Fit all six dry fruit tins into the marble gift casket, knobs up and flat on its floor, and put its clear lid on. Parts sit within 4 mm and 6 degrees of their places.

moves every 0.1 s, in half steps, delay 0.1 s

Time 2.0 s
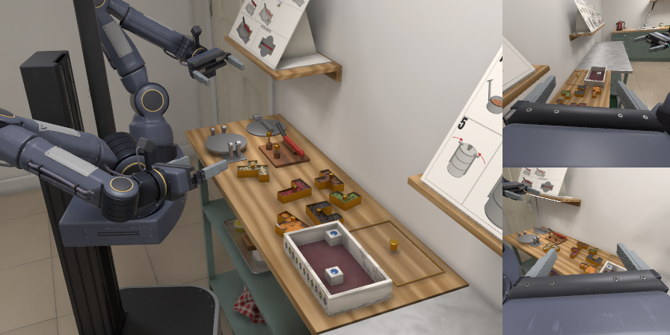C529 R469638510563508577577478440110e363609494 L473628626559512420419517444110e375579661

hold
R501498503 L501500503
R505498503496502503500
R513496505494504506500
R521492507491508508500
R530490508487512511500e509470521
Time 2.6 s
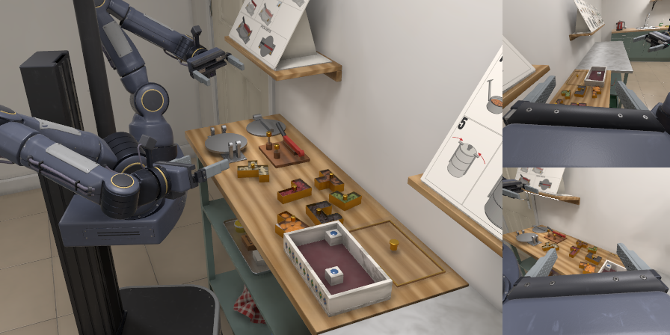C529 R470637510564511576576478439110e364607495 L473628626559512420419517444110e375579661

R537490512486514513500e514464524
R547492515484516516500e524452532 L500500500
R554494519480518519500e530448536
R561500523479520520500e539444540
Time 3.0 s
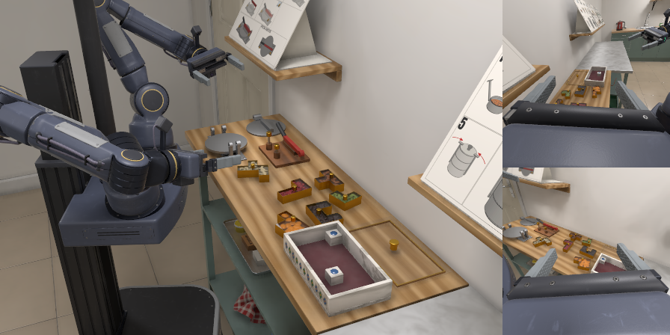C529 R478636512569526567572479434110e368599501 L473628626559512420419517443110e375578661

R565508527479520520500e548442541
R568516534482522520500e557444541
R572526539482522520500e564446541
R570538542485520519500e573454537
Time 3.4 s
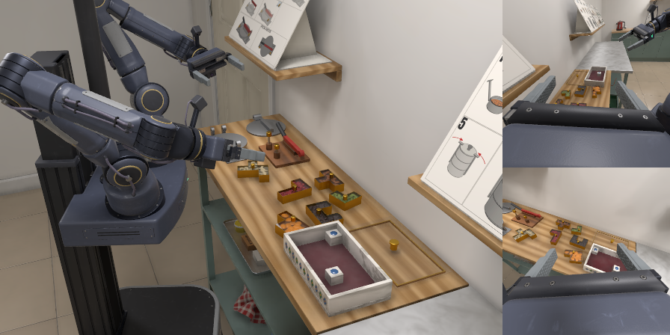C529 R492637518572546551565479427110e379586510 L473628626559512420419517443110e375578661

R568548545487520518500e581460532
R563556547490520517500e584468527
R556564552495518518500e588476520
R547572554497518517500e589484513
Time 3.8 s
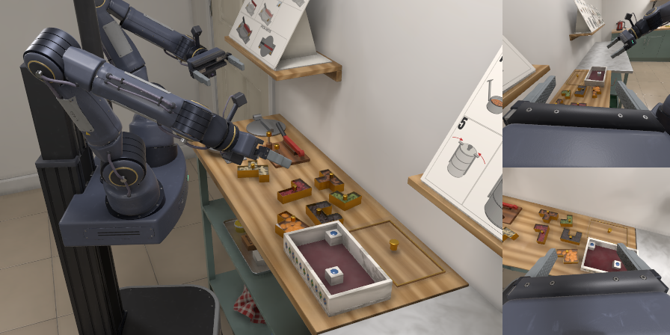C529 R508647527571561535556481420110e396577516 L474628626559512420419517443110e375579661

R541574553499516513500
R531572552503514511500
R523566552506514510500e578506496
R515560547508514509500e568512490
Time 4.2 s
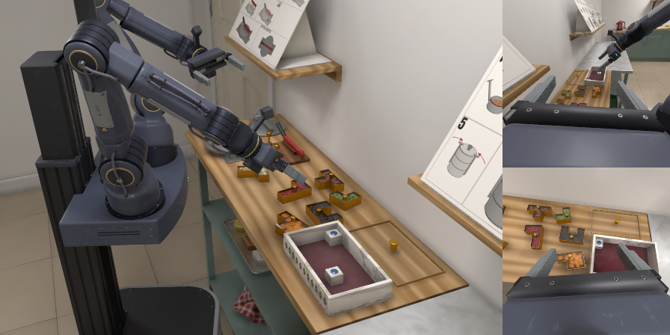C529 R517664539567569527548487413110e416575518 L474628626559512420419517443110e375579661

R509554542509512508500e561516486
R505542540508510507500e551516487
R503532531506508506500
R501524526507506504500
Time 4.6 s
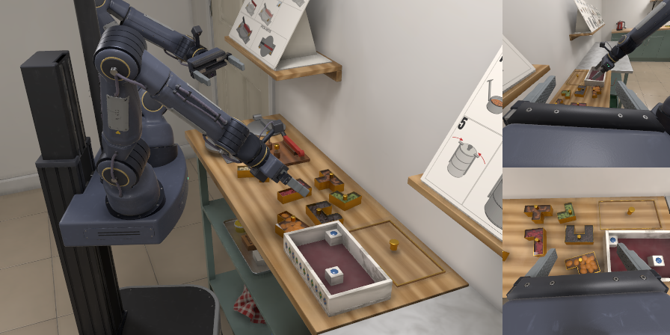C529 R520676548565572525540495409110e430578515 L474628626559512420419517443110e375579661

R498518520505504503500
R499510511503502502500
hold
hold
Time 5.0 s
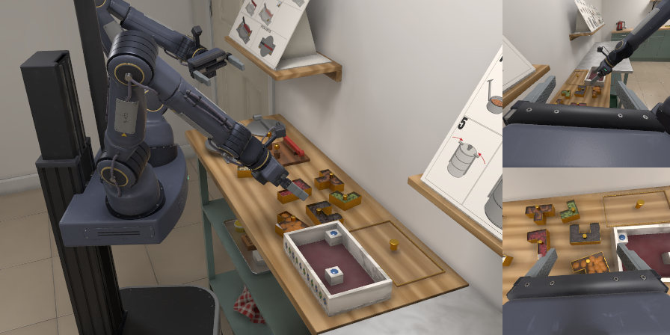C529 R520680553564572526537500407110e435580514 L474628626559512420419517443110e375578661

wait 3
R498498499
hold
R497498501
hold
hold
R498504499500502500460
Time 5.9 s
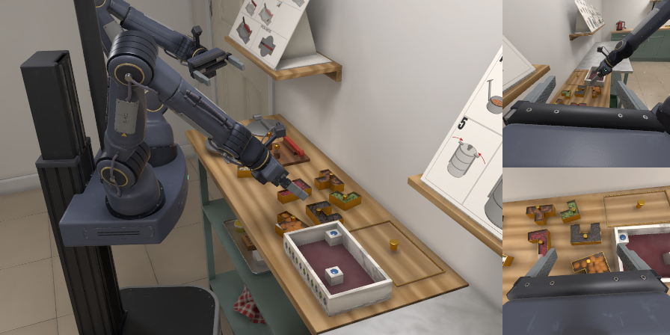C529 R520680553564572526537500407110e435580514 L474628626559512420419517443110e375578661

R498510499501502498460
R499518502501500498460
R500526500
R500528500500500500460
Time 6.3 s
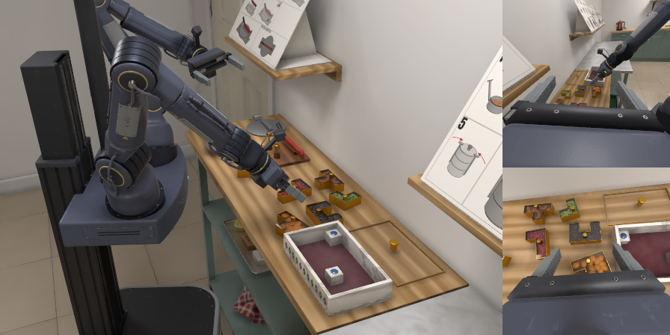C529 R520683553565572526537500407088e437582511 L474628626559512420419517444110e375578661

R497530501500500500460
R497530501500500500466
R498530499
R498530499
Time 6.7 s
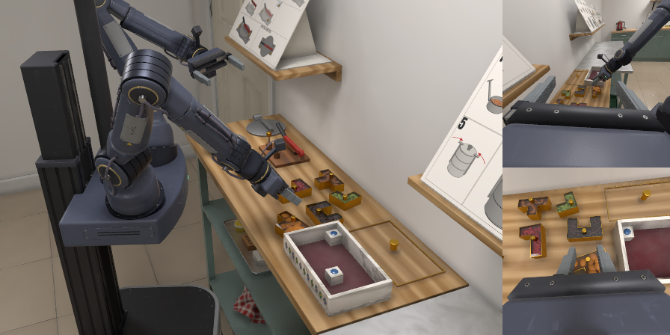C529 R520690552565572526537500407032e443587506 L474628626559512420419517443110e375578661

R497530501
R497532501
R497534501
R500534500
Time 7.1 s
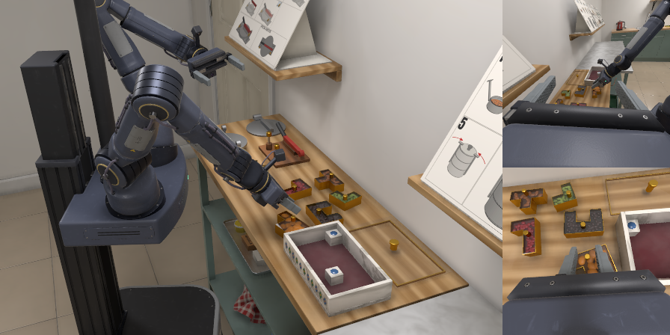C529 R520697552565572526537500407032e448594501 L474628626559512420419517443110e375578661

R500532500
R499524502
R497516501
hold
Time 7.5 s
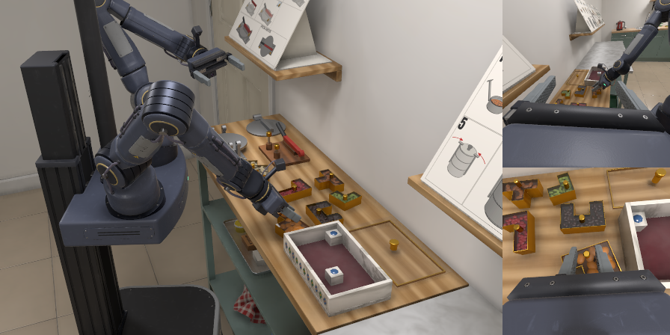C529 R520703553565572526537500407032e453600497 L474628626559512420419517443110e375578661

hold
hold
R497500501500500500468
hold
hold
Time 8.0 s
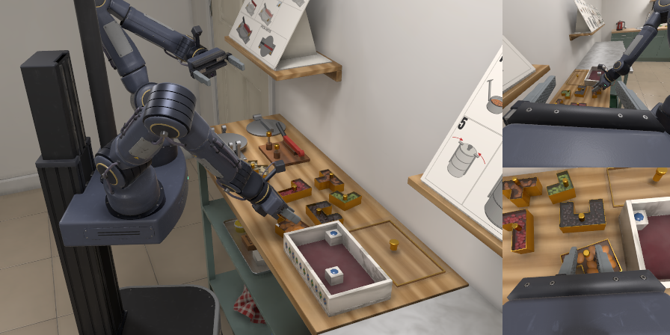C529 R520704552565572526537500407032e454601497 L474628626559512420419517443110e375578661

R500498500
hold
hold
hold
hold
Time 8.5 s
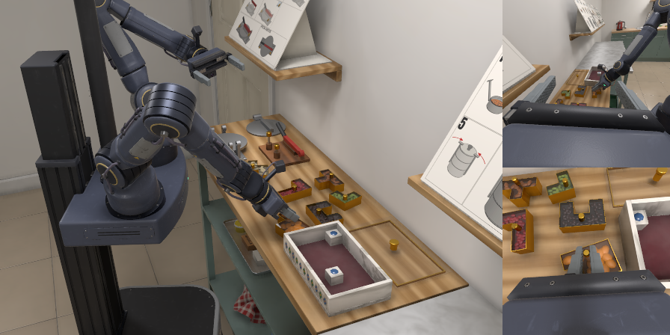C529 R520704552565572526537500407012e454601497 L474628626559512420419517443110e375578661

R497490501
R497478501
R499462502
R500448500
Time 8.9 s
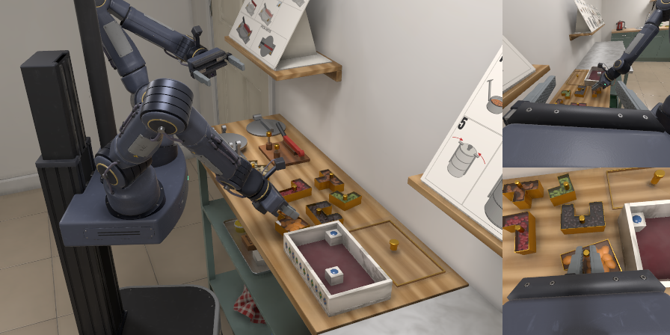C529 R520701552565572526537500407012e453599497 L474628626559512420419517443110e375578661

R501440494
R504440484500504500500
R512452463500508500500
R521468443498510499500
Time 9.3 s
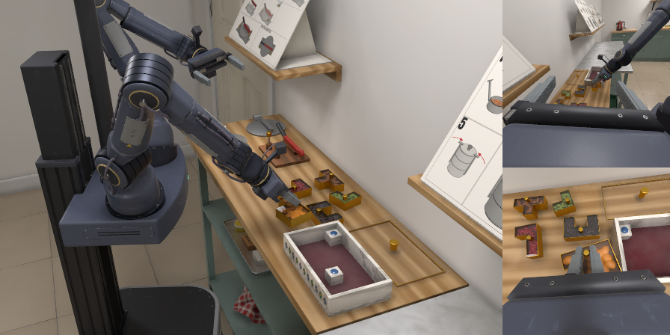C529 R521689550565572524535500406012e443589504 L474628626559512420419517444110e375578661

R531484421498514499500
R536494403500520500500
R538498395500522500500
R536500399500520500500
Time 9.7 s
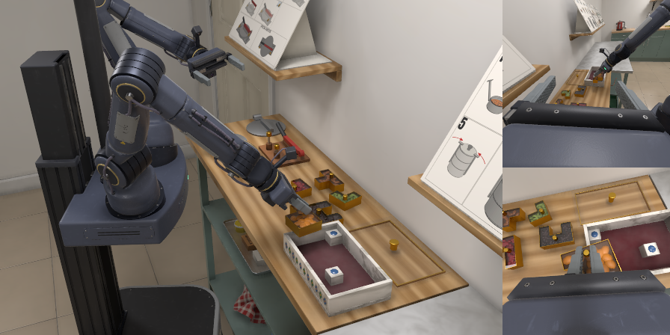C529 R528686531567572516523500403012e438586505 L474628626559512420419517444110e375578661

R531502412500516500500
R526504430498514499500
R517504454498510499500
R507502476
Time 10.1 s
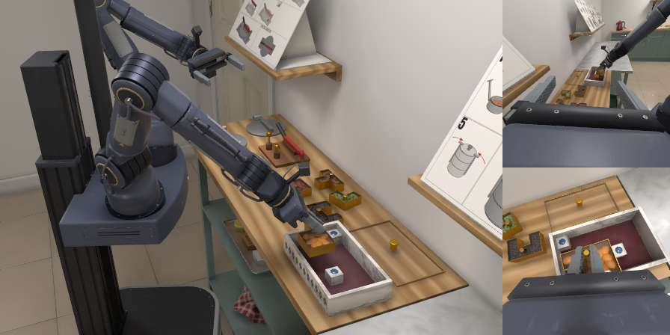C529 R534687514569572508512500401012e440588503 L474628626559512420419517443110e375578661

R500502491500502500500
hold
R499498502
hold
hold
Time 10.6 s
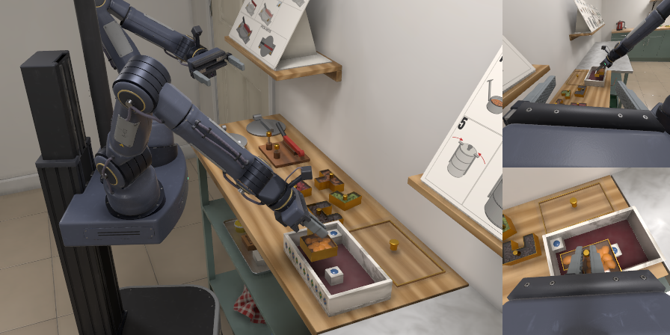C529 R535688512569572507510500401012e441589502 L474628626559512420419517443110e375578661

R499506502
R501512503
R501514503501498498500
R500512500
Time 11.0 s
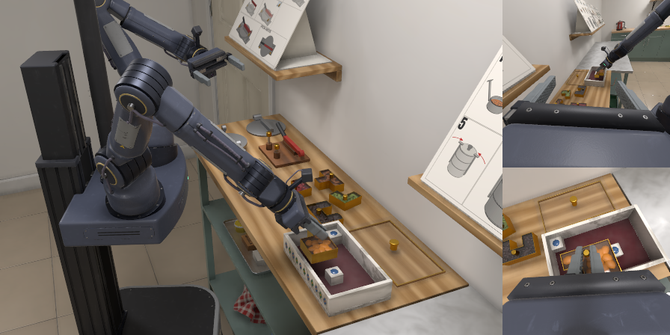C529 R535690512569572507511500401012e441590501 L474628626559512420419517444110e375578661

R498512499
R497512501
R497516501
R499518502
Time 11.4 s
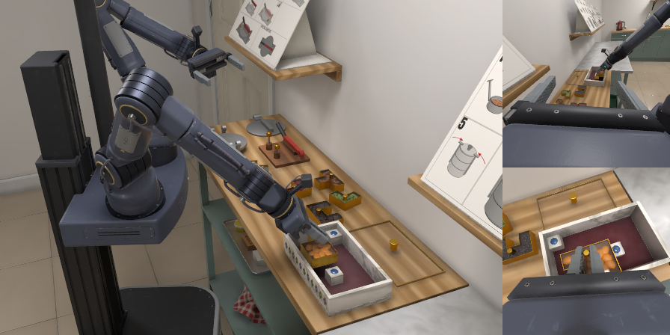C529 R535693512569572508511500401012e442594497 L474628626559512420419517444110e375578661

R499516502
R499514502
R498514499
R497516498
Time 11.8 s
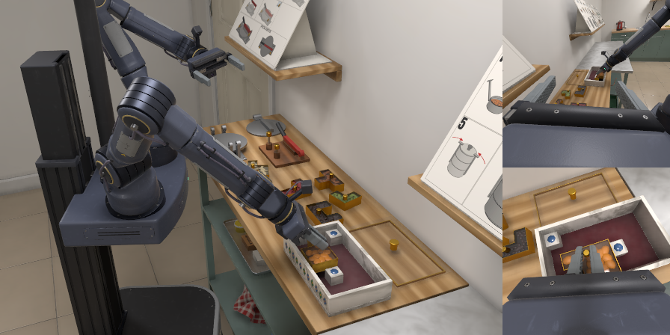C529 R536697512569572508511500401012e443597493 L474628626559512420419517444110e375578661

R497516498
R498512499
R497510501
R497506501
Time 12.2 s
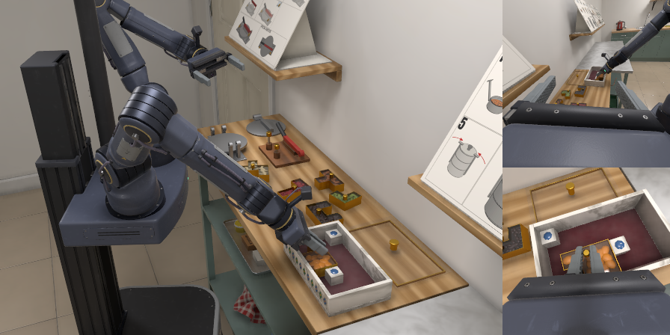C529 R535701511569572508511500401012e444601490 L474628626559512420419517444110e375578661

hold
hold
R500500500500500500512
hold
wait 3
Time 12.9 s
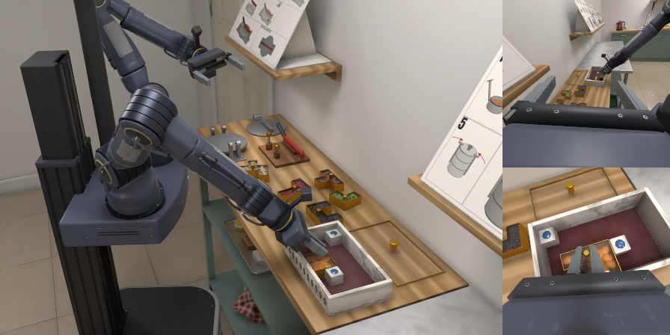C529 R535702511569572508511500401012e445602490 L474628626559512420419517443110e375578661

R497498501
hold
R499492502
R499488502
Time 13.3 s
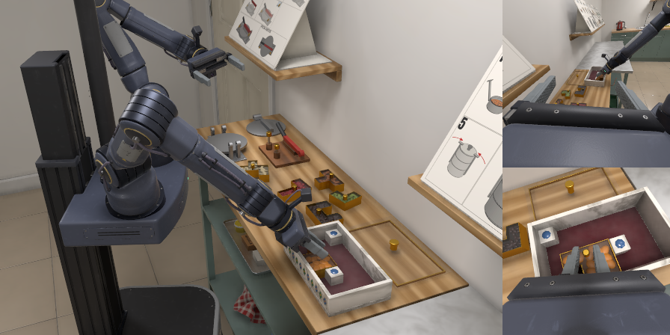C529 R535702511569572508511500401024e445602490 L474628626559512420419517444110e375578661

R499480502
R499474502500500500508
R500470509
R500470521
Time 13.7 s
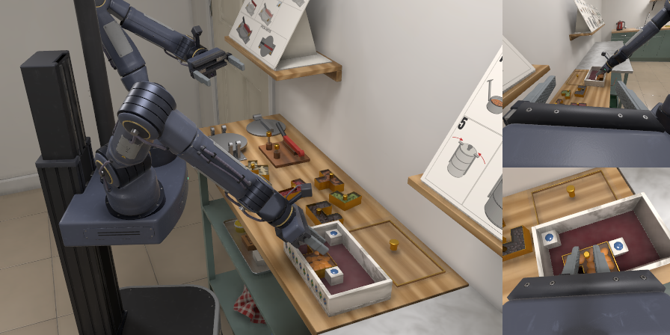C529 R535698511569572508511500401024e444598492 L474628626559512420419517443110e375578661

R505478544500498500500
R510484568
R512492589498496499500e535486547
R513496599499496497500e541492549
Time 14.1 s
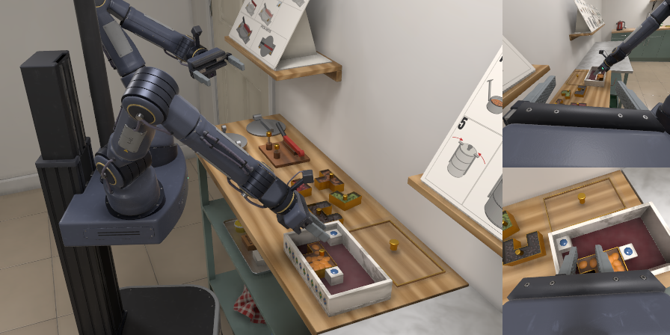C529 R537693520569572509512501401032e446593499 L474628626559512420419517443110e375578661

R514498606501496498500e546496549
R515498605500496500500e544500548
R516498606498494499500e545502551
R516498603499494497500e543504554
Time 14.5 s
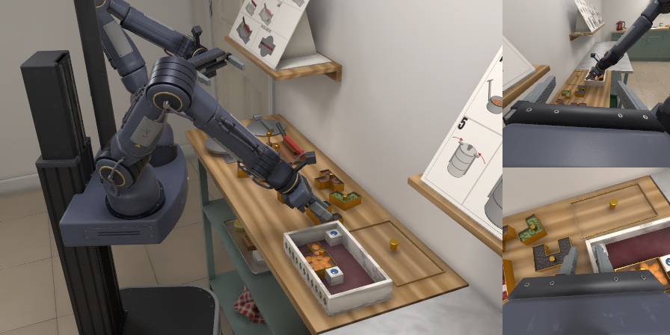C529 R541693543569571511515500401032e456592510 L474628626559512420419517443110e375578661

R514498609e543506559
R514498606501496498500e540510559
R513498604501496498500
R514498602501496498500
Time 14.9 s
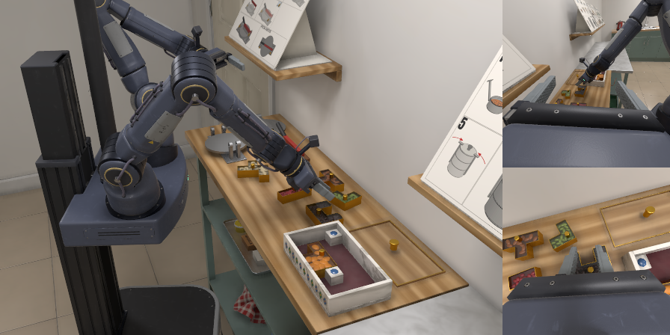C529 R545693566570570513519500402032e465594523 L474628626559512420419517443110e375579661

R515498607501494498500
R516498603
R514498602501496498500
R513500599501494498500
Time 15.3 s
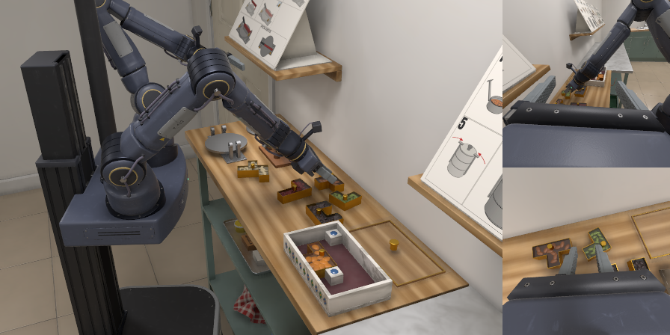C529 R549693589570570515522500402032e473597537 L474628626559512420419517443110e375579661

R510504588
R508508567
R506510542501498498500
R503510520
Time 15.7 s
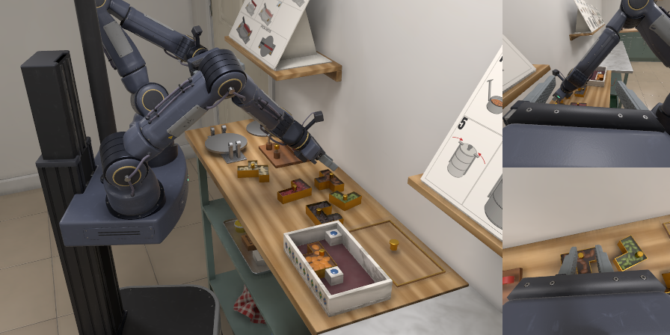C529 R552694608570569517524500403032e477601549 L474628627559512420419517443110e375579660

hold
hold
hold
hold
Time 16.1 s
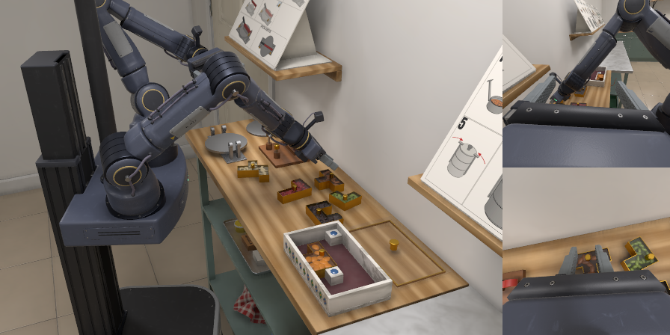C529 R552696610570569518525500403032e479603551 L474628627559512420419517443110e375579660

hold
hold
hold
R499498497
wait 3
R498508499
R497520498500498500500
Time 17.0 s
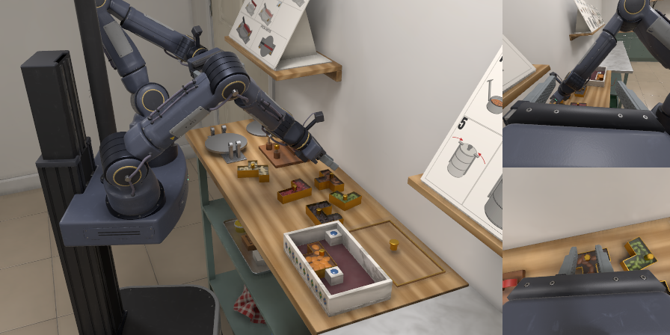C529 R552696610570569518525500403032e479603551 L474628627559512420419517443110e375579661

R497530498
R498532499
R498524499
R498514499
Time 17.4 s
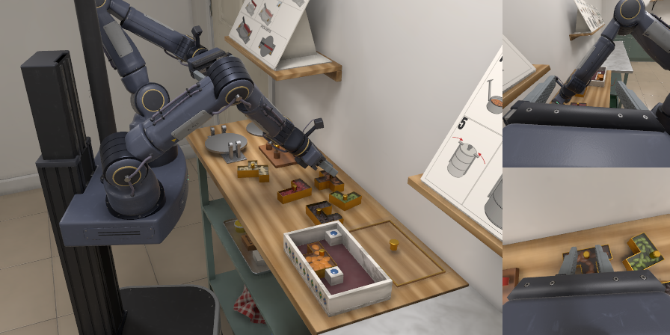C529 R552702610570569519526500403032e481607551 L474628627559512420419517443110e375579661

R498506499
hold
hold
R498498499500500500468
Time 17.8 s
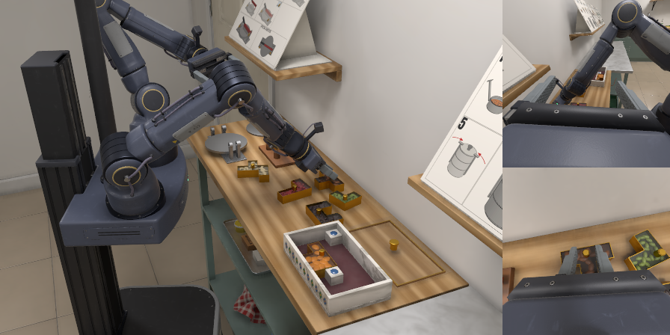C529 R552704610570569519526500403032e482608551 L474628627559512420419517443110e375579660

hold
hold
hold
hold
hold
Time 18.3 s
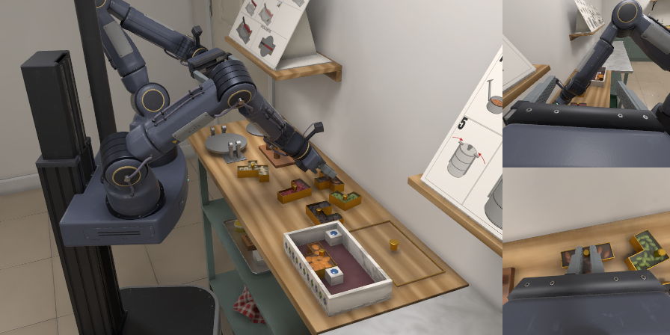C529 R552704610570569519526500403013e482608551 L474628627559512420419517443110e375579660

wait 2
R498490499
R498478499
R498458499
R499444497
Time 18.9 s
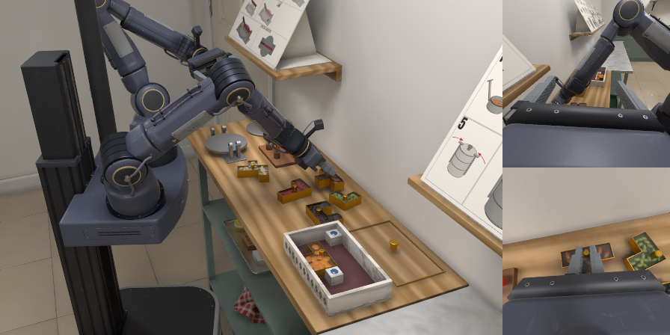C529 R552701610570569519526500403012e481607551 L474628627559512420419517443110e375579660

R499438490
R497442477
R497458452
R498472426
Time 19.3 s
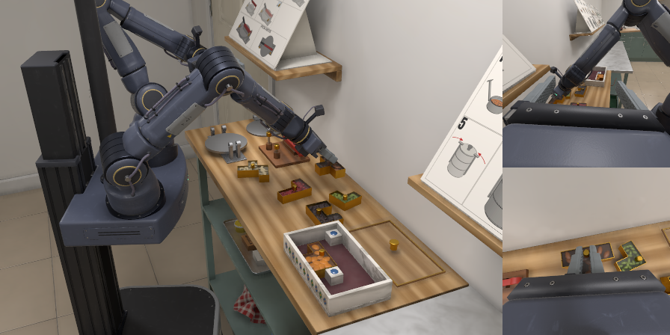C529 R552689607570569519526500403012e475599548 L474628627559512420419517444110e375579661

R499486403500502500500
R498494393
R499498387
R498500389
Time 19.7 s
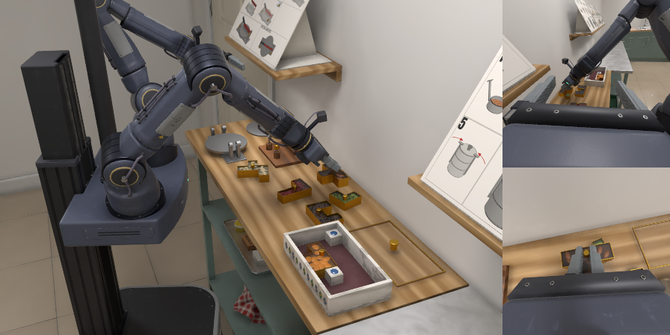C529 R552686585570569518525500403012e470594536 L474628626559512420419517444110e375579661

R498500386
R498498386500502500500
R497498391
R497498391
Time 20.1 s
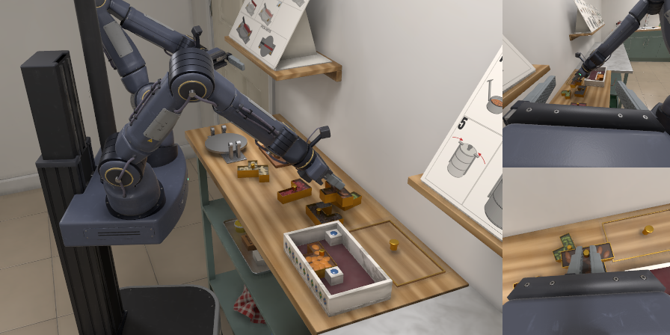C529 R551686561570569518524500403012e463592522 L474628626559512420419517444110e375579661

R499498392
R499498387500502500500
R499498392
R497500391
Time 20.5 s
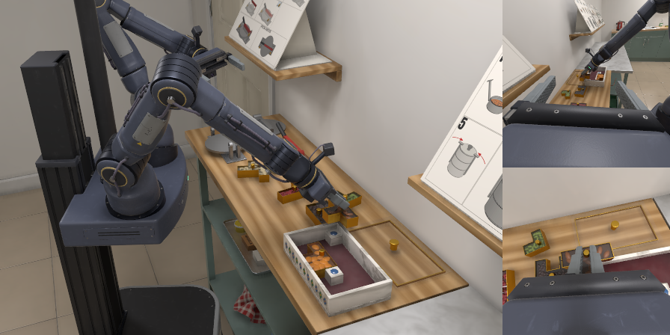C529 R551686537570569517524500403012e456592512 L474628626559512420419517444110e375579661

R498504409
R497508427498502499500
R499510458
R499508481
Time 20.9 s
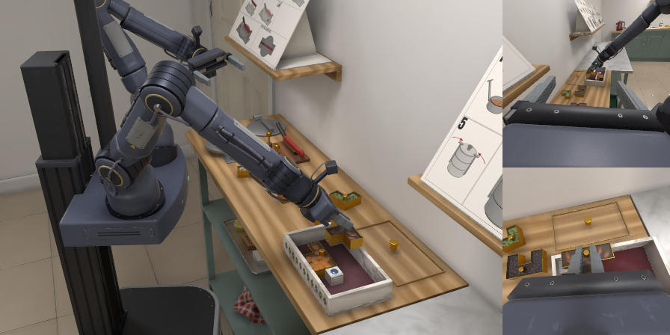C529 R551688518570569516523500403012e453593505 L474628626559512420419517444110e375579661

hold
R498498499
R497498501
hold
R497498501
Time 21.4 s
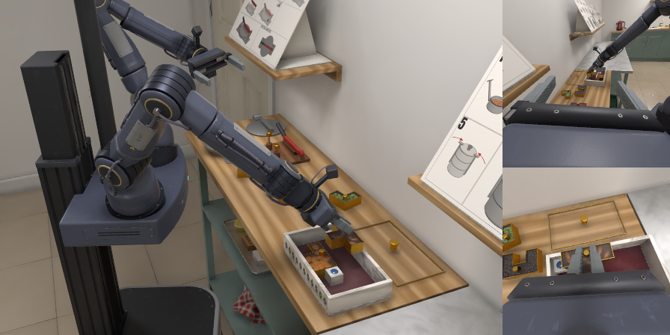C529 R551689517570569516523500403012e453595504 L474628626559512420419517444110e375579661

hold
hold
hold
R498496503
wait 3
R497502501500498500500
R499506502
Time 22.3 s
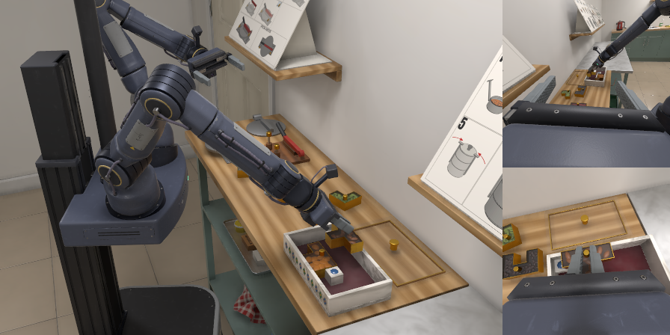C529 R551689517570569516523500403012e453594504 L474628626559512420419517443110e375579661

R499508502
R497510501
R498512499
R500512500
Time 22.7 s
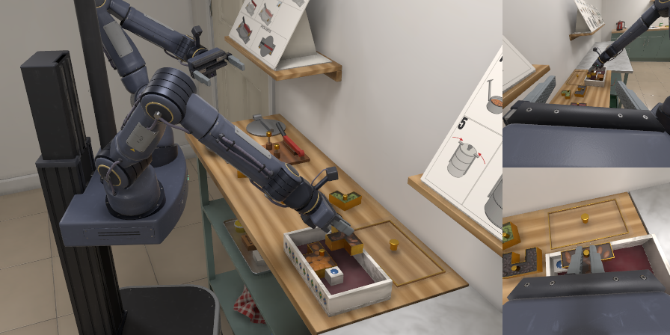C529 R551691517570569517524500403012e453596502 L474628626559512420419517444110e375579661

R499512502
R499508502
R497504501
hold
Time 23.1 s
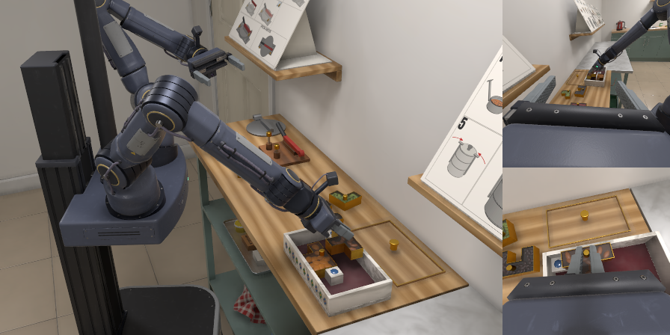C529 R551694517570569517524500403012e454599499 L474628626559512420419517444110e375579661

hold
hold
R500498500
R500500500
R497504501
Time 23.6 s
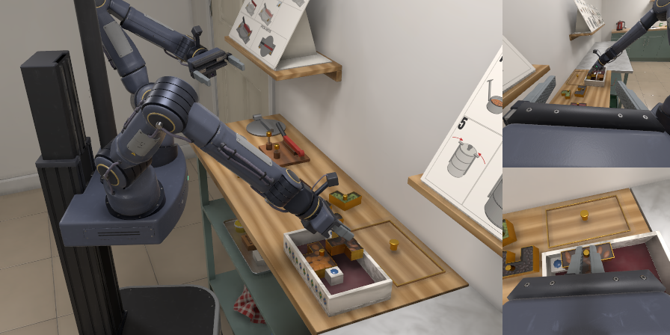C529 R551694517570569517524500403012e454599499 L474628626559512420419517443110e375579661

R497506501500502500500
R498508499
R497512501
R497514501
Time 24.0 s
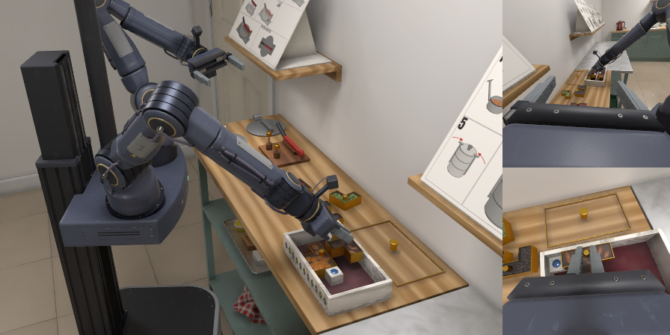C529 R551696517570569516523500403012e454601498 L474628626559512420419517444110e375579661

R497516501
R497514501
R496512503
R498510503
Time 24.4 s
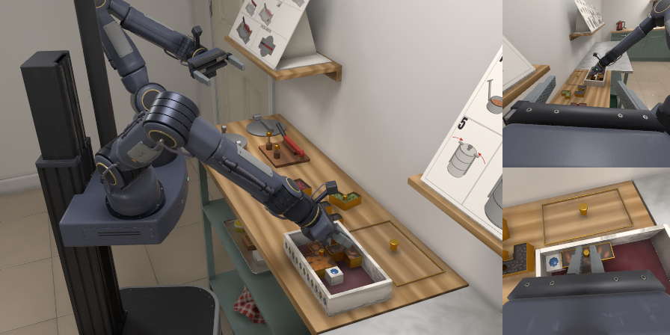C529 R551700517570569516523500403012e455605494 L474628626559512420419517444110e375579661

R497508501
hold
hold
R498500499500500500512
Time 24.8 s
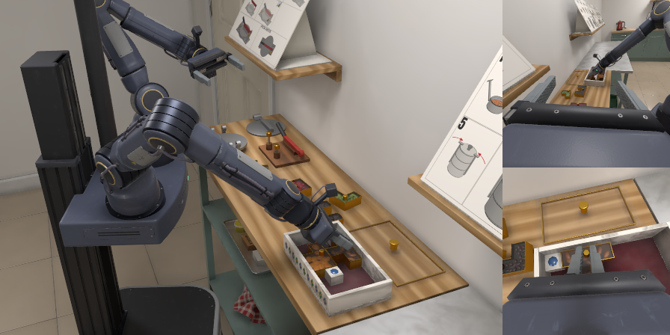C529 R551701518570569516523500403012e455607492 L474628626559512420419517444110e375579661

hold
hold
R499498502
hold
R499492502
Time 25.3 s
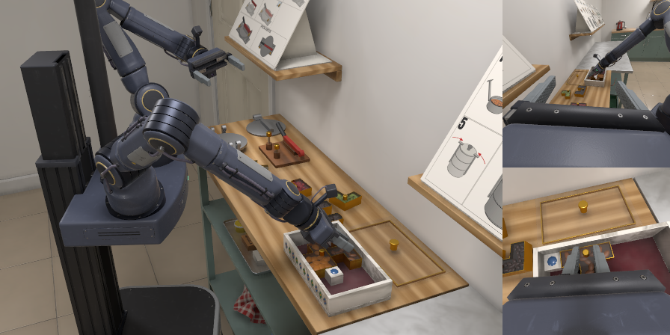C529 R551702517570569517523500403024e455607492 L474628626559512420419517444110e375579661

R497488501
R497478501
R498472503500500500508
R496468511500498500500
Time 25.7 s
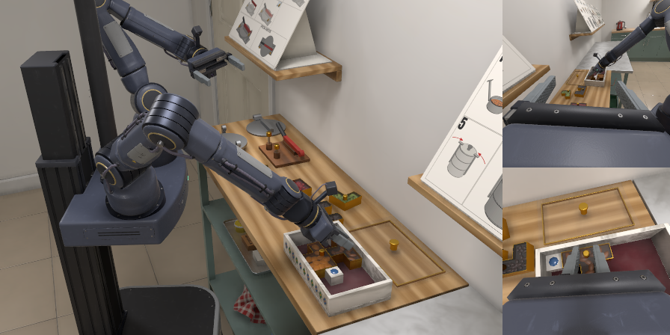C529 R551699518570569517523500403024e454605494 L474628626559512420419517444110e375579661

R490470526499498502500
R481478549500496504500
R477488574499494506500
R470494593498492508500
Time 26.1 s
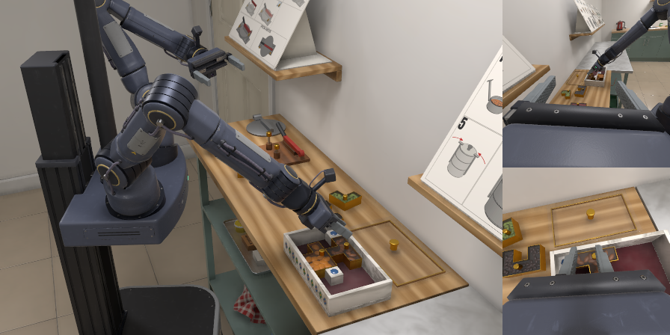C529 R549694523569570518525500403032e454597501 L474628626559512420419517443110e375579661

R465498602496490507500
R465500607496490507500
R466502600498492508500
R470506591499492506500
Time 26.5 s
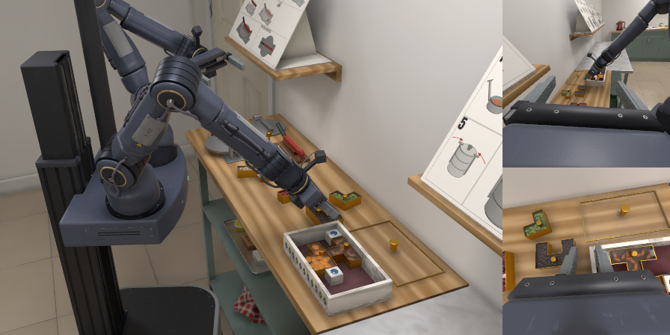C529 R543693544564574520531500405032e457592512 L474628626559512420419517443110e375579661

R476512567499494506500
R485514542
R492510523
R495506504500498500500
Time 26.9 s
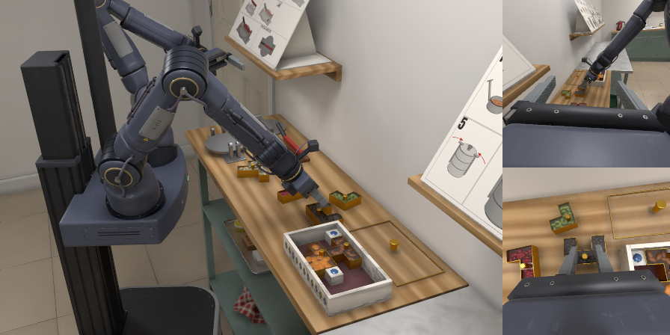C529 R538695560560577523535500406032e460591520 L474628626559512420419517443110e375579661

hold
hold
R499498502
hold
R498504499
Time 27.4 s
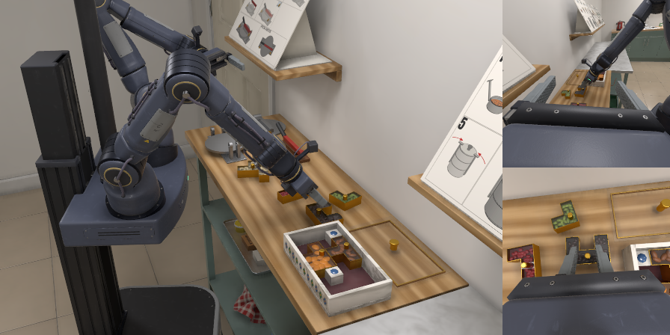C529 R538696561559577523536500407032e461592519 L474628626559512420419517443110e375579661

R498514499
R498524499
R498528499
R498526499
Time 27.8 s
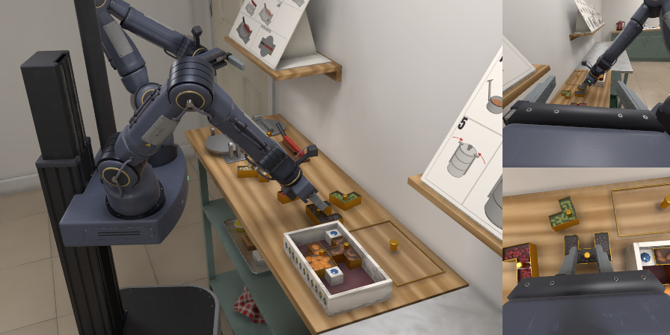C529 R538700561559577523536500407032e463595516 L474628626559512420419517443110e375579661

R498520499
R499510502
hold
hold
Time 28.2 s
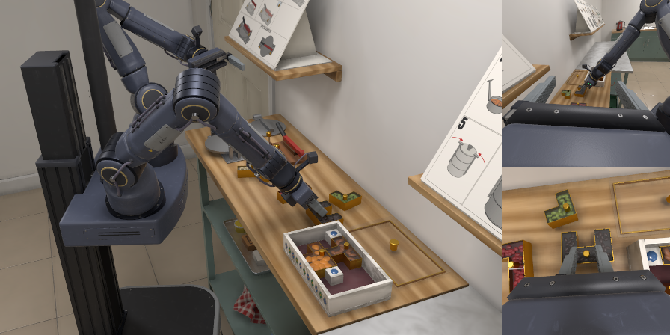C529 R538704561559577523536500407032e466600512 L474628626559512420419517443110e375579661

R498498499498502499468
hold
R497498501500500500500
hold
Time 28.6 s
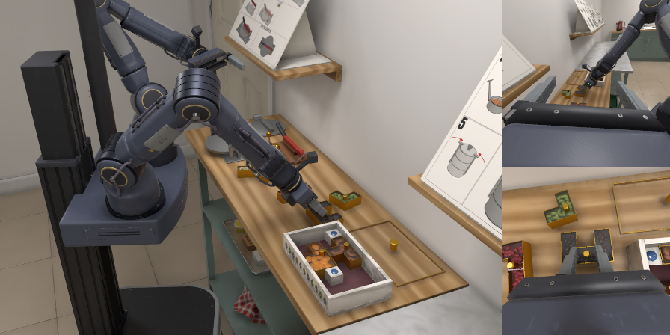C529 R538704561560577522535500406026e466600512 L474628626559512420419517443110e375579661

hold
hold
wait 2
R498490499
R498480499
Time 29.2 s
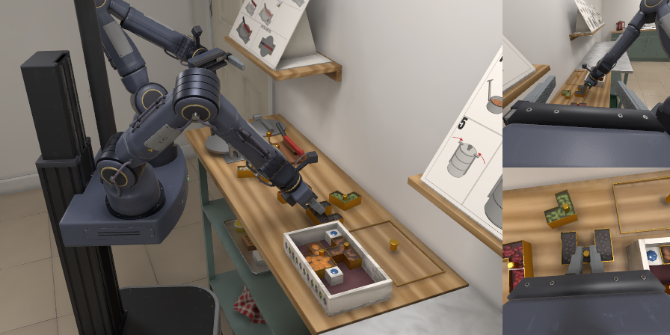C529 R538704561560577522535500406012e466600512 L474628626559512420419517443110e375579661

R497464501
R497452501
R497448501
R497450498500502500500
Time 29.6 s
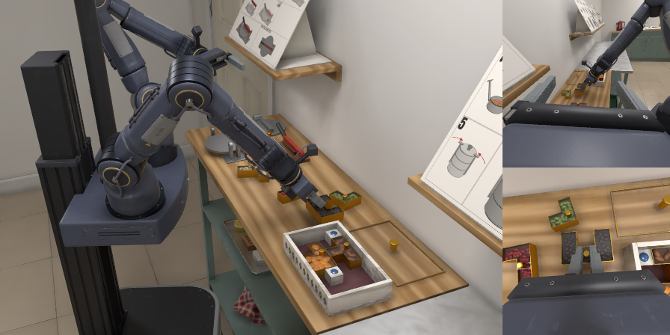C529 R538697561560577522535500406012e462593518 L474628626559512420419517443110e375579661

R497454494500510500500e465450583
R498462487500518500500e467460578
R496476482500524500500e478478543
R494490474498530499500e486494504
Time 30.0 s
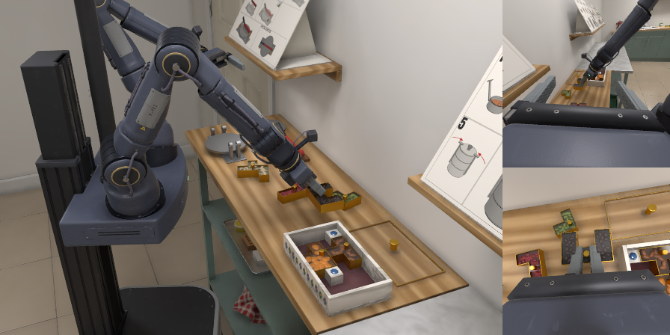C529 R538688560561577518529500404012e454582534 L474628626559512420419517443110e375578661

R493496468498536499500e493500487
R493496471500538500500
R493498471500536500500
R492500470500536500500
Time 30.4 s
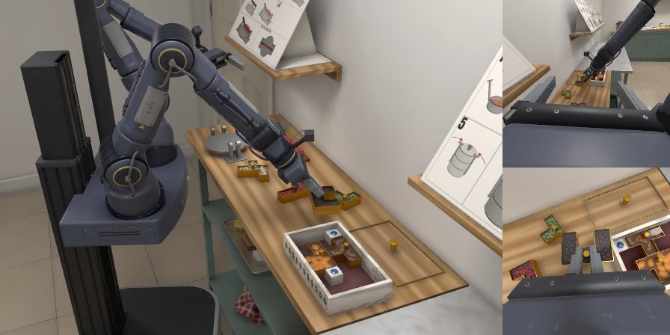C529 R537686554564577502504500400012e452581534 L474628626559512420419517444110e375579661

R492498470500536500500
R491498472500536500500
R492498470500538500500
R493498471498536499500
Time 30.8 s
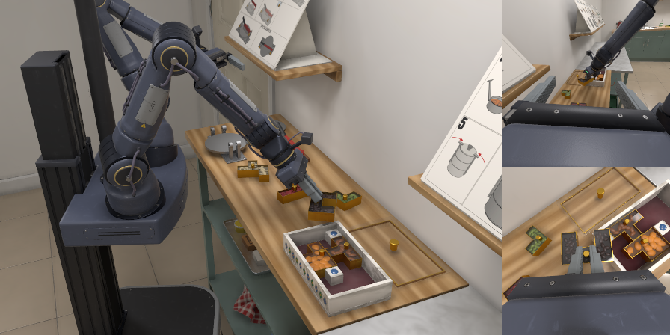C529 R535687547562577485476500403012e453581536 L474628626559512420419517443110e375579661

R491498472498536499500
R491498472500536500500
R492498470500538500500
R491498472500536500500
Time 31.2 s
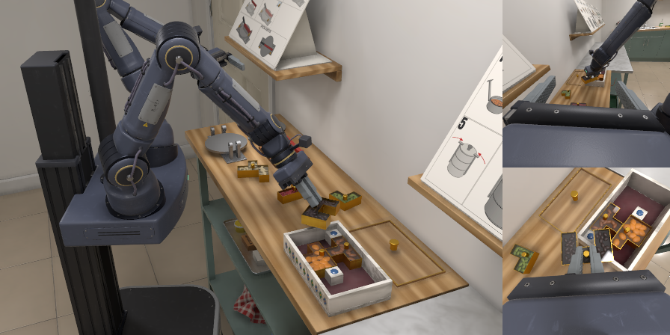C529 R534687541555577468450500413012e454582539 L474628626559512420419517443110e375579661

R491498472500536500500
R491498472500536500500
R491498472500536500500
R491498472500536500500
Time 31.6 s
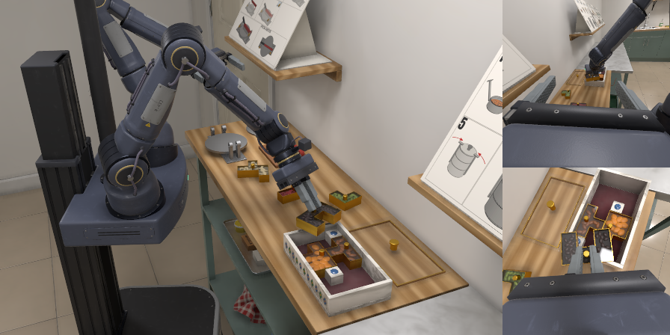C529 R532687535544577455429500430012e457583541 L474628626559512420419517443110e375579661

R491500472500536500500
R491500472498536499500
R491502474498532499500
R492506482500524500500
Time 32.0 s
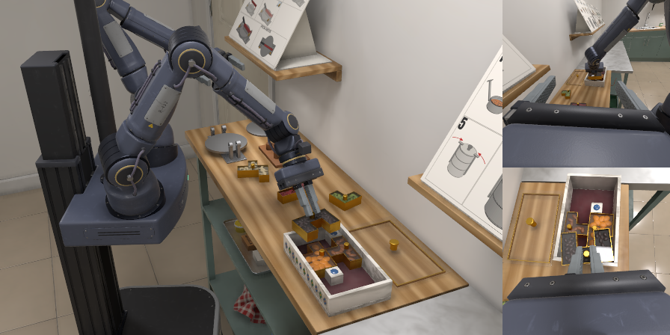C529 R530687528530577444412500453012e461586543 L474628626559512420419517443110e375579661

R493510487500518500500
R498508492
R497506496500504500500
hold
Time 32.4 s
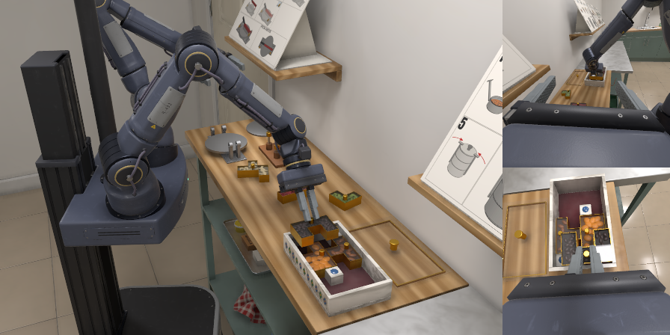C529 R529689526522577440406500465012e464588544 L474628626559512420419517443110e375579661

hold
hold
R497498498
R496500500498502499500
R496506500
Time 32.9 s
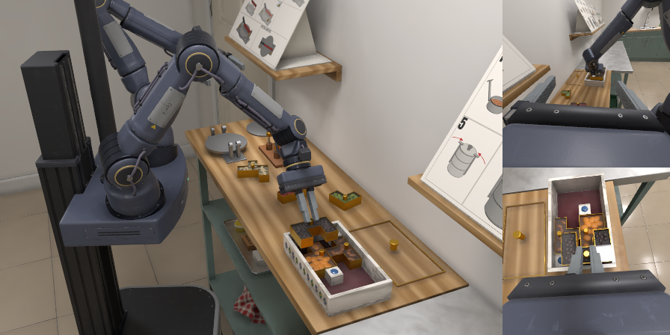C529 R529689525521577440406500466012e464588544 L474628626559512420419517443110e375579661

R497510501
R498512499
R496514500
R496512500
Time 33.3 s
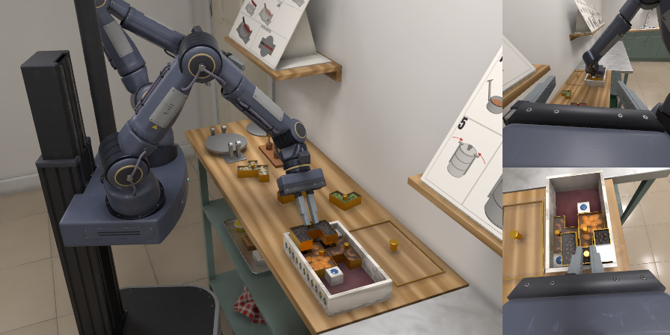C529 R529692525521577439406500467012e465589545 L474628626559512420419517443110e375579661

R497508501
R497504501
hold
hold
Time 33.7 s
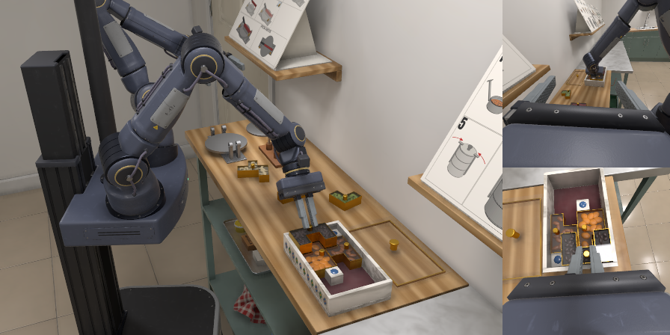C529 R528694525521577440406500467012e466590546 L474628626559512420419517443110e375579661

hold
R499498502501500498500
hold
R499502502
R498506499
R498510499
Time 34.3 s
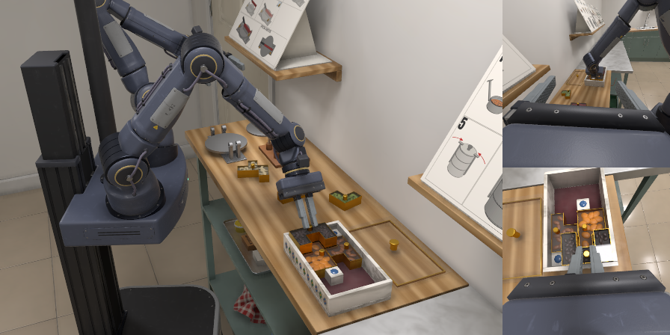C529 R528694526522577440406500467012e466590546 L474628626559512420419517443110e375579661

R497512501
R497514501502500501500
R498516499
R498516499500502500500
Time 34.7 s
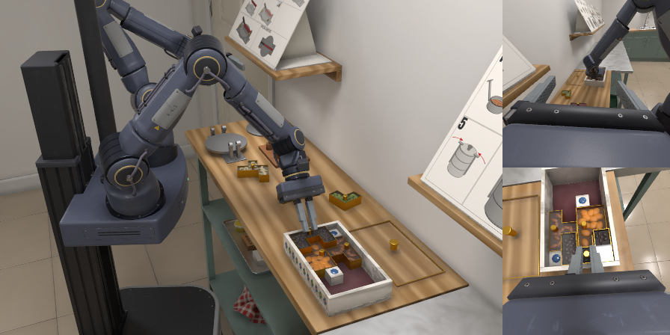C529 R528697526521577440406500467012e468592546 L474628626559512420419517443110e375579661

R498514499
R498510499
R498504499
hold
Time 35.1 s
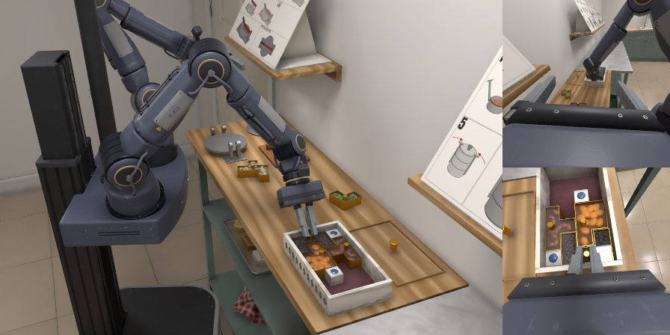C529 R528701526521577440405500468012e470594547 L474628626559512420419517443110e375579661

R498500499
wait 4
R498500499
hold
hold
R498500499500500500512
hold
hold
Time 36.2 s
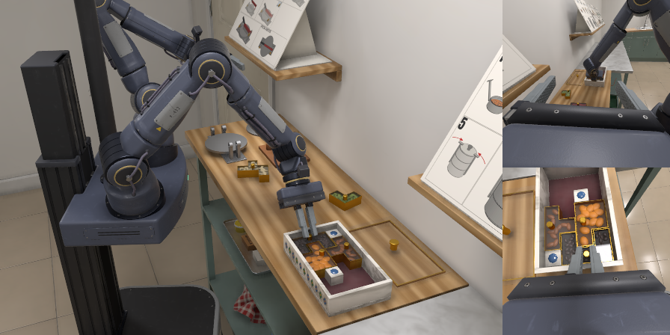C529 R528701526521577440405500468012e470594547 L474628626559512420419517443110e375579661

hold
R498500499
hold
R498496499
R498492499
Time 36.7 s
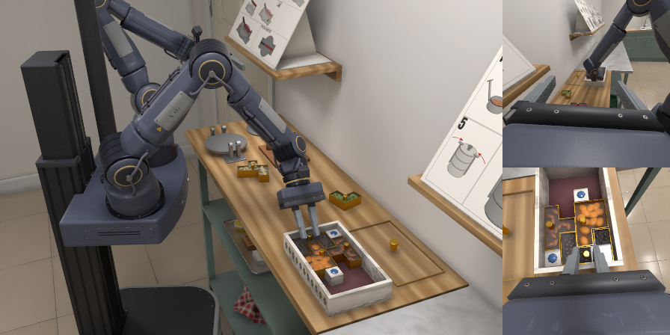C529 R528701526520577440405500468024e471594547 L474628626559512420419517443110e375579661

R498484499
R498476499
R502472505500498500508
R506472517498496499500
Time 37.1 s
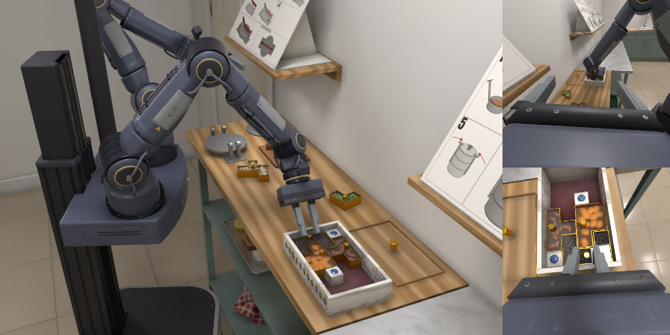C529 R528698525521577440405500468024e469592546 L474628626559512420419517443110e375579661

R517476535498494499500
R531484559497492498500
R542492576495488497500
R549496592493484496500
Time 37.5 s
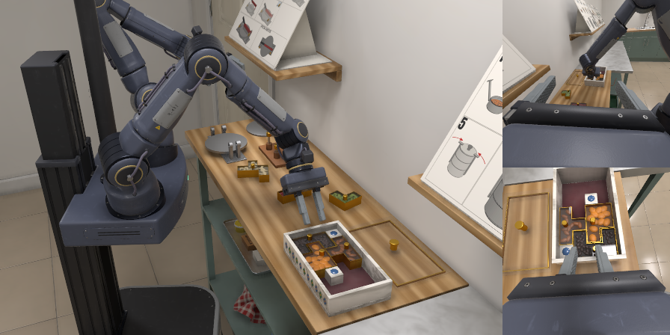C529 R533694533524576440407500463032e469592549 L474628626559512420419517443110e375579661

R552498596493484496500
R554498599495484497500
R552498598495484497500
R551498597494484494500
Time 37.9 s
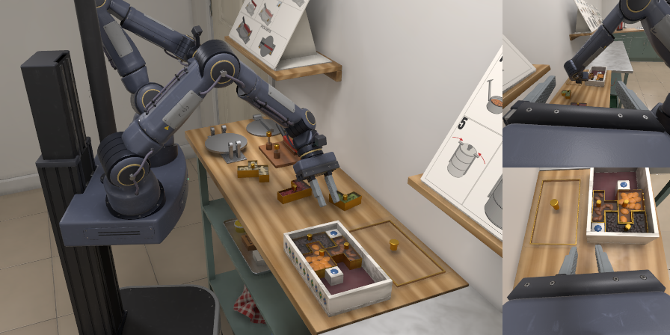C529 R545693554532573439412500453032e474599561 L474628627559512420419517443110e375579661

R547502591494484494500
R539508573496486495500
R529512551499490497500
R515512527498494499500
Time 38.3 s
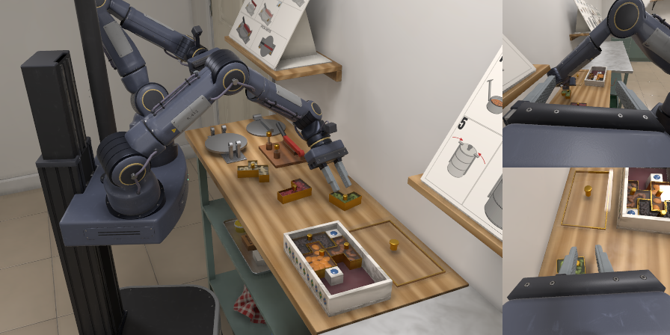C529 R555694573541569441418500443032e478608572 L474628627559512420419517443110e375579660

R506510510
hold
hold
hold
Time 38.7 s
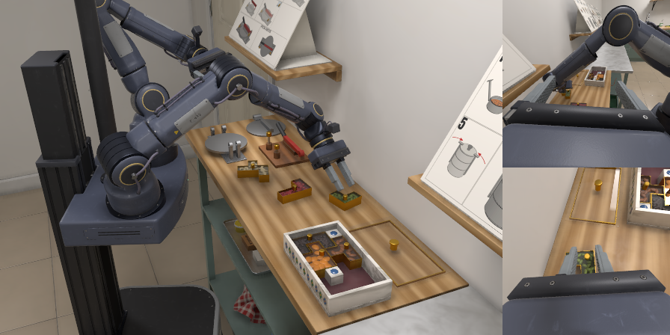C529 R558697577543569441419500441032e479612575 L474628627559512420419517443110e375579660

hold
R499506497
R499516497501500498500
R499526497
R497532496
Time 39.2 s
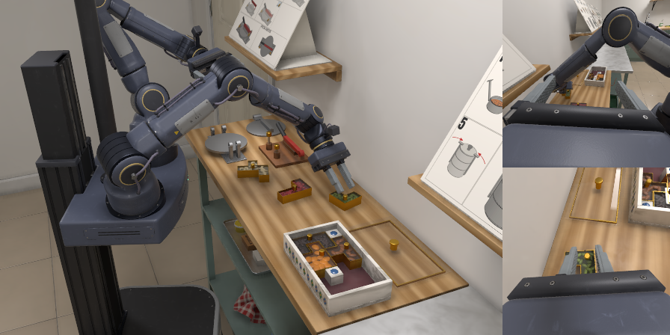C529 R558699577543568441419500441032e480613575 L474628627559512420419517443110e375579660

R499524497
R498514499
hold
hold
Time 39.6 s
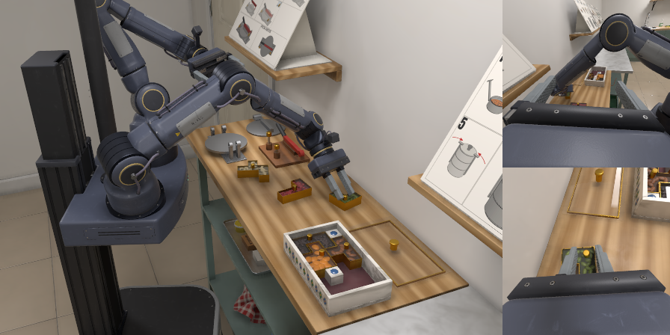C529 R558704577543568441419500441032e481616576 L474628627559512420419517443110e375579661

R498498499500500500468
hold
hold
hold
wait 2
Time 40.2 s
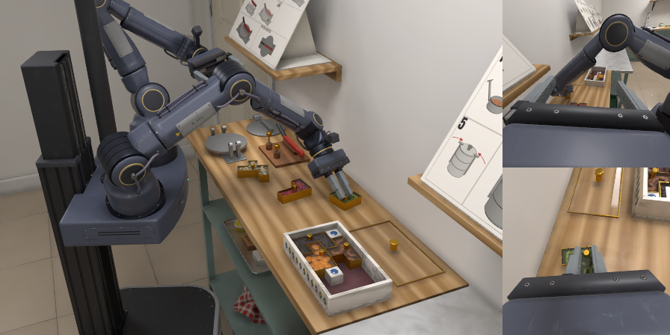C529 R558704577543568441419500441013e481616576 L474628627559512420419517443110e375579660

hold
hold
R499492497
R499480497
R498464499e488478498
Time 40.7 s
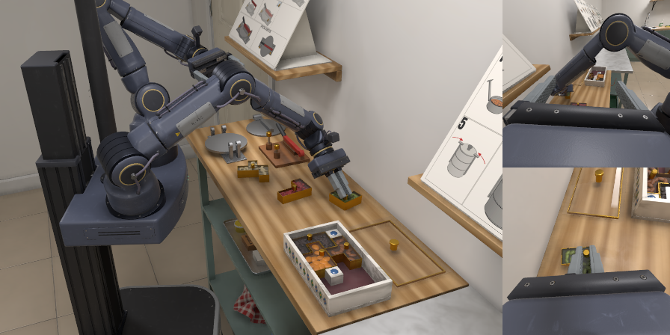C529 R558703576543568441419500441012e481616576 L474628627559512420419517443110e375579660

R497450498
R498440495500498500500
R500442488500496500500
R502454469500488500500
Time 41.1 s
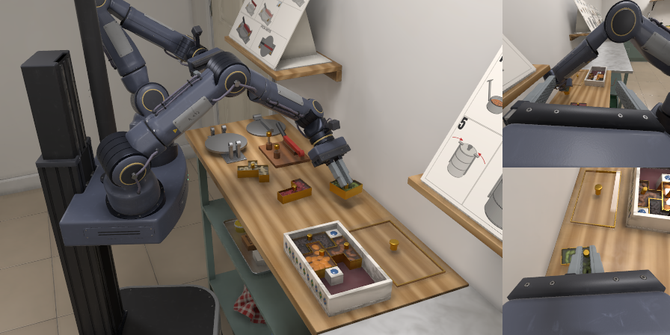C529 R558692576544569442420500440012e478610574 L474628627559512420419517443110e375578661

R502468448500480500500
R504482429500472500500
R505492418500468500500
R504498411502464501500
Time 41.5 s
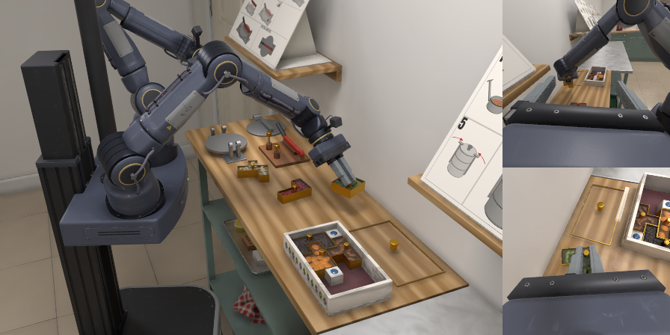C529 R559686564553568450431500427012e474600564 L474628627559512420419517444110e375578661

R504500411502464501500
R504498411501464498500
R504498411501464498500
R503498410500464500500
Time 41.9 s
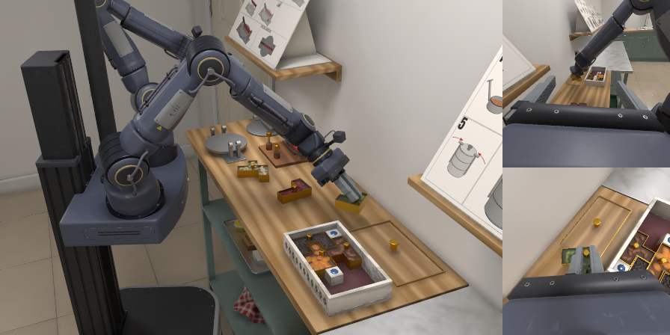C529 R560686544565569467454501411012e469592548 L474628626559512420419517444110e375578661

R502498414500464500500
R503498412500464500500
R503498412500464500500
R503498410500462500500
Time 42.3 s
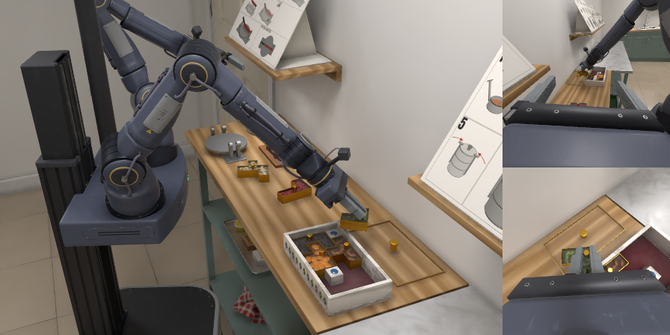C529 R561687525571569485479500402012e465590533 L474628626559512420419517444110e375578661

R503498412501462498500
R503498410501464498500
R503496412500464500500
R505496413500464500500
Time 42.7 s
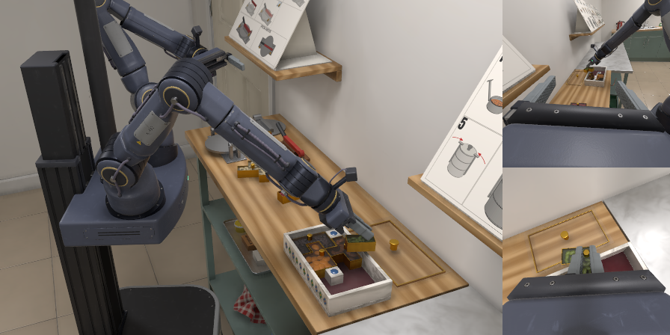C529 R561687505572569506507501400012e461594513 L474628626559512420419517444110e375578661

R504500420501466498500
R500504431501470498500
R499506449500478500500
R499506469500488500500
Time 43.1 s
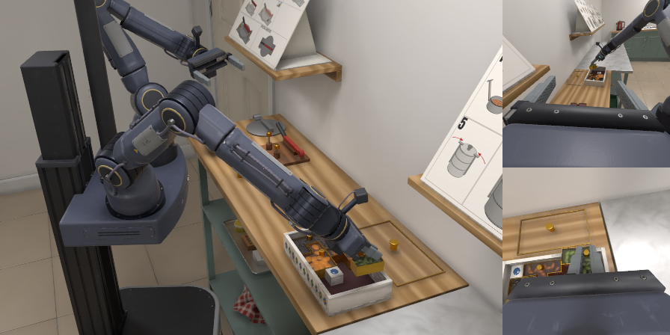C529 R562688488569569523531501405012e462603503 L474628626559512420419517444110e375578661

R499506486498494499500
R499504497
hold
hold
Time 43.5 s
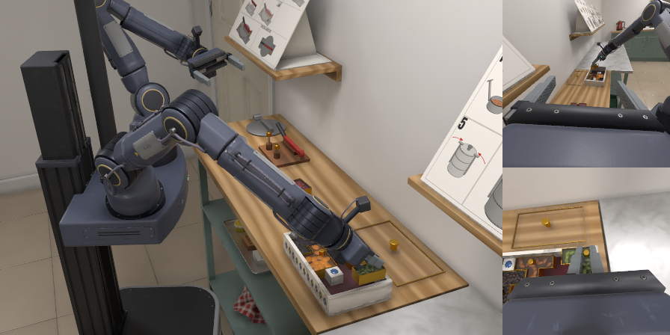C529 R562689485568569525535500406012e463606500 L474628626559512420419517444110e375578661

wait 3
R498496503
hold
hold
R499496502
hold
hold
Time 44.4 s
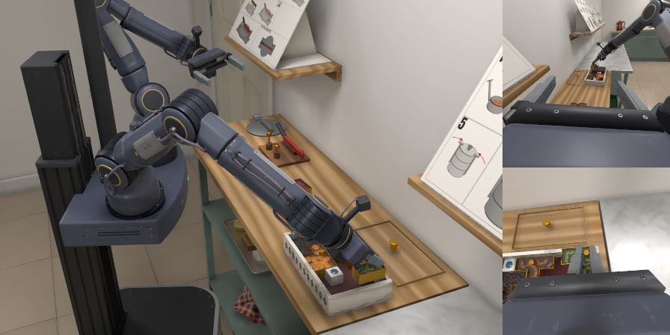C529 R562689486568569525535500406012e463606500 L474628626559512420419517444110e375578661

R499500502503498499500
R499502502
R499508502
R498510503
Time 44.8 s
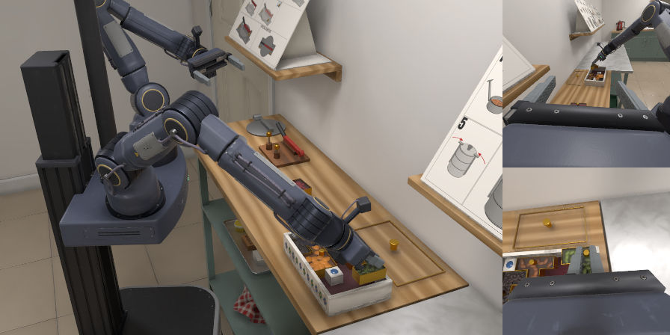C529 R562690486568568527536501407012e463607500 L474628626559512420419517444110e375578661

R496514503
R497514501
R497516501
R499516502
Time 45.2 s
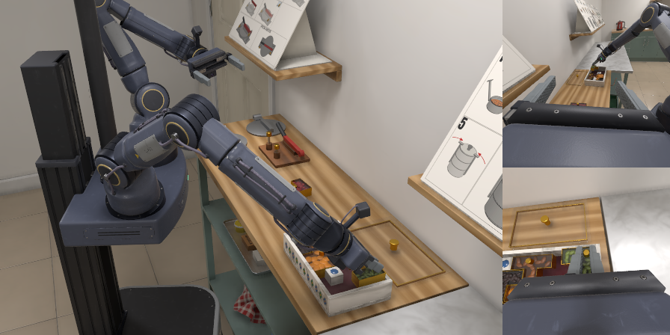C529 R562693486568568527536501407012e464609499 L474628626559512420419517444110e375578661

R499516502
R499514502
R498514499
R498514499
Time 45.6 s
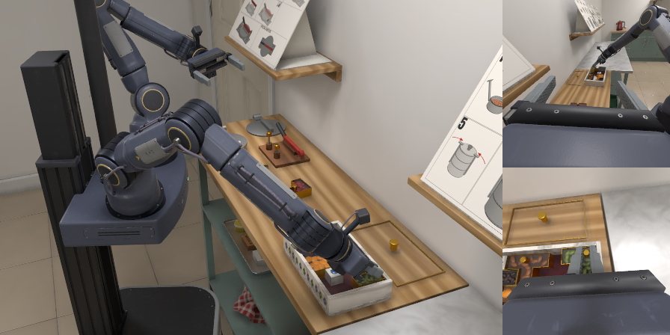C529 R562697486568568527536501407012e465611498 L474628626559512420419517444110e375578661

R500514500
R502514501
R500510500
R499504502
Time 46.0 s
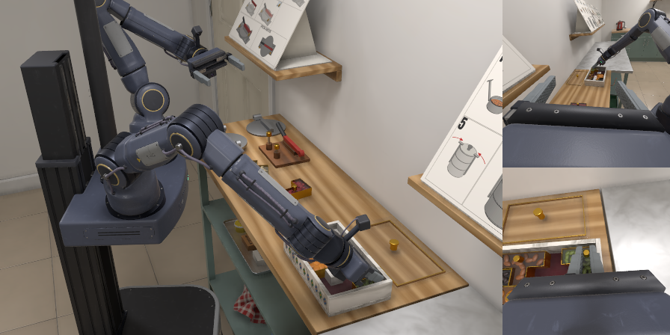C529 R563701486568568527536501407012e466613497 L474628626559512420419517444110e375578661

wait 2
R499500502500500500510
R497500501500500500504
R497498501
R497494501
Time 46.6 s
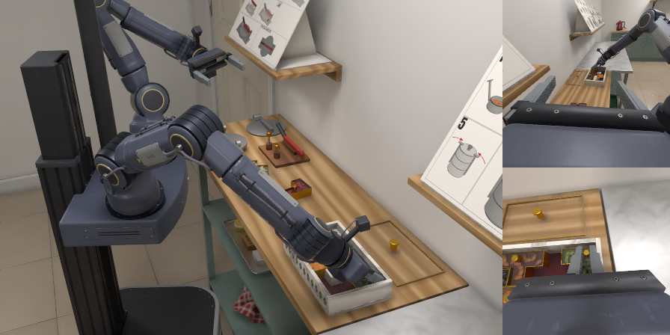C529 R563701486568568527536501407012e466614496 L474628626559512420419517444110e375578661

R499484502
R499474502
R497470505500500500516
R490470513500498500500
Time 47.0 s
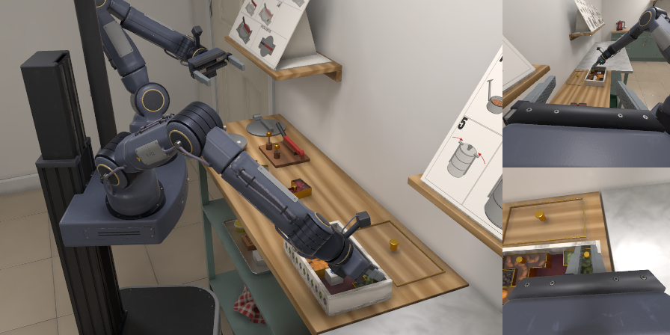C529 R563698486568568527536501407016e465612497 L474628626559512420419517444110e375578661

R483474530
R473480552500496500500
R463488573500492500500
R455494585499492502500
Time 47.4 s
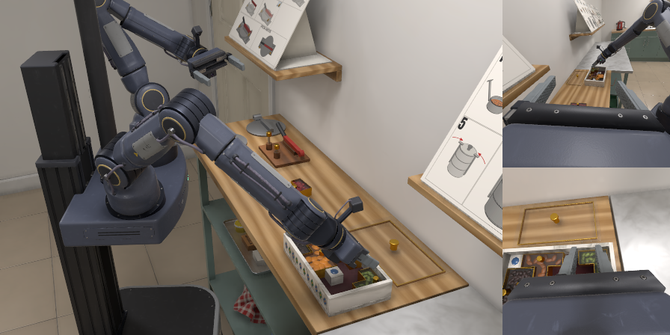C529 R559693494567568528538501407032e462606499 L474628626559512420419517444110e375578661

R450498593499492502500
R449498595500490500500
R449498595500490500500e470478499
R449498595500490500500e473482499
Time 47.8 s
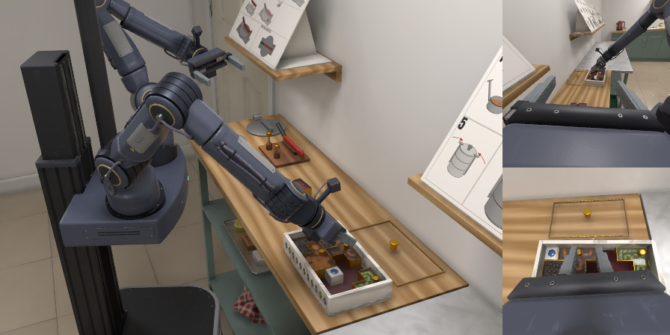C529 R548693515565569532544501410032e456598502 L474628626559512420419517444110e375578661

R449498595499490502500e478486499
R448498597499490502500e481490496
R449498595500492500500e484498491
R449500598500492500500e488510477
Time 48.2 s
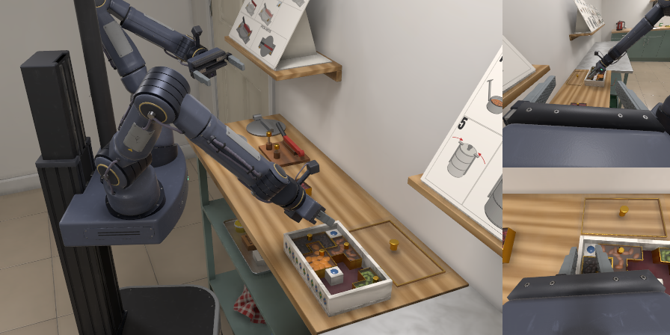C529 R538693536562569536550500413032e450595501 L474628626559512420419517444110e375579661

R450500596500490500500e494528462
R449500595501490503500e501542453
R450498593502492501500e511546460
R448498597500490500500e524546474
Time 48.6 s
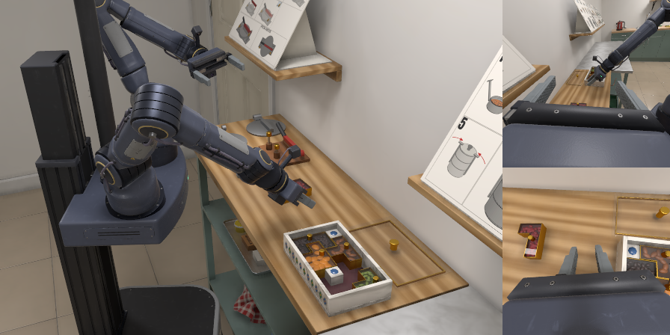C529 R527693556559570540556501417032e448600494 L474628626559512420419517444110e375579661

R449498600500490500500
R449498598500490500500
R449498595500490500500
R449498595500492500500
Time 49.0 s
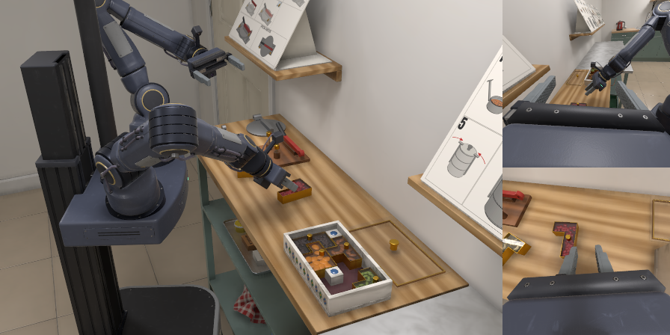C529 R517693578556570544561500421032e456609491 L474628626559512420419517443110e375579661

R450498593500492500500
R450498596500490500500
R449500595499490502500
R449500595499492502500e565524576
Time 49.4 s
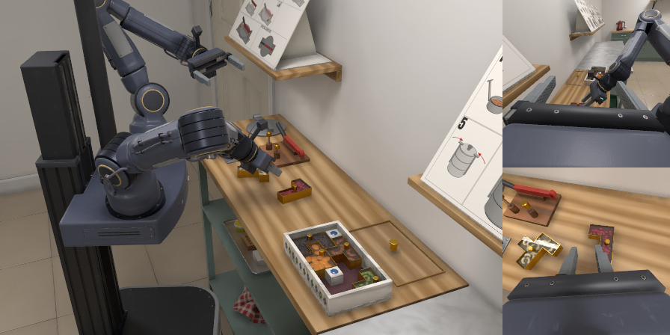C529 R506693599553570547567500425032e470615500 L474628626559512420419517443110e375579661

R450498593500492500500
R449498595500490500500
R456504583500492500500
R462510568500494500500
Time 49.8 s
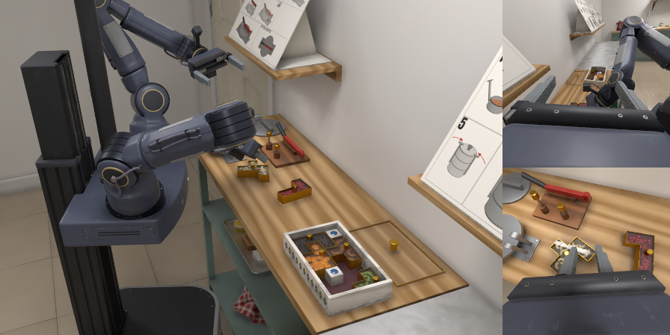C529 R496693620549571550571500430032e483619518 L474628626559512420419517443110e375579661

R473512549500496500500
R484512525500496500500
R492508509
hold
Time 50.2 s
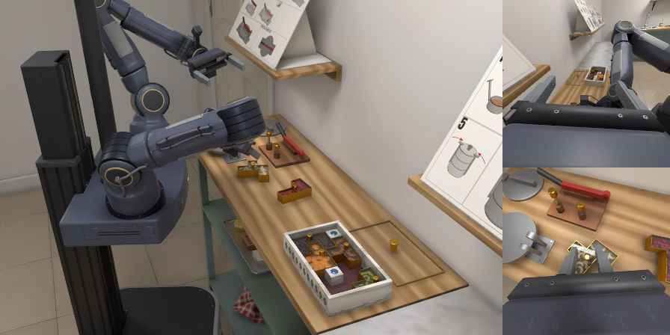C529 R491696629548571552573500432032e488623531 L474628627559512420419517443110e375579661

hold
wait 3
R497500496
hold
hold
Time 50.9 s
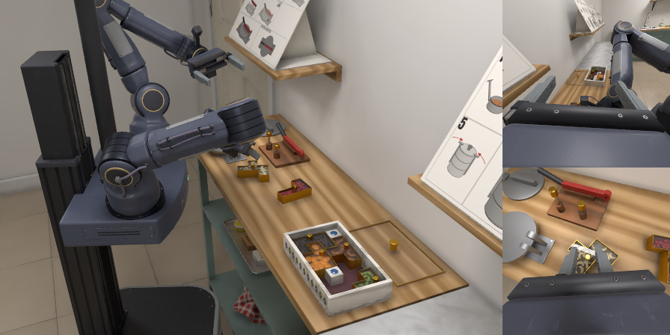C529 R491696629548571552573500432032e489623531 L474628626559512420419517443110e375579661

hold
R498508499
R498520499
R498528499
R499532497500502500500
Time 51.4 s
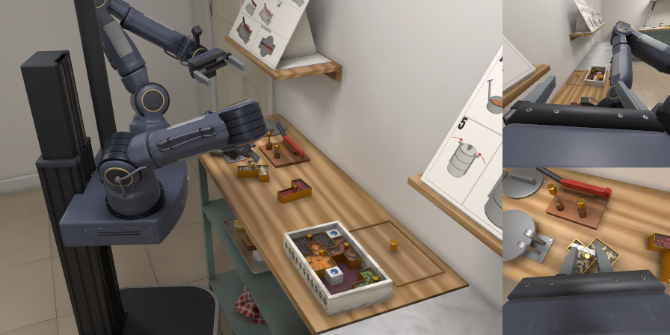C529 R491698629548571552573500432032e489625532 L474628626559512420419517443110e375579661

R499526497
R498516499
R498506499
hold
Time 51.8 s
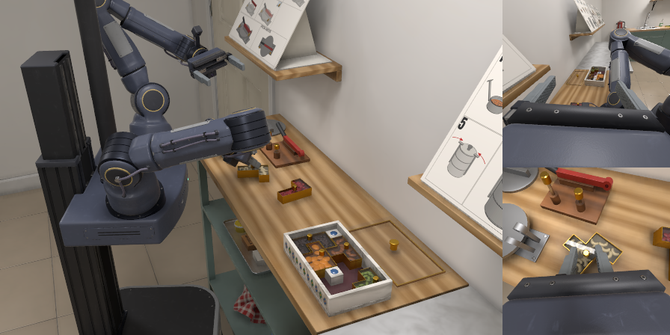C529 R491704628548571551573500432032e491630533 L474628626559512420419517443110e375579661

hold
R498498499500500500468
hold
hold
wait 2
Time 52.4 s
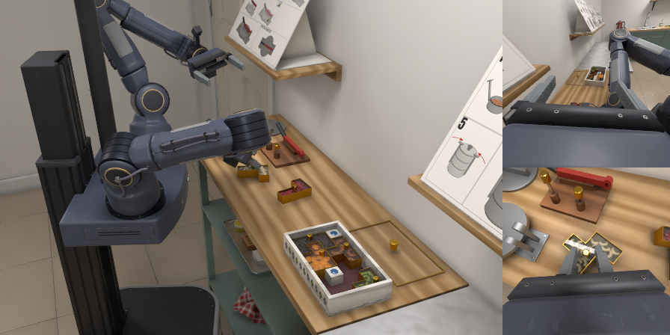C529 R491704628548571551573500432025e491630533 L474628626559512420419517443110e375579661

hold
hold
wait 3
R498490499
R498480499e496490495
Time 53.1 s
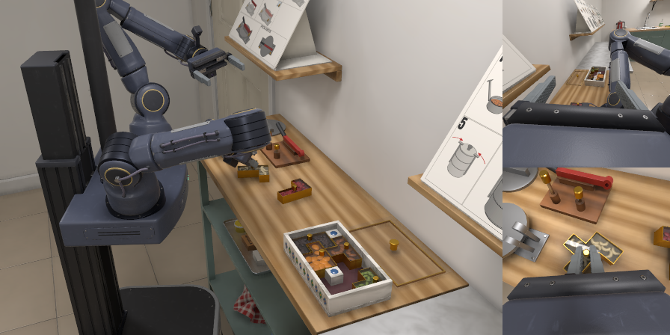C529 R491704628548571551573500432012e491630533 L474628626559512420419517443110e375579661

R497462501
R499448497
R502440492
R505442482500504500500
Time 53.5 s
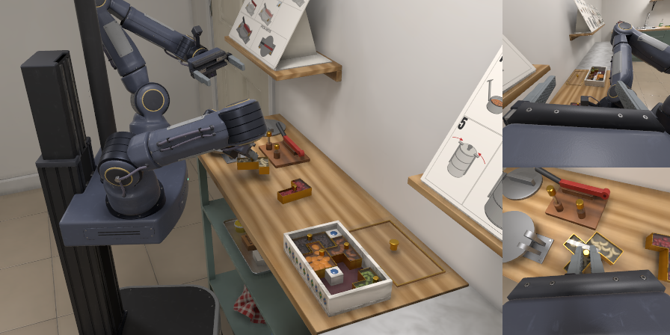C529 R491695628548571551573500432012e489624531 L474628627559512420419517444110e375578661

R516454459500512500500
R528470438501518498500
R537486418501522498500e468484431
R543494403500528500500e463490424
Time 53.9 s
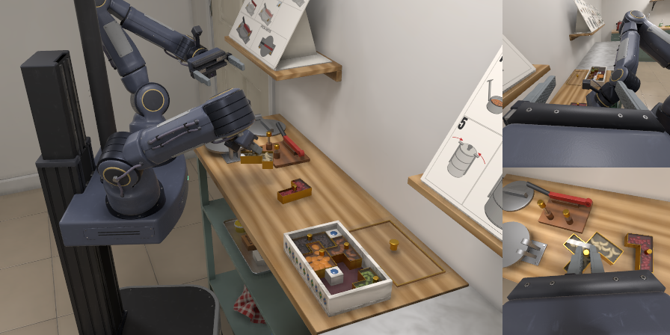C529 R496687618553571547566500425012e482614522 L474628626559512420419517444110e375578661

R547498396500530500500
R547500396500528500500
R547500396500528500500
R545498399498528499500e450488446
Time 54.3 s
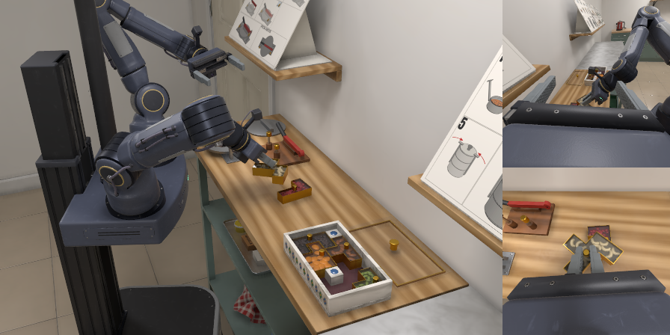C529 R506687595561571535548501412012e472611506 L474628626559512420419517444110e375579661

R547498396498530499500
R546498398500530500500
R545498397500530500500
R544498398498528499500
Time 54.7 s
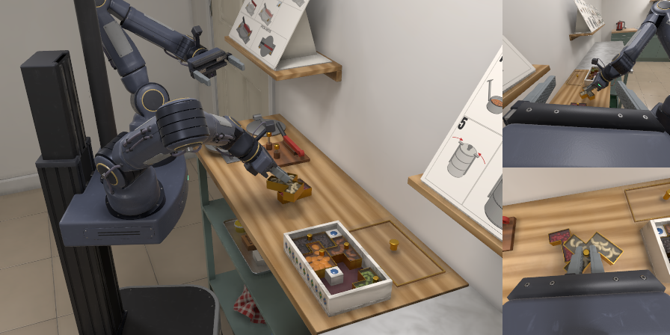C529 R516687572567571520528501404012e460608495 L474628626559512420419517444110e375578661

R546498395498528499500e458496472
R547498396501530498500
R545498399501530498500
R545498399500528500500
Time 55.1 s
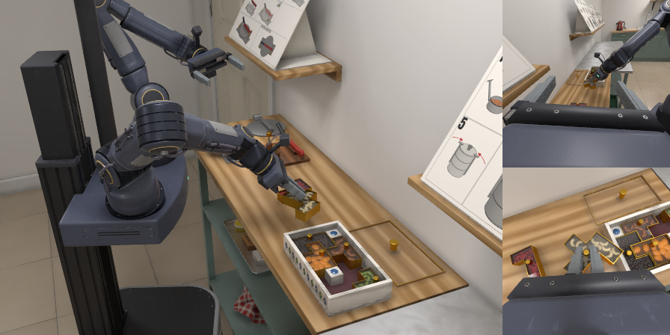C529 R526687549570571505506501400012e450607489 L474628626559512420419517444110e375578661

R545498397500528500500
R544498398498528499500e487508486
R545498397498530499500
R545498397500530500500
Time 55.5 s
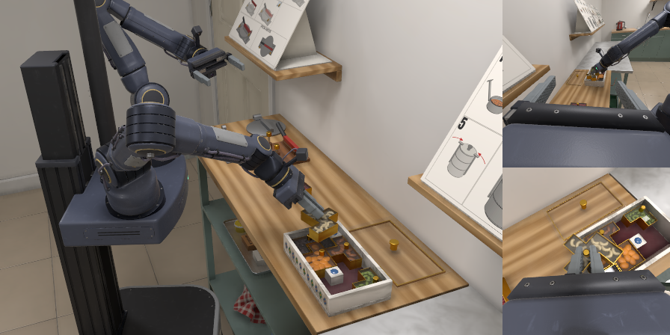C529 R536687527569571490485500401012e446606486 L474628626559512420419517444110e375578661

R543498400500528500500
R542498404498528499500
R536502419498524499500e512522491
R525508439500518500500
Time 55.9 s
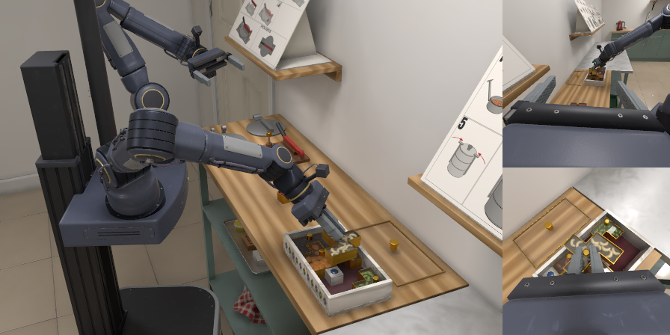C529 R546687505566571475464500407012e446609485 L474628626559512420419517443110e375578661

R515508460500510500500
R507506483499504497500
R500502496
hold
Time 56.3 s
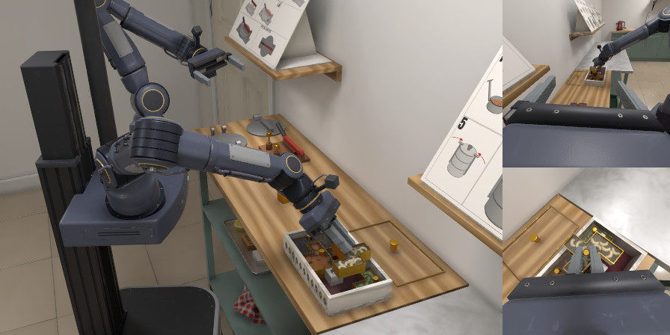C529 R549689497564571471458501409012e448613483 L474628626559512420419517443110e375579661

hold
hold
hold
R498496503
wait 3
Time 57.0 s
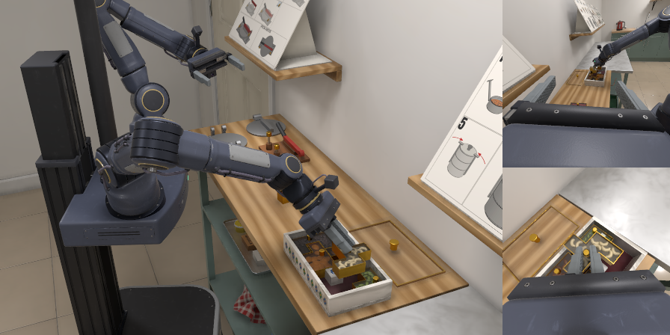C529 R549689498564571471458501409012e448613483 L474628626559512420419517444110e375579661

R498500503499502502500
R496502503
R497506501
R497510501
R499512502
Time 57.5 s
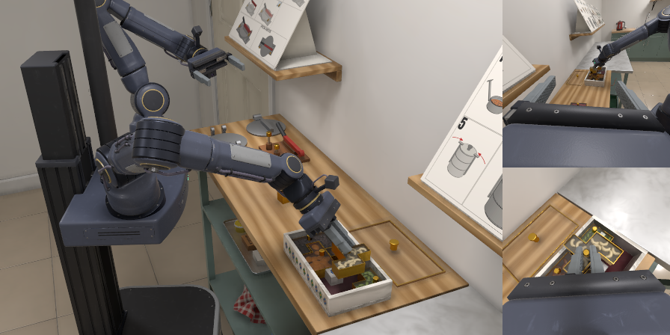C529 R549690498563571470458500409012e449613483 L474628626559512420419517443110e375579661

R499512502
R499510502
R499508502
R499504502
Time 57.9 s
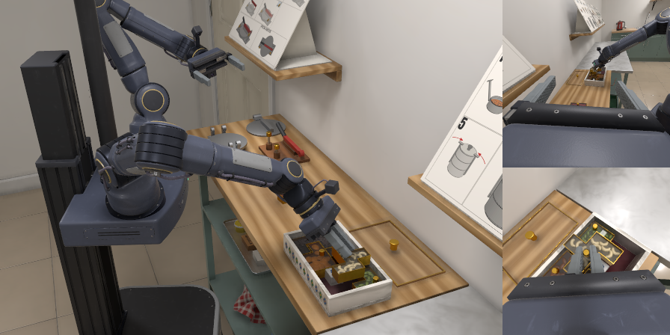C529 R549693498563571470458500409012e450615483 L474628626559512420419517444110e375579661

hold
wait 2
R498498499
R498500499
R498502499
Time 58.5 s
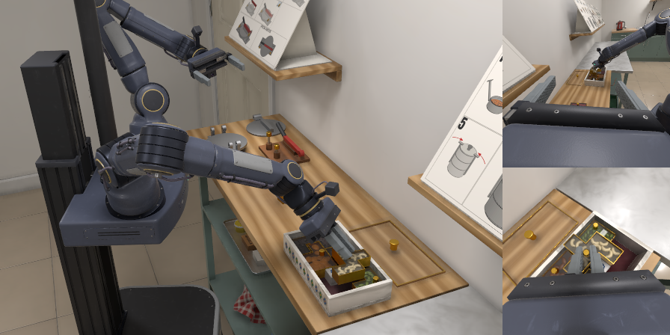C529 R549694498563571470458500409012e451616483 L474628626559512420419517443110e375579661

R497504501
R497508501
R497512501
R497514501
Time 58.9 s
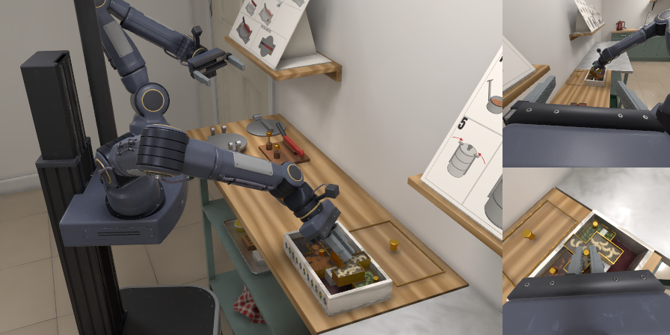C529 R549696498563571470457500409012e451617483 L474628626559512420419517443110e375579661

R497516501
R497514501
R498514499
R498510499
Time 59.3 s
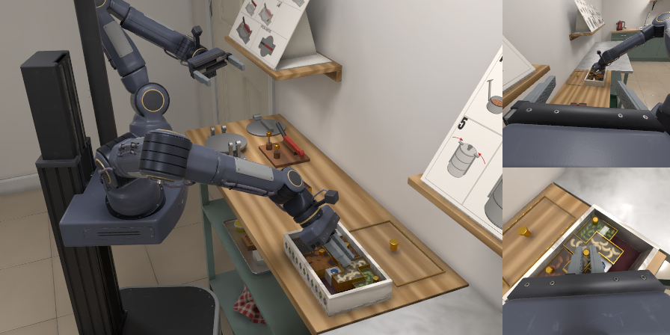C529 R549700498563571470458500409012e452619482 L474628626559512420419517444110e375579661

R499504502
hold
hold
R497498501
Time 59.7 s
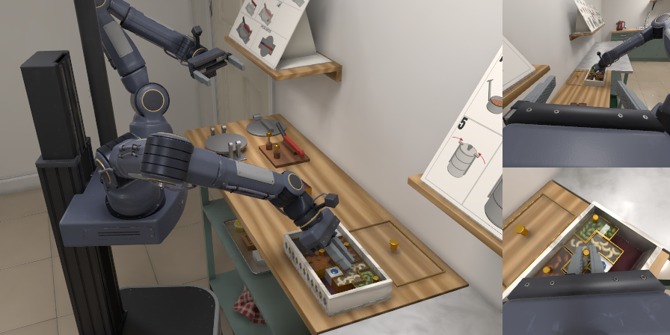C529 R549701498564571470458500409012e453620482 L474628626559512420419517443110e375579661

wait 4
R498500499
hold
hold
R498500499500500500512
hold
hold
hold
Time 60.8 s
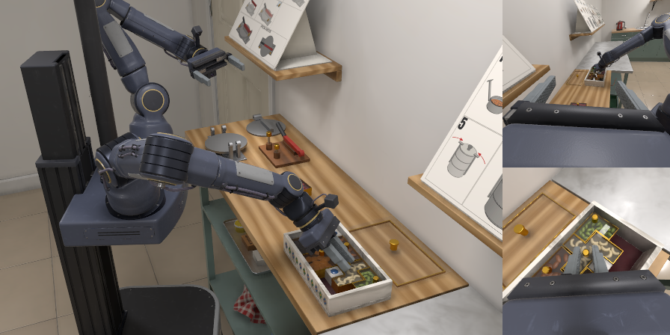C529 R549702497563571470458500409024e453620481 L474628626559512420419517443110e375579661

R498494503
R498490503
R497482501
R497474501
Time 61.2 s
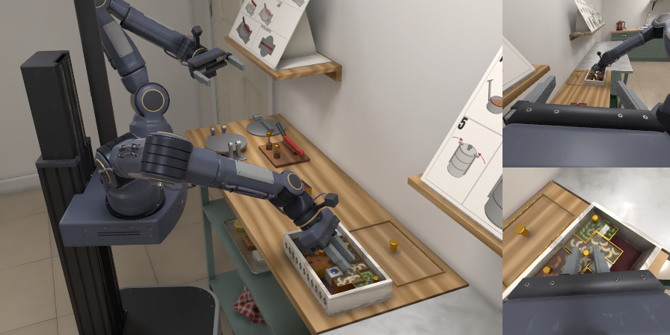C529 R549701498563571470458500409024e453620482 L474628626559512420419517444110e375579661

R496470507500498500508
R494470519500494500500e487484502
R488474541500488500500
R479482566500482500500
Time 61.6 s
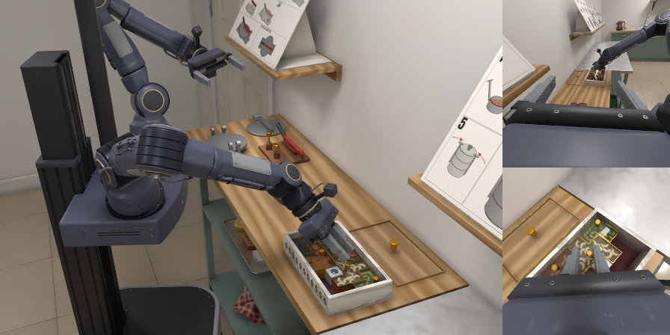C529 R548695500564571472460500408031e451616482 L474628626559512420419517443110e375579661

R475490589501476498500
R471494601500472500500
R467498608500470500500e510500506
R467498612500468500500
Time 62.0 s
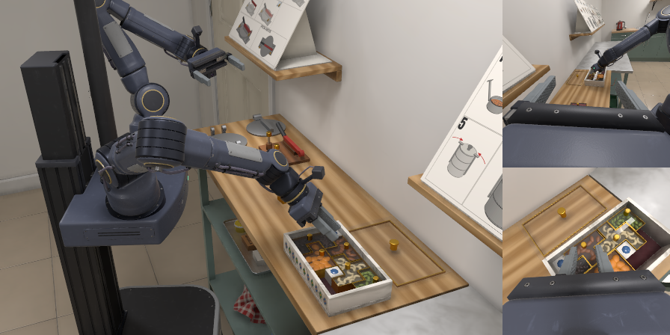C529 R543693520569571485479500402032e450613485 L474628626559512420419517444110e375579661

R467500612500468500500
R466500614500468500500
R468498610500468500500
R468498610500468500500e535512520
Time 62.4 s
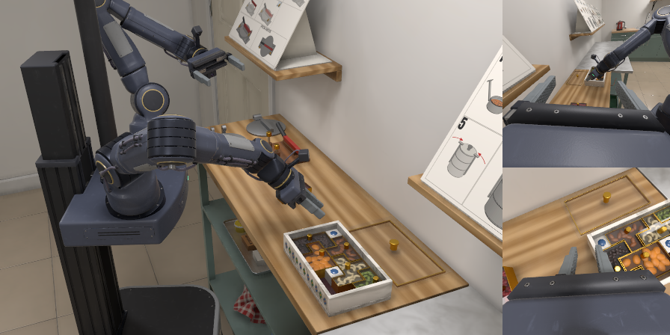C529 R536693545570571502503500400032e455613487 L474628626559512420419517443110e375579661

R465498611500470500500
R465498611500470500500
R466500614500468500500
R467500612502468501500
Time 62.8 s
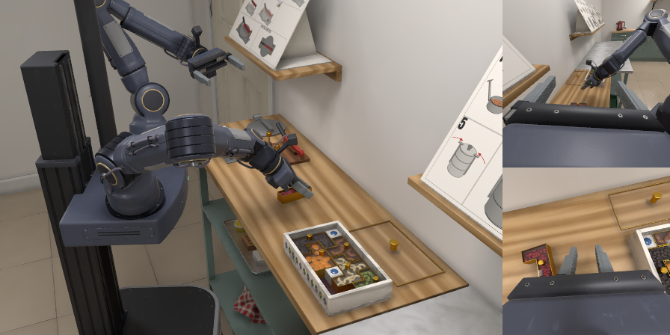C529 R529693569568571518526499403032e464615493 L474628626559512420419517443110e375578661

R468504601502470501500e544522536
R472508583501476498500
R480512560501482498500
R489514533500490500500
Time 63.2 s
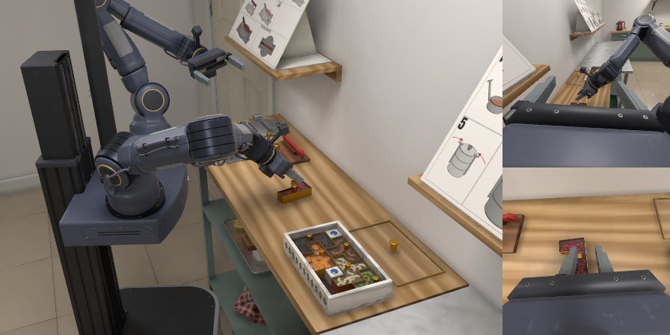C529 R523695590563571531545500411032e473619501 L474628626559512420419517443110e375578661

R493510512
hold
hold
hold
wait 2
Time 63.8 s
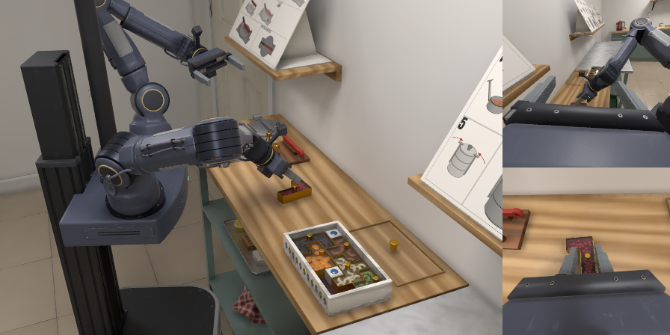C529 R522697593562571533547500412032e476622503 L474628626559512420419517443110e375578661

R500498500
R501498498
hold
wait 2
R497508501
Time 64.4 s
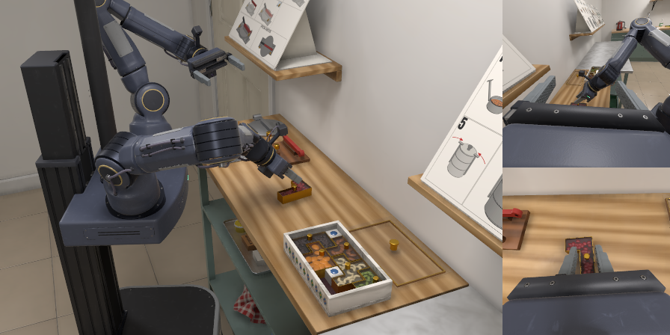C529 R523697592562571533547500412032e476621503 L474628626559512420419517443110e375578661

R499518502
R500526500
R500530500
R498524499
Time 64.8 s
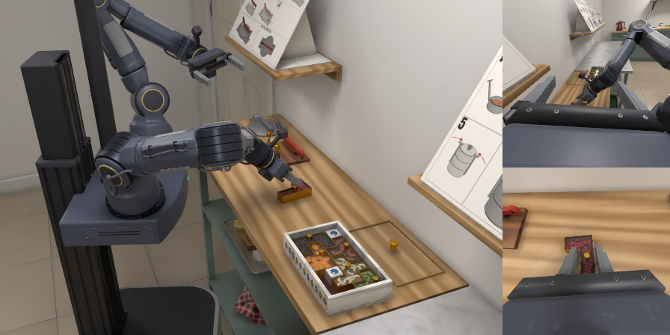C529 R523700593562571533547500412032e478625503 L474628626559512420419517443110e375578661

R498514499
hold
R497500501
R497500501500498500468
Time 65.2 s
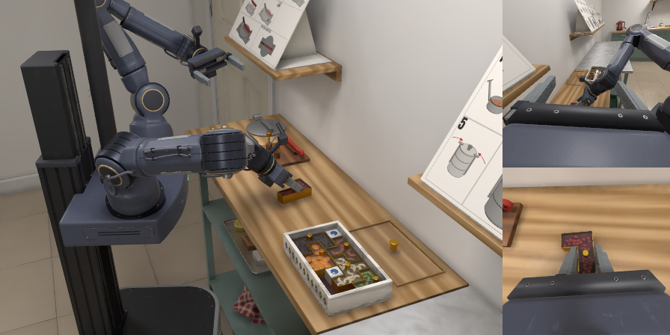C529 R523704593562571533547500412032e479628503 L474628626559512420419517443110e375578661

hold
hold
hold
hold
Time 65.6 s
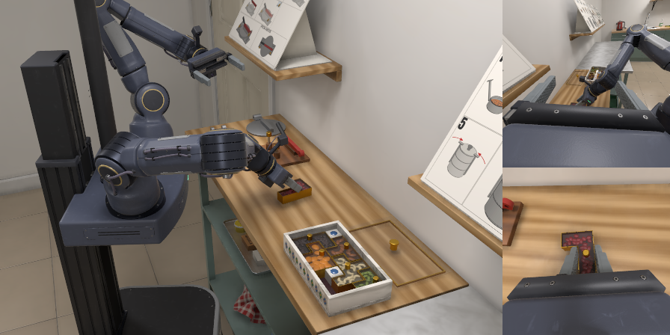C529 R523704593562571533548500412023e479628503 L474628626559512420419517443110e375578661

hold
hold
hold
R498488499
R498476499
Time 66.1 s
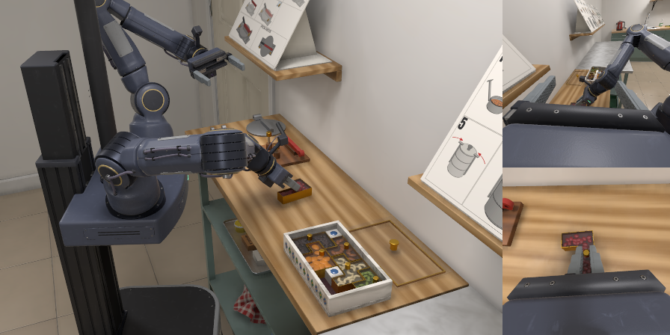C529 R523704593562571534548500412012e479628503 L474628626559512420419517443110e375578661

R497460501
R498446499
R499438493500504500500e471452495
R500442484500508500500
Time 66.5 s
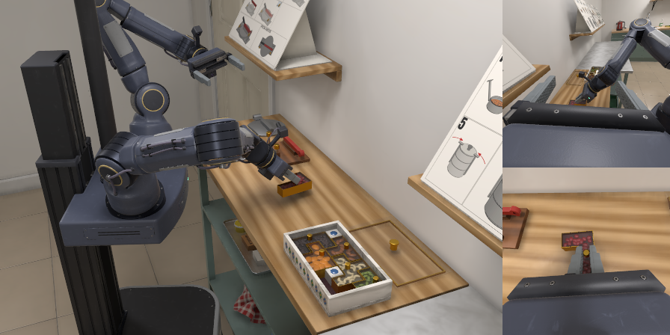C529 R523696592562571533548500412012e476620503 L474628626559512420419517444110e375578661

R504458464500516500500
R508472445501526498500
R508488429501532498500
R509496418500536500500
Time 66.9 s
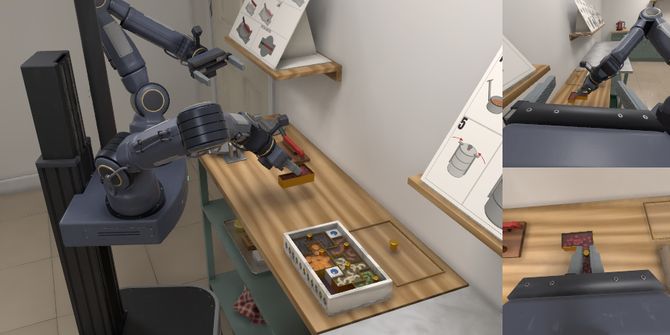C529 R524687585566571526536500407012e469612501 L474628626559512420419517444110e375579661

R511498415500540500500
R511498415500540500500e478492483
R511498412500540500500e479496481
R511498412500540500500
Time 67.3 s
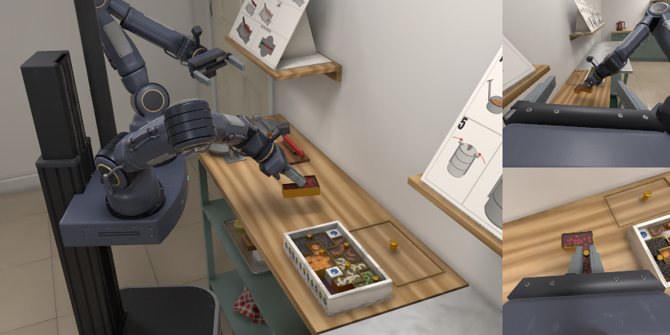C529 R526687567570571507509501400012e463610497 L474628626559512420419517444110e375579661

R510498416498538499500
R510500416498538499500
R510498414500540500500
R510498414500540500500
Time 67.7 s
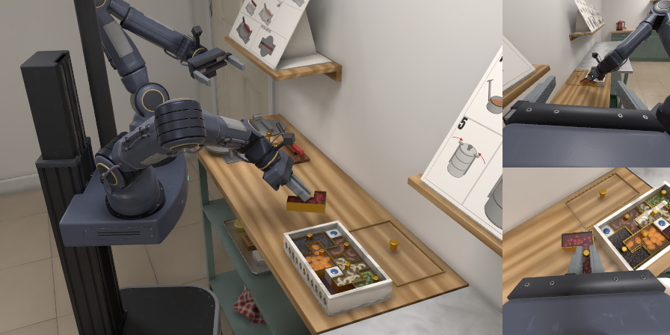C529 R529687548569571486480500402012e458608494 L474628626559512420419517443110e375579661

R509498415500538500500e488502489
R510498414500538500500e491504488
R509498415500538500500e493504492
R508498417498538499500
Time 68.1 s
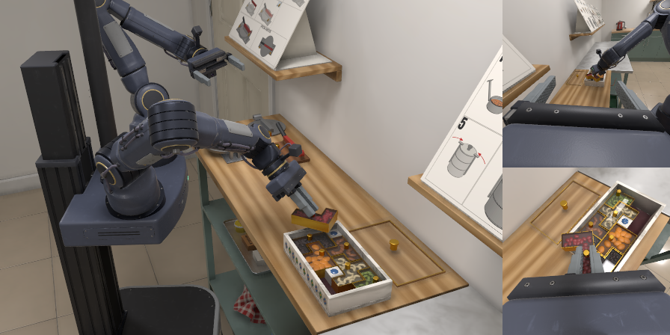C529 R531687529562571467452501412012e455607492 L474628626559512420419517444110e375579661

R508498417500538500500
R508498417500538500500
R509498415500538500500
R508498417498538499500e507516492
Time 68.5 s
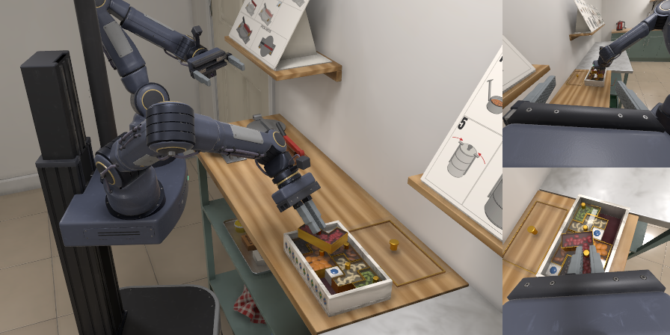C529 R533687510549572450428501430012e455608491 L474628626559512420419517443110e375579661

R508498417498538499500
R507500422500536500500
R505502434500532500500
R503508446500526500500
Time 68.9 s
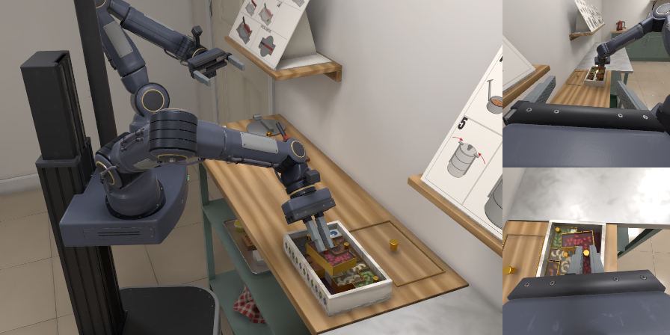C529 R535687492533572438412500453012e456611489 L474628626559512420419517443110e375579661

R503508467498516499500
R501506487
R499502497500502500500
hold
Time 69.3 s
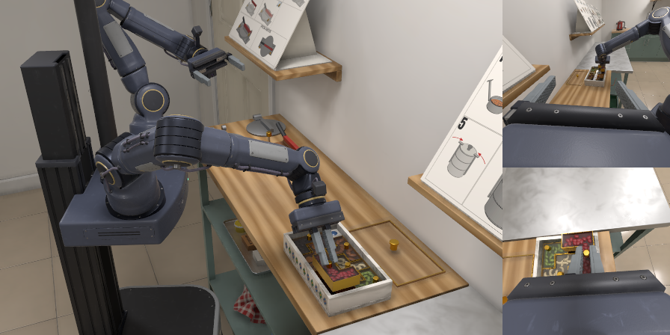C529 R536689484525571434406500465012e458614489 L474628626559512420419517443110e375579661

R497498501
hold
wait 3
R498496503
hold
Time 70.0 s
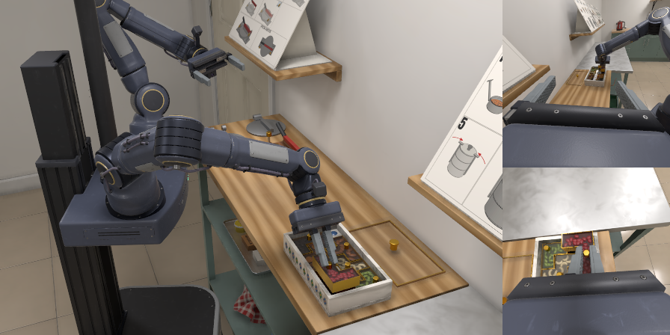C529 R536690483524572435406500466012e458614489 L474628626559512420419517444110e375579661

hold
R497498501
hold
R498498499498500499500
R498500499497500498500
R498504499497500498500
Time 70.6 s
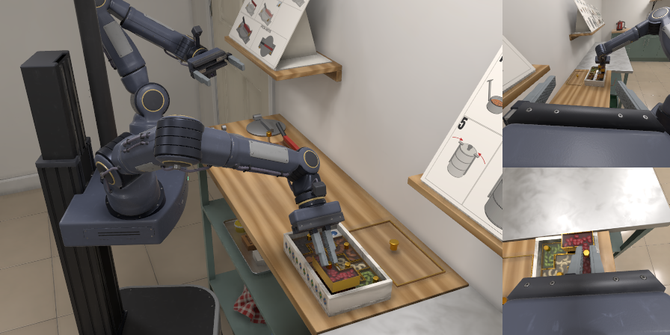C529 R536689483524571434406500466012e458614489 L474628626559512420419517444110e375579661

R497508501
R497512501
R497512501
R498512499
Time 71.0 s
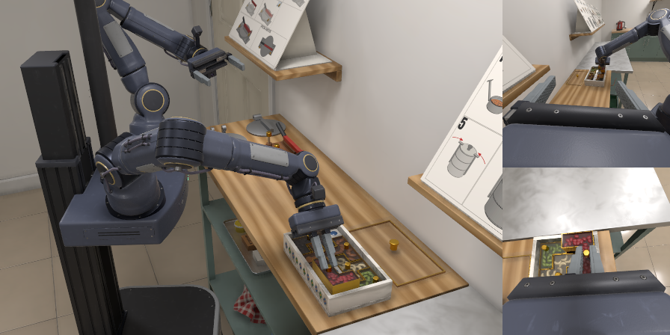C529 R535692483525570433406500466012e459615489 L474628626559512420419517443110e375579661

R497510498
R497506498
hold
hold
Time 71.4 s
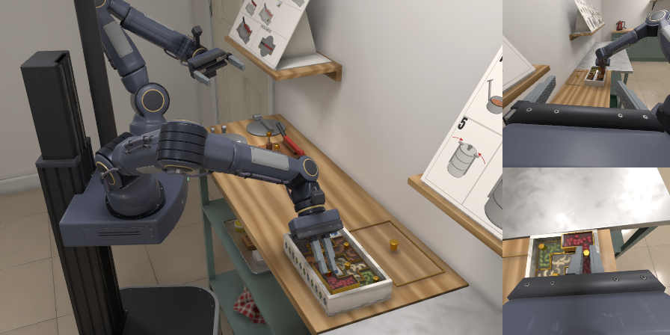C529 R535694483525570433406500466012e460617489 L474628626559512420419517443110e375579661

hold
R497498501
R497500501500502500500
R499502502
R499506502
R497510501
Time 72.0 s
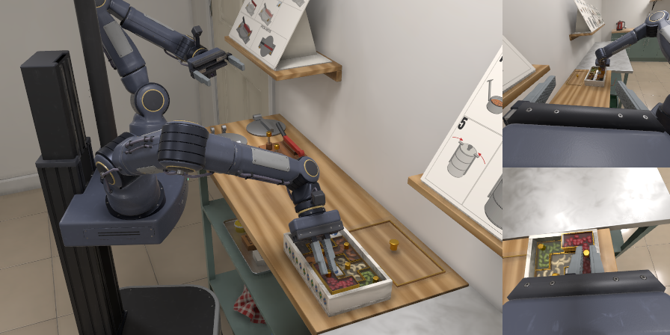C529 R535695483524570433406500466012e460617489 L474628626559512420419517443110e375579661

R496512503
R499514502e504516493
R499514502
R497514501
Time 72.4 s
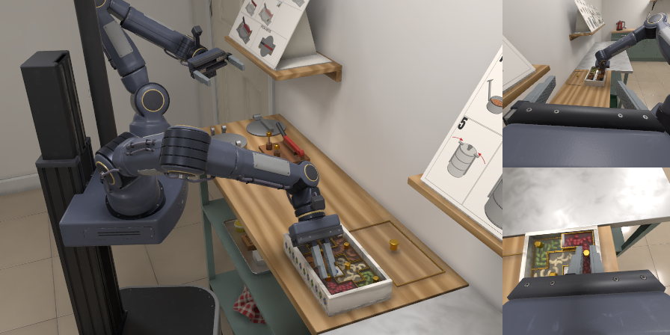C529 R535698483524570433406500466012e461620488 L474628626559512420419517444110e375579661

R497514501
R497510501
R497504501
R497500501
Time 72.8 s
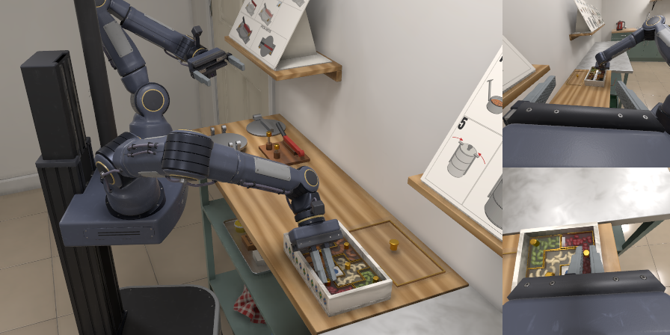C529 R535701483524570433406500466012e462622488 L474628626559512420419517443110e375578661

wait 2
R497502501500500500510
R497502501500500500504
R497500501
R497496501
R497486501
R494476499
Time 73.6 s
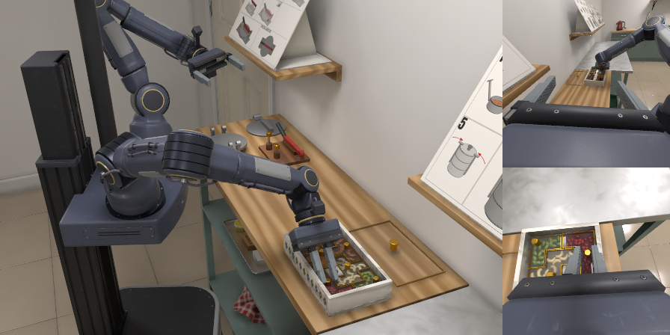C529 R536701483525570433406500466020e462622488 L474629626559512420419517443110e375578661

R501470503500500500530
R507466508500496500500
R521472523500490500500
R542480540498482499500
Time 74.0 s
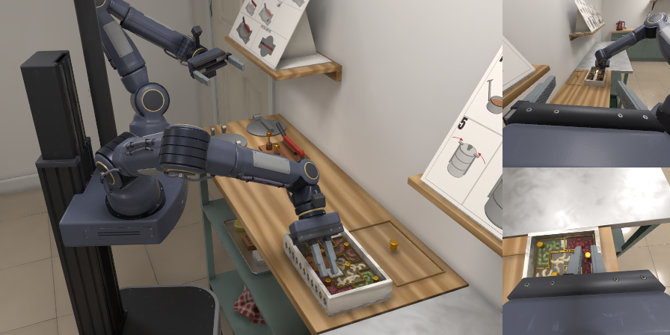C529 R536696484525570433406500465016e461618488 L474628626559512420419517444110e375578661

R561490555498474499500
R573494566498468499500
R578498574498466499500
R580498575498466499500e538528526
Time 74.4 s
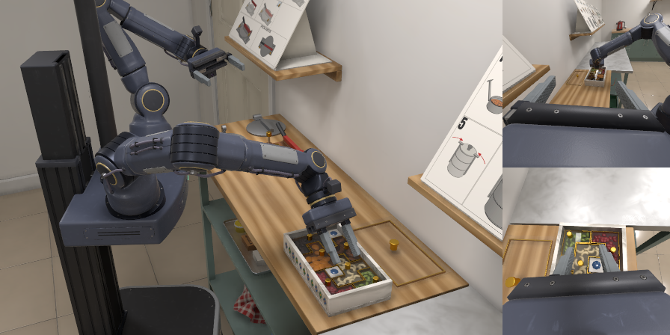C529 R549693495537570439414500449046e467620493 L474628626559512420419517443110e375578661

R581498576498464499500
R580498575499464497500
R576500573499466497500
R573504571499466497500
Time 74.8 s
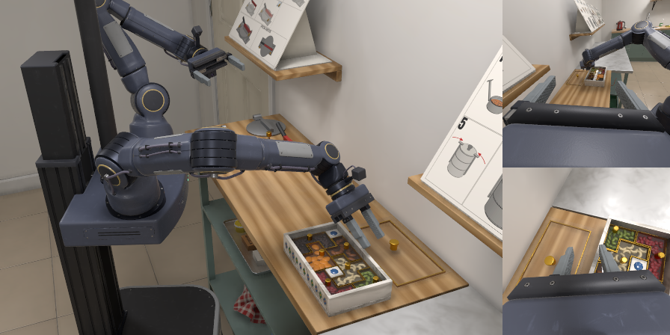C529 R567693510552569449430499428046e475626499 L474628626559512420419517443110e375579660

R560512557501472498500
R542522540501480498500
R522526522501490498500
R508522509
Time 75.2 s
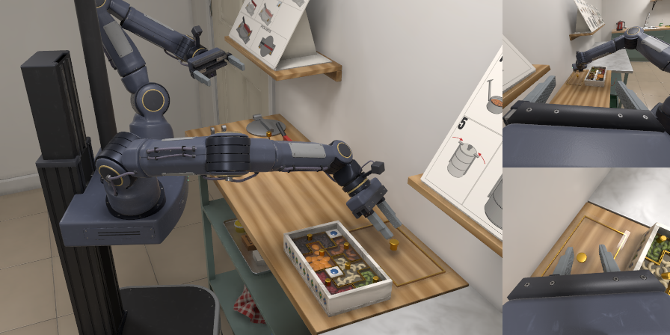C529 R580696522561569461446500416046e482632505 L474628626559512420419517443110e375579660

R501514503500498500500
hold
hold
hold
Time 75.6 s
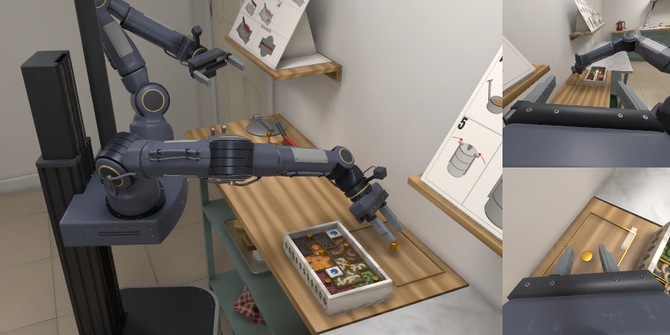C529 R582700524562569462448500415046e483634506 L474628626559512420419517443110e375579660

R498508499
R497518501499498497500
R497526501
R499528502
R499522502
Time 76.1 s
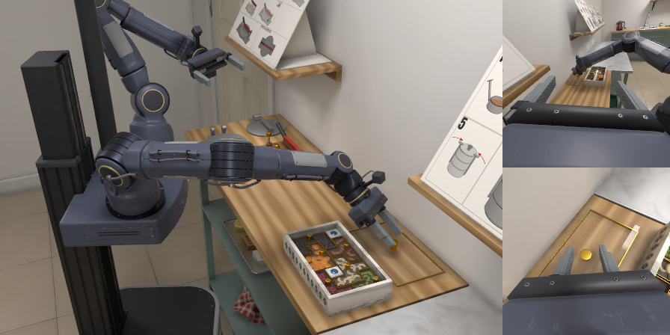C529 R581704524563568462449500414046e483636506 L474628626559512420419517443110e375579660

R499512502
R498504499
hold
hold
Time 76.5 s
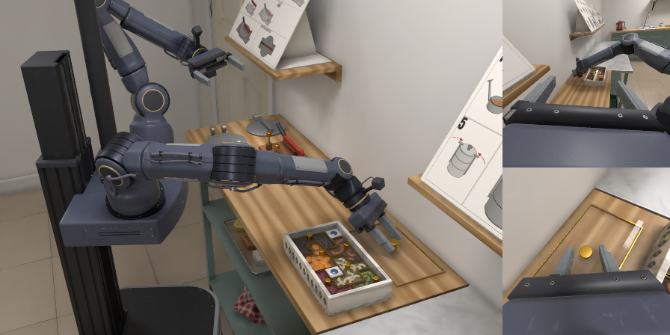C529 R582707524563568462449500414046e484638506 L474628626559512420419517443110e375579660

R499498502500500500460
R499498502500500500460
R497498501500500500460
hold
R497498501500500500465
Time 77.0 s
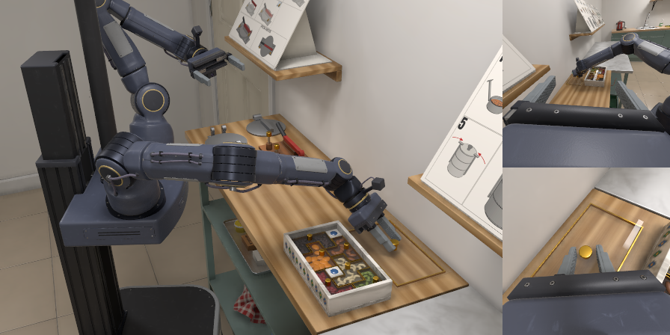C529 R582707524563568462449500414028e484638506 L474628626559512420419517443110e375579660

hold
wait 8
R498490499
R498478499
R500456500
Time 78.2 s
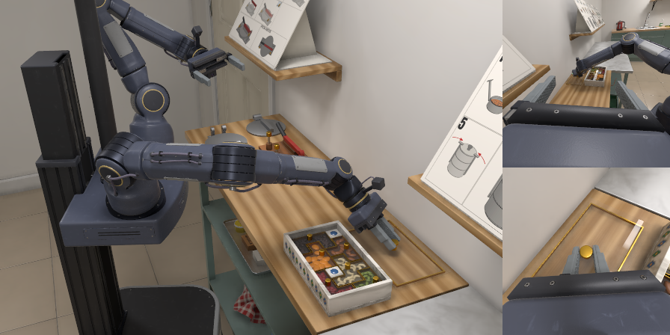C529 R582707524563568462449500414023e484638506 L474628626559512420419517443110e375579660

R497442501
R489436496e484468488
R478438490e477466480
R457454478
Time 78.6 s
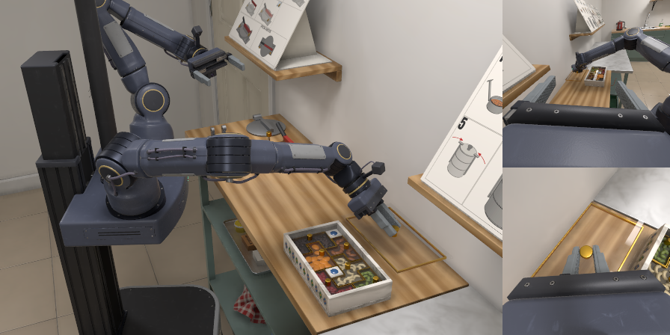C529 R580695523563568462449500414023e481632505 L474628626559512420419517444110e375579660

R435472468
R415486455500502500500
R406494451
R400498449
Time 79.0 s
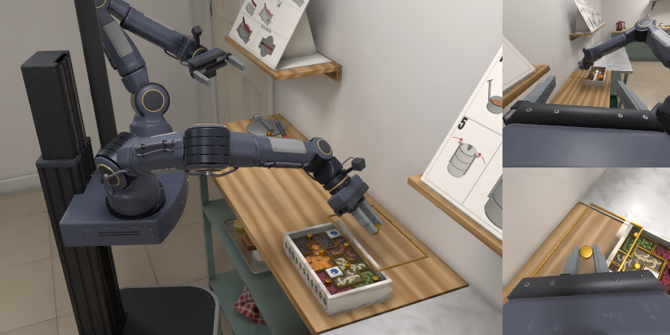C529 R565690516563568462448500415023e471622496 L474628626559512420419517444110e375579660

R402500449500502500500e428464457
R414504456
R434508467
R461510480498502499500
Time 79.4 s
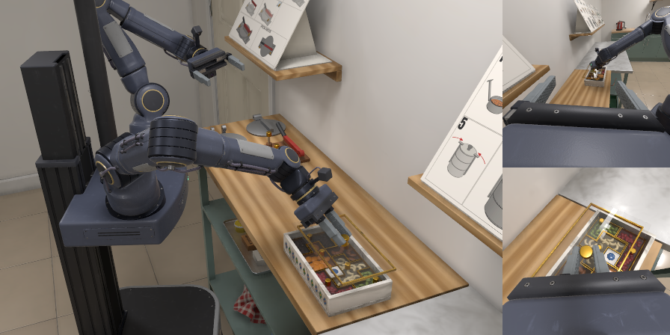C529 R546691506563568462448500415023e456614487 L474628626559512420419517444110e375579661

R480508491
R492504498
hold
hold
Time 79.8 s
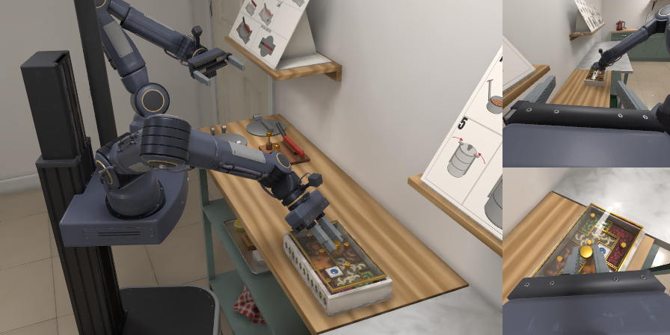C529 R542693504563567461447500415023e452613486 L474628626559512420419517444110e375579661

hold
R497500501499500502500
R497502501501500503500
R497504501
R497504501
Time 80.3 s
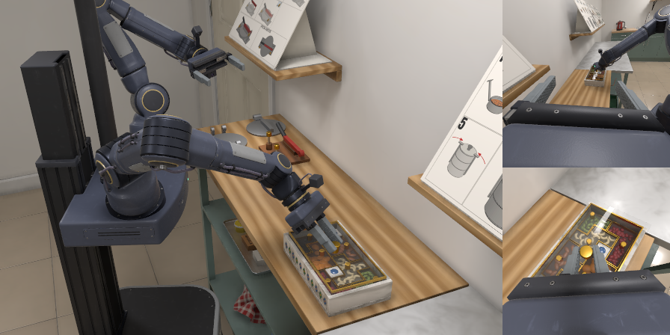C529 R542693504561569461447499415023e453613486 L474628626559512420419517443110e375579661

R497504501
R499504502
R499504502
R497504501
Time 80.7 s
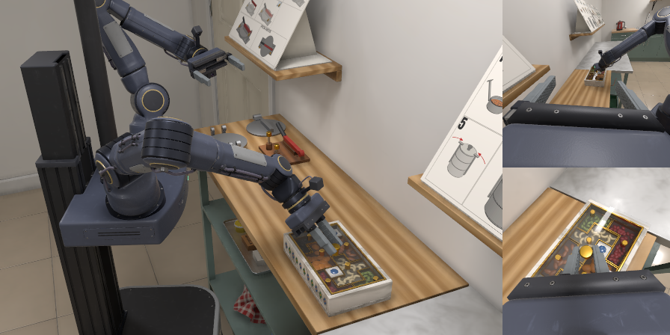C529 R542695504561569461447500415023e453614486 L474628626559512420419517443110e375579661

hold
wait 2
R497500501500500500523
hold
hold
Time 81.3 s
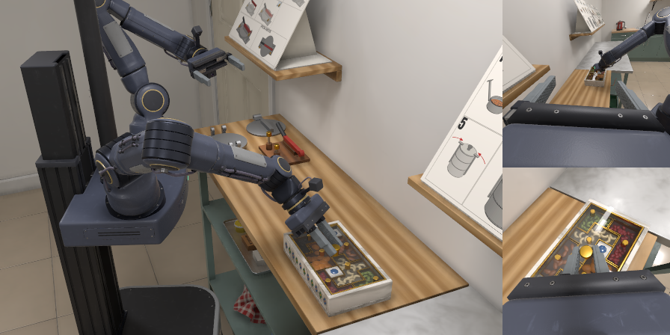C529 R542695504562568461447500415023e453614485 L474628626559512420419517443110e375579661

hold
hold
hold
R499496502
R499490502
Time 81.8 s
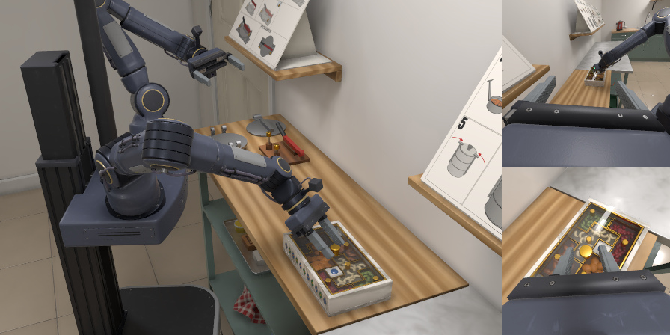C529 R542696504562568461447500415046e453614485 L474628626559512420419517444110e375579661

R497480501
R497468501
R491458504
R482454511
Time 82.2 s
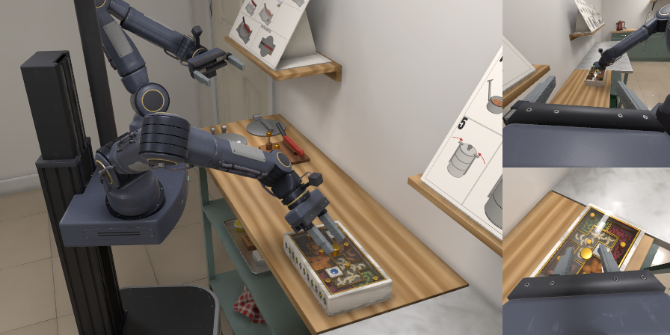C529 R542691504562568461447500415046e452612486 L474628626559512420419517444110e375579661

R469454519e474466510
R455454527e468460512
R444458535e462456518
R436458540e459452523
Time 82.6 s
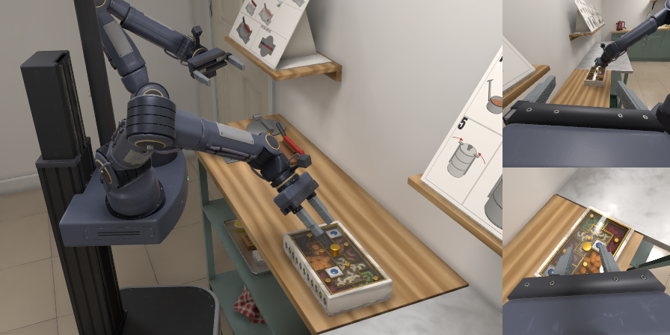C529 R534681509562568461447500415046e446604489 L474628626559512420419517444110e375578661

R437462538
R445466533
R456476526
R470482517
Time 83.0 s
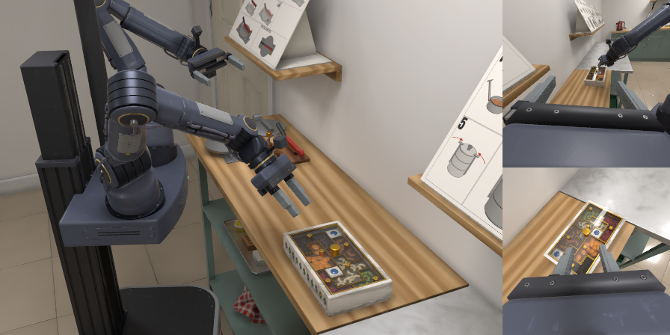C529 R521674517562568461447500415046e437593494 L474628626559512420419517444110e375578661

R483490509
hold
hold
hold
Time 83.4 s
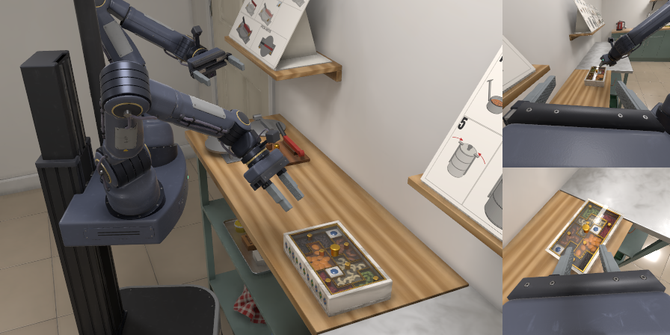C529 R518672519562568461447500415046e433590497 L474628626559512420419517444110e375578661

hold
hold
hold
hold
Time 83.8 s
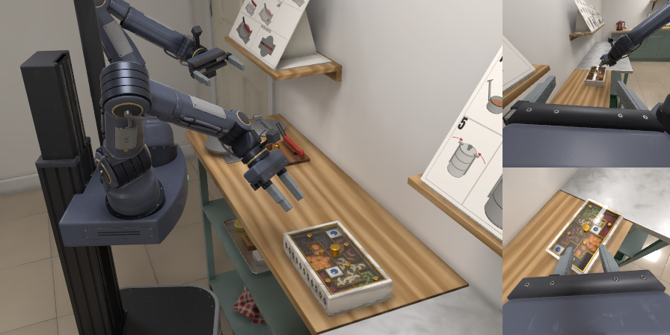C529 R518672519562568461447500415046e434590497 L474628626559512420419517443110e375578661

hold
hold
hold
hold
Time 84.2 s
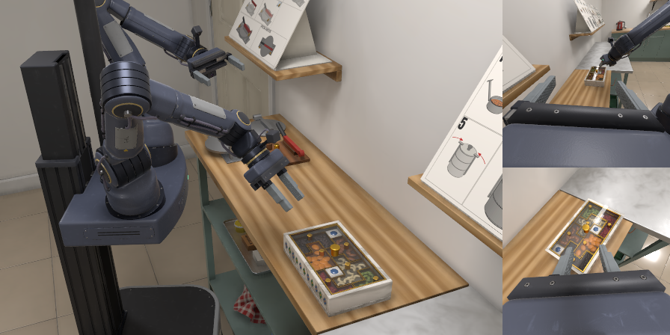C529 R518672519562568461447500415046e434590497 L474628626559512420419517443110e375578661

done
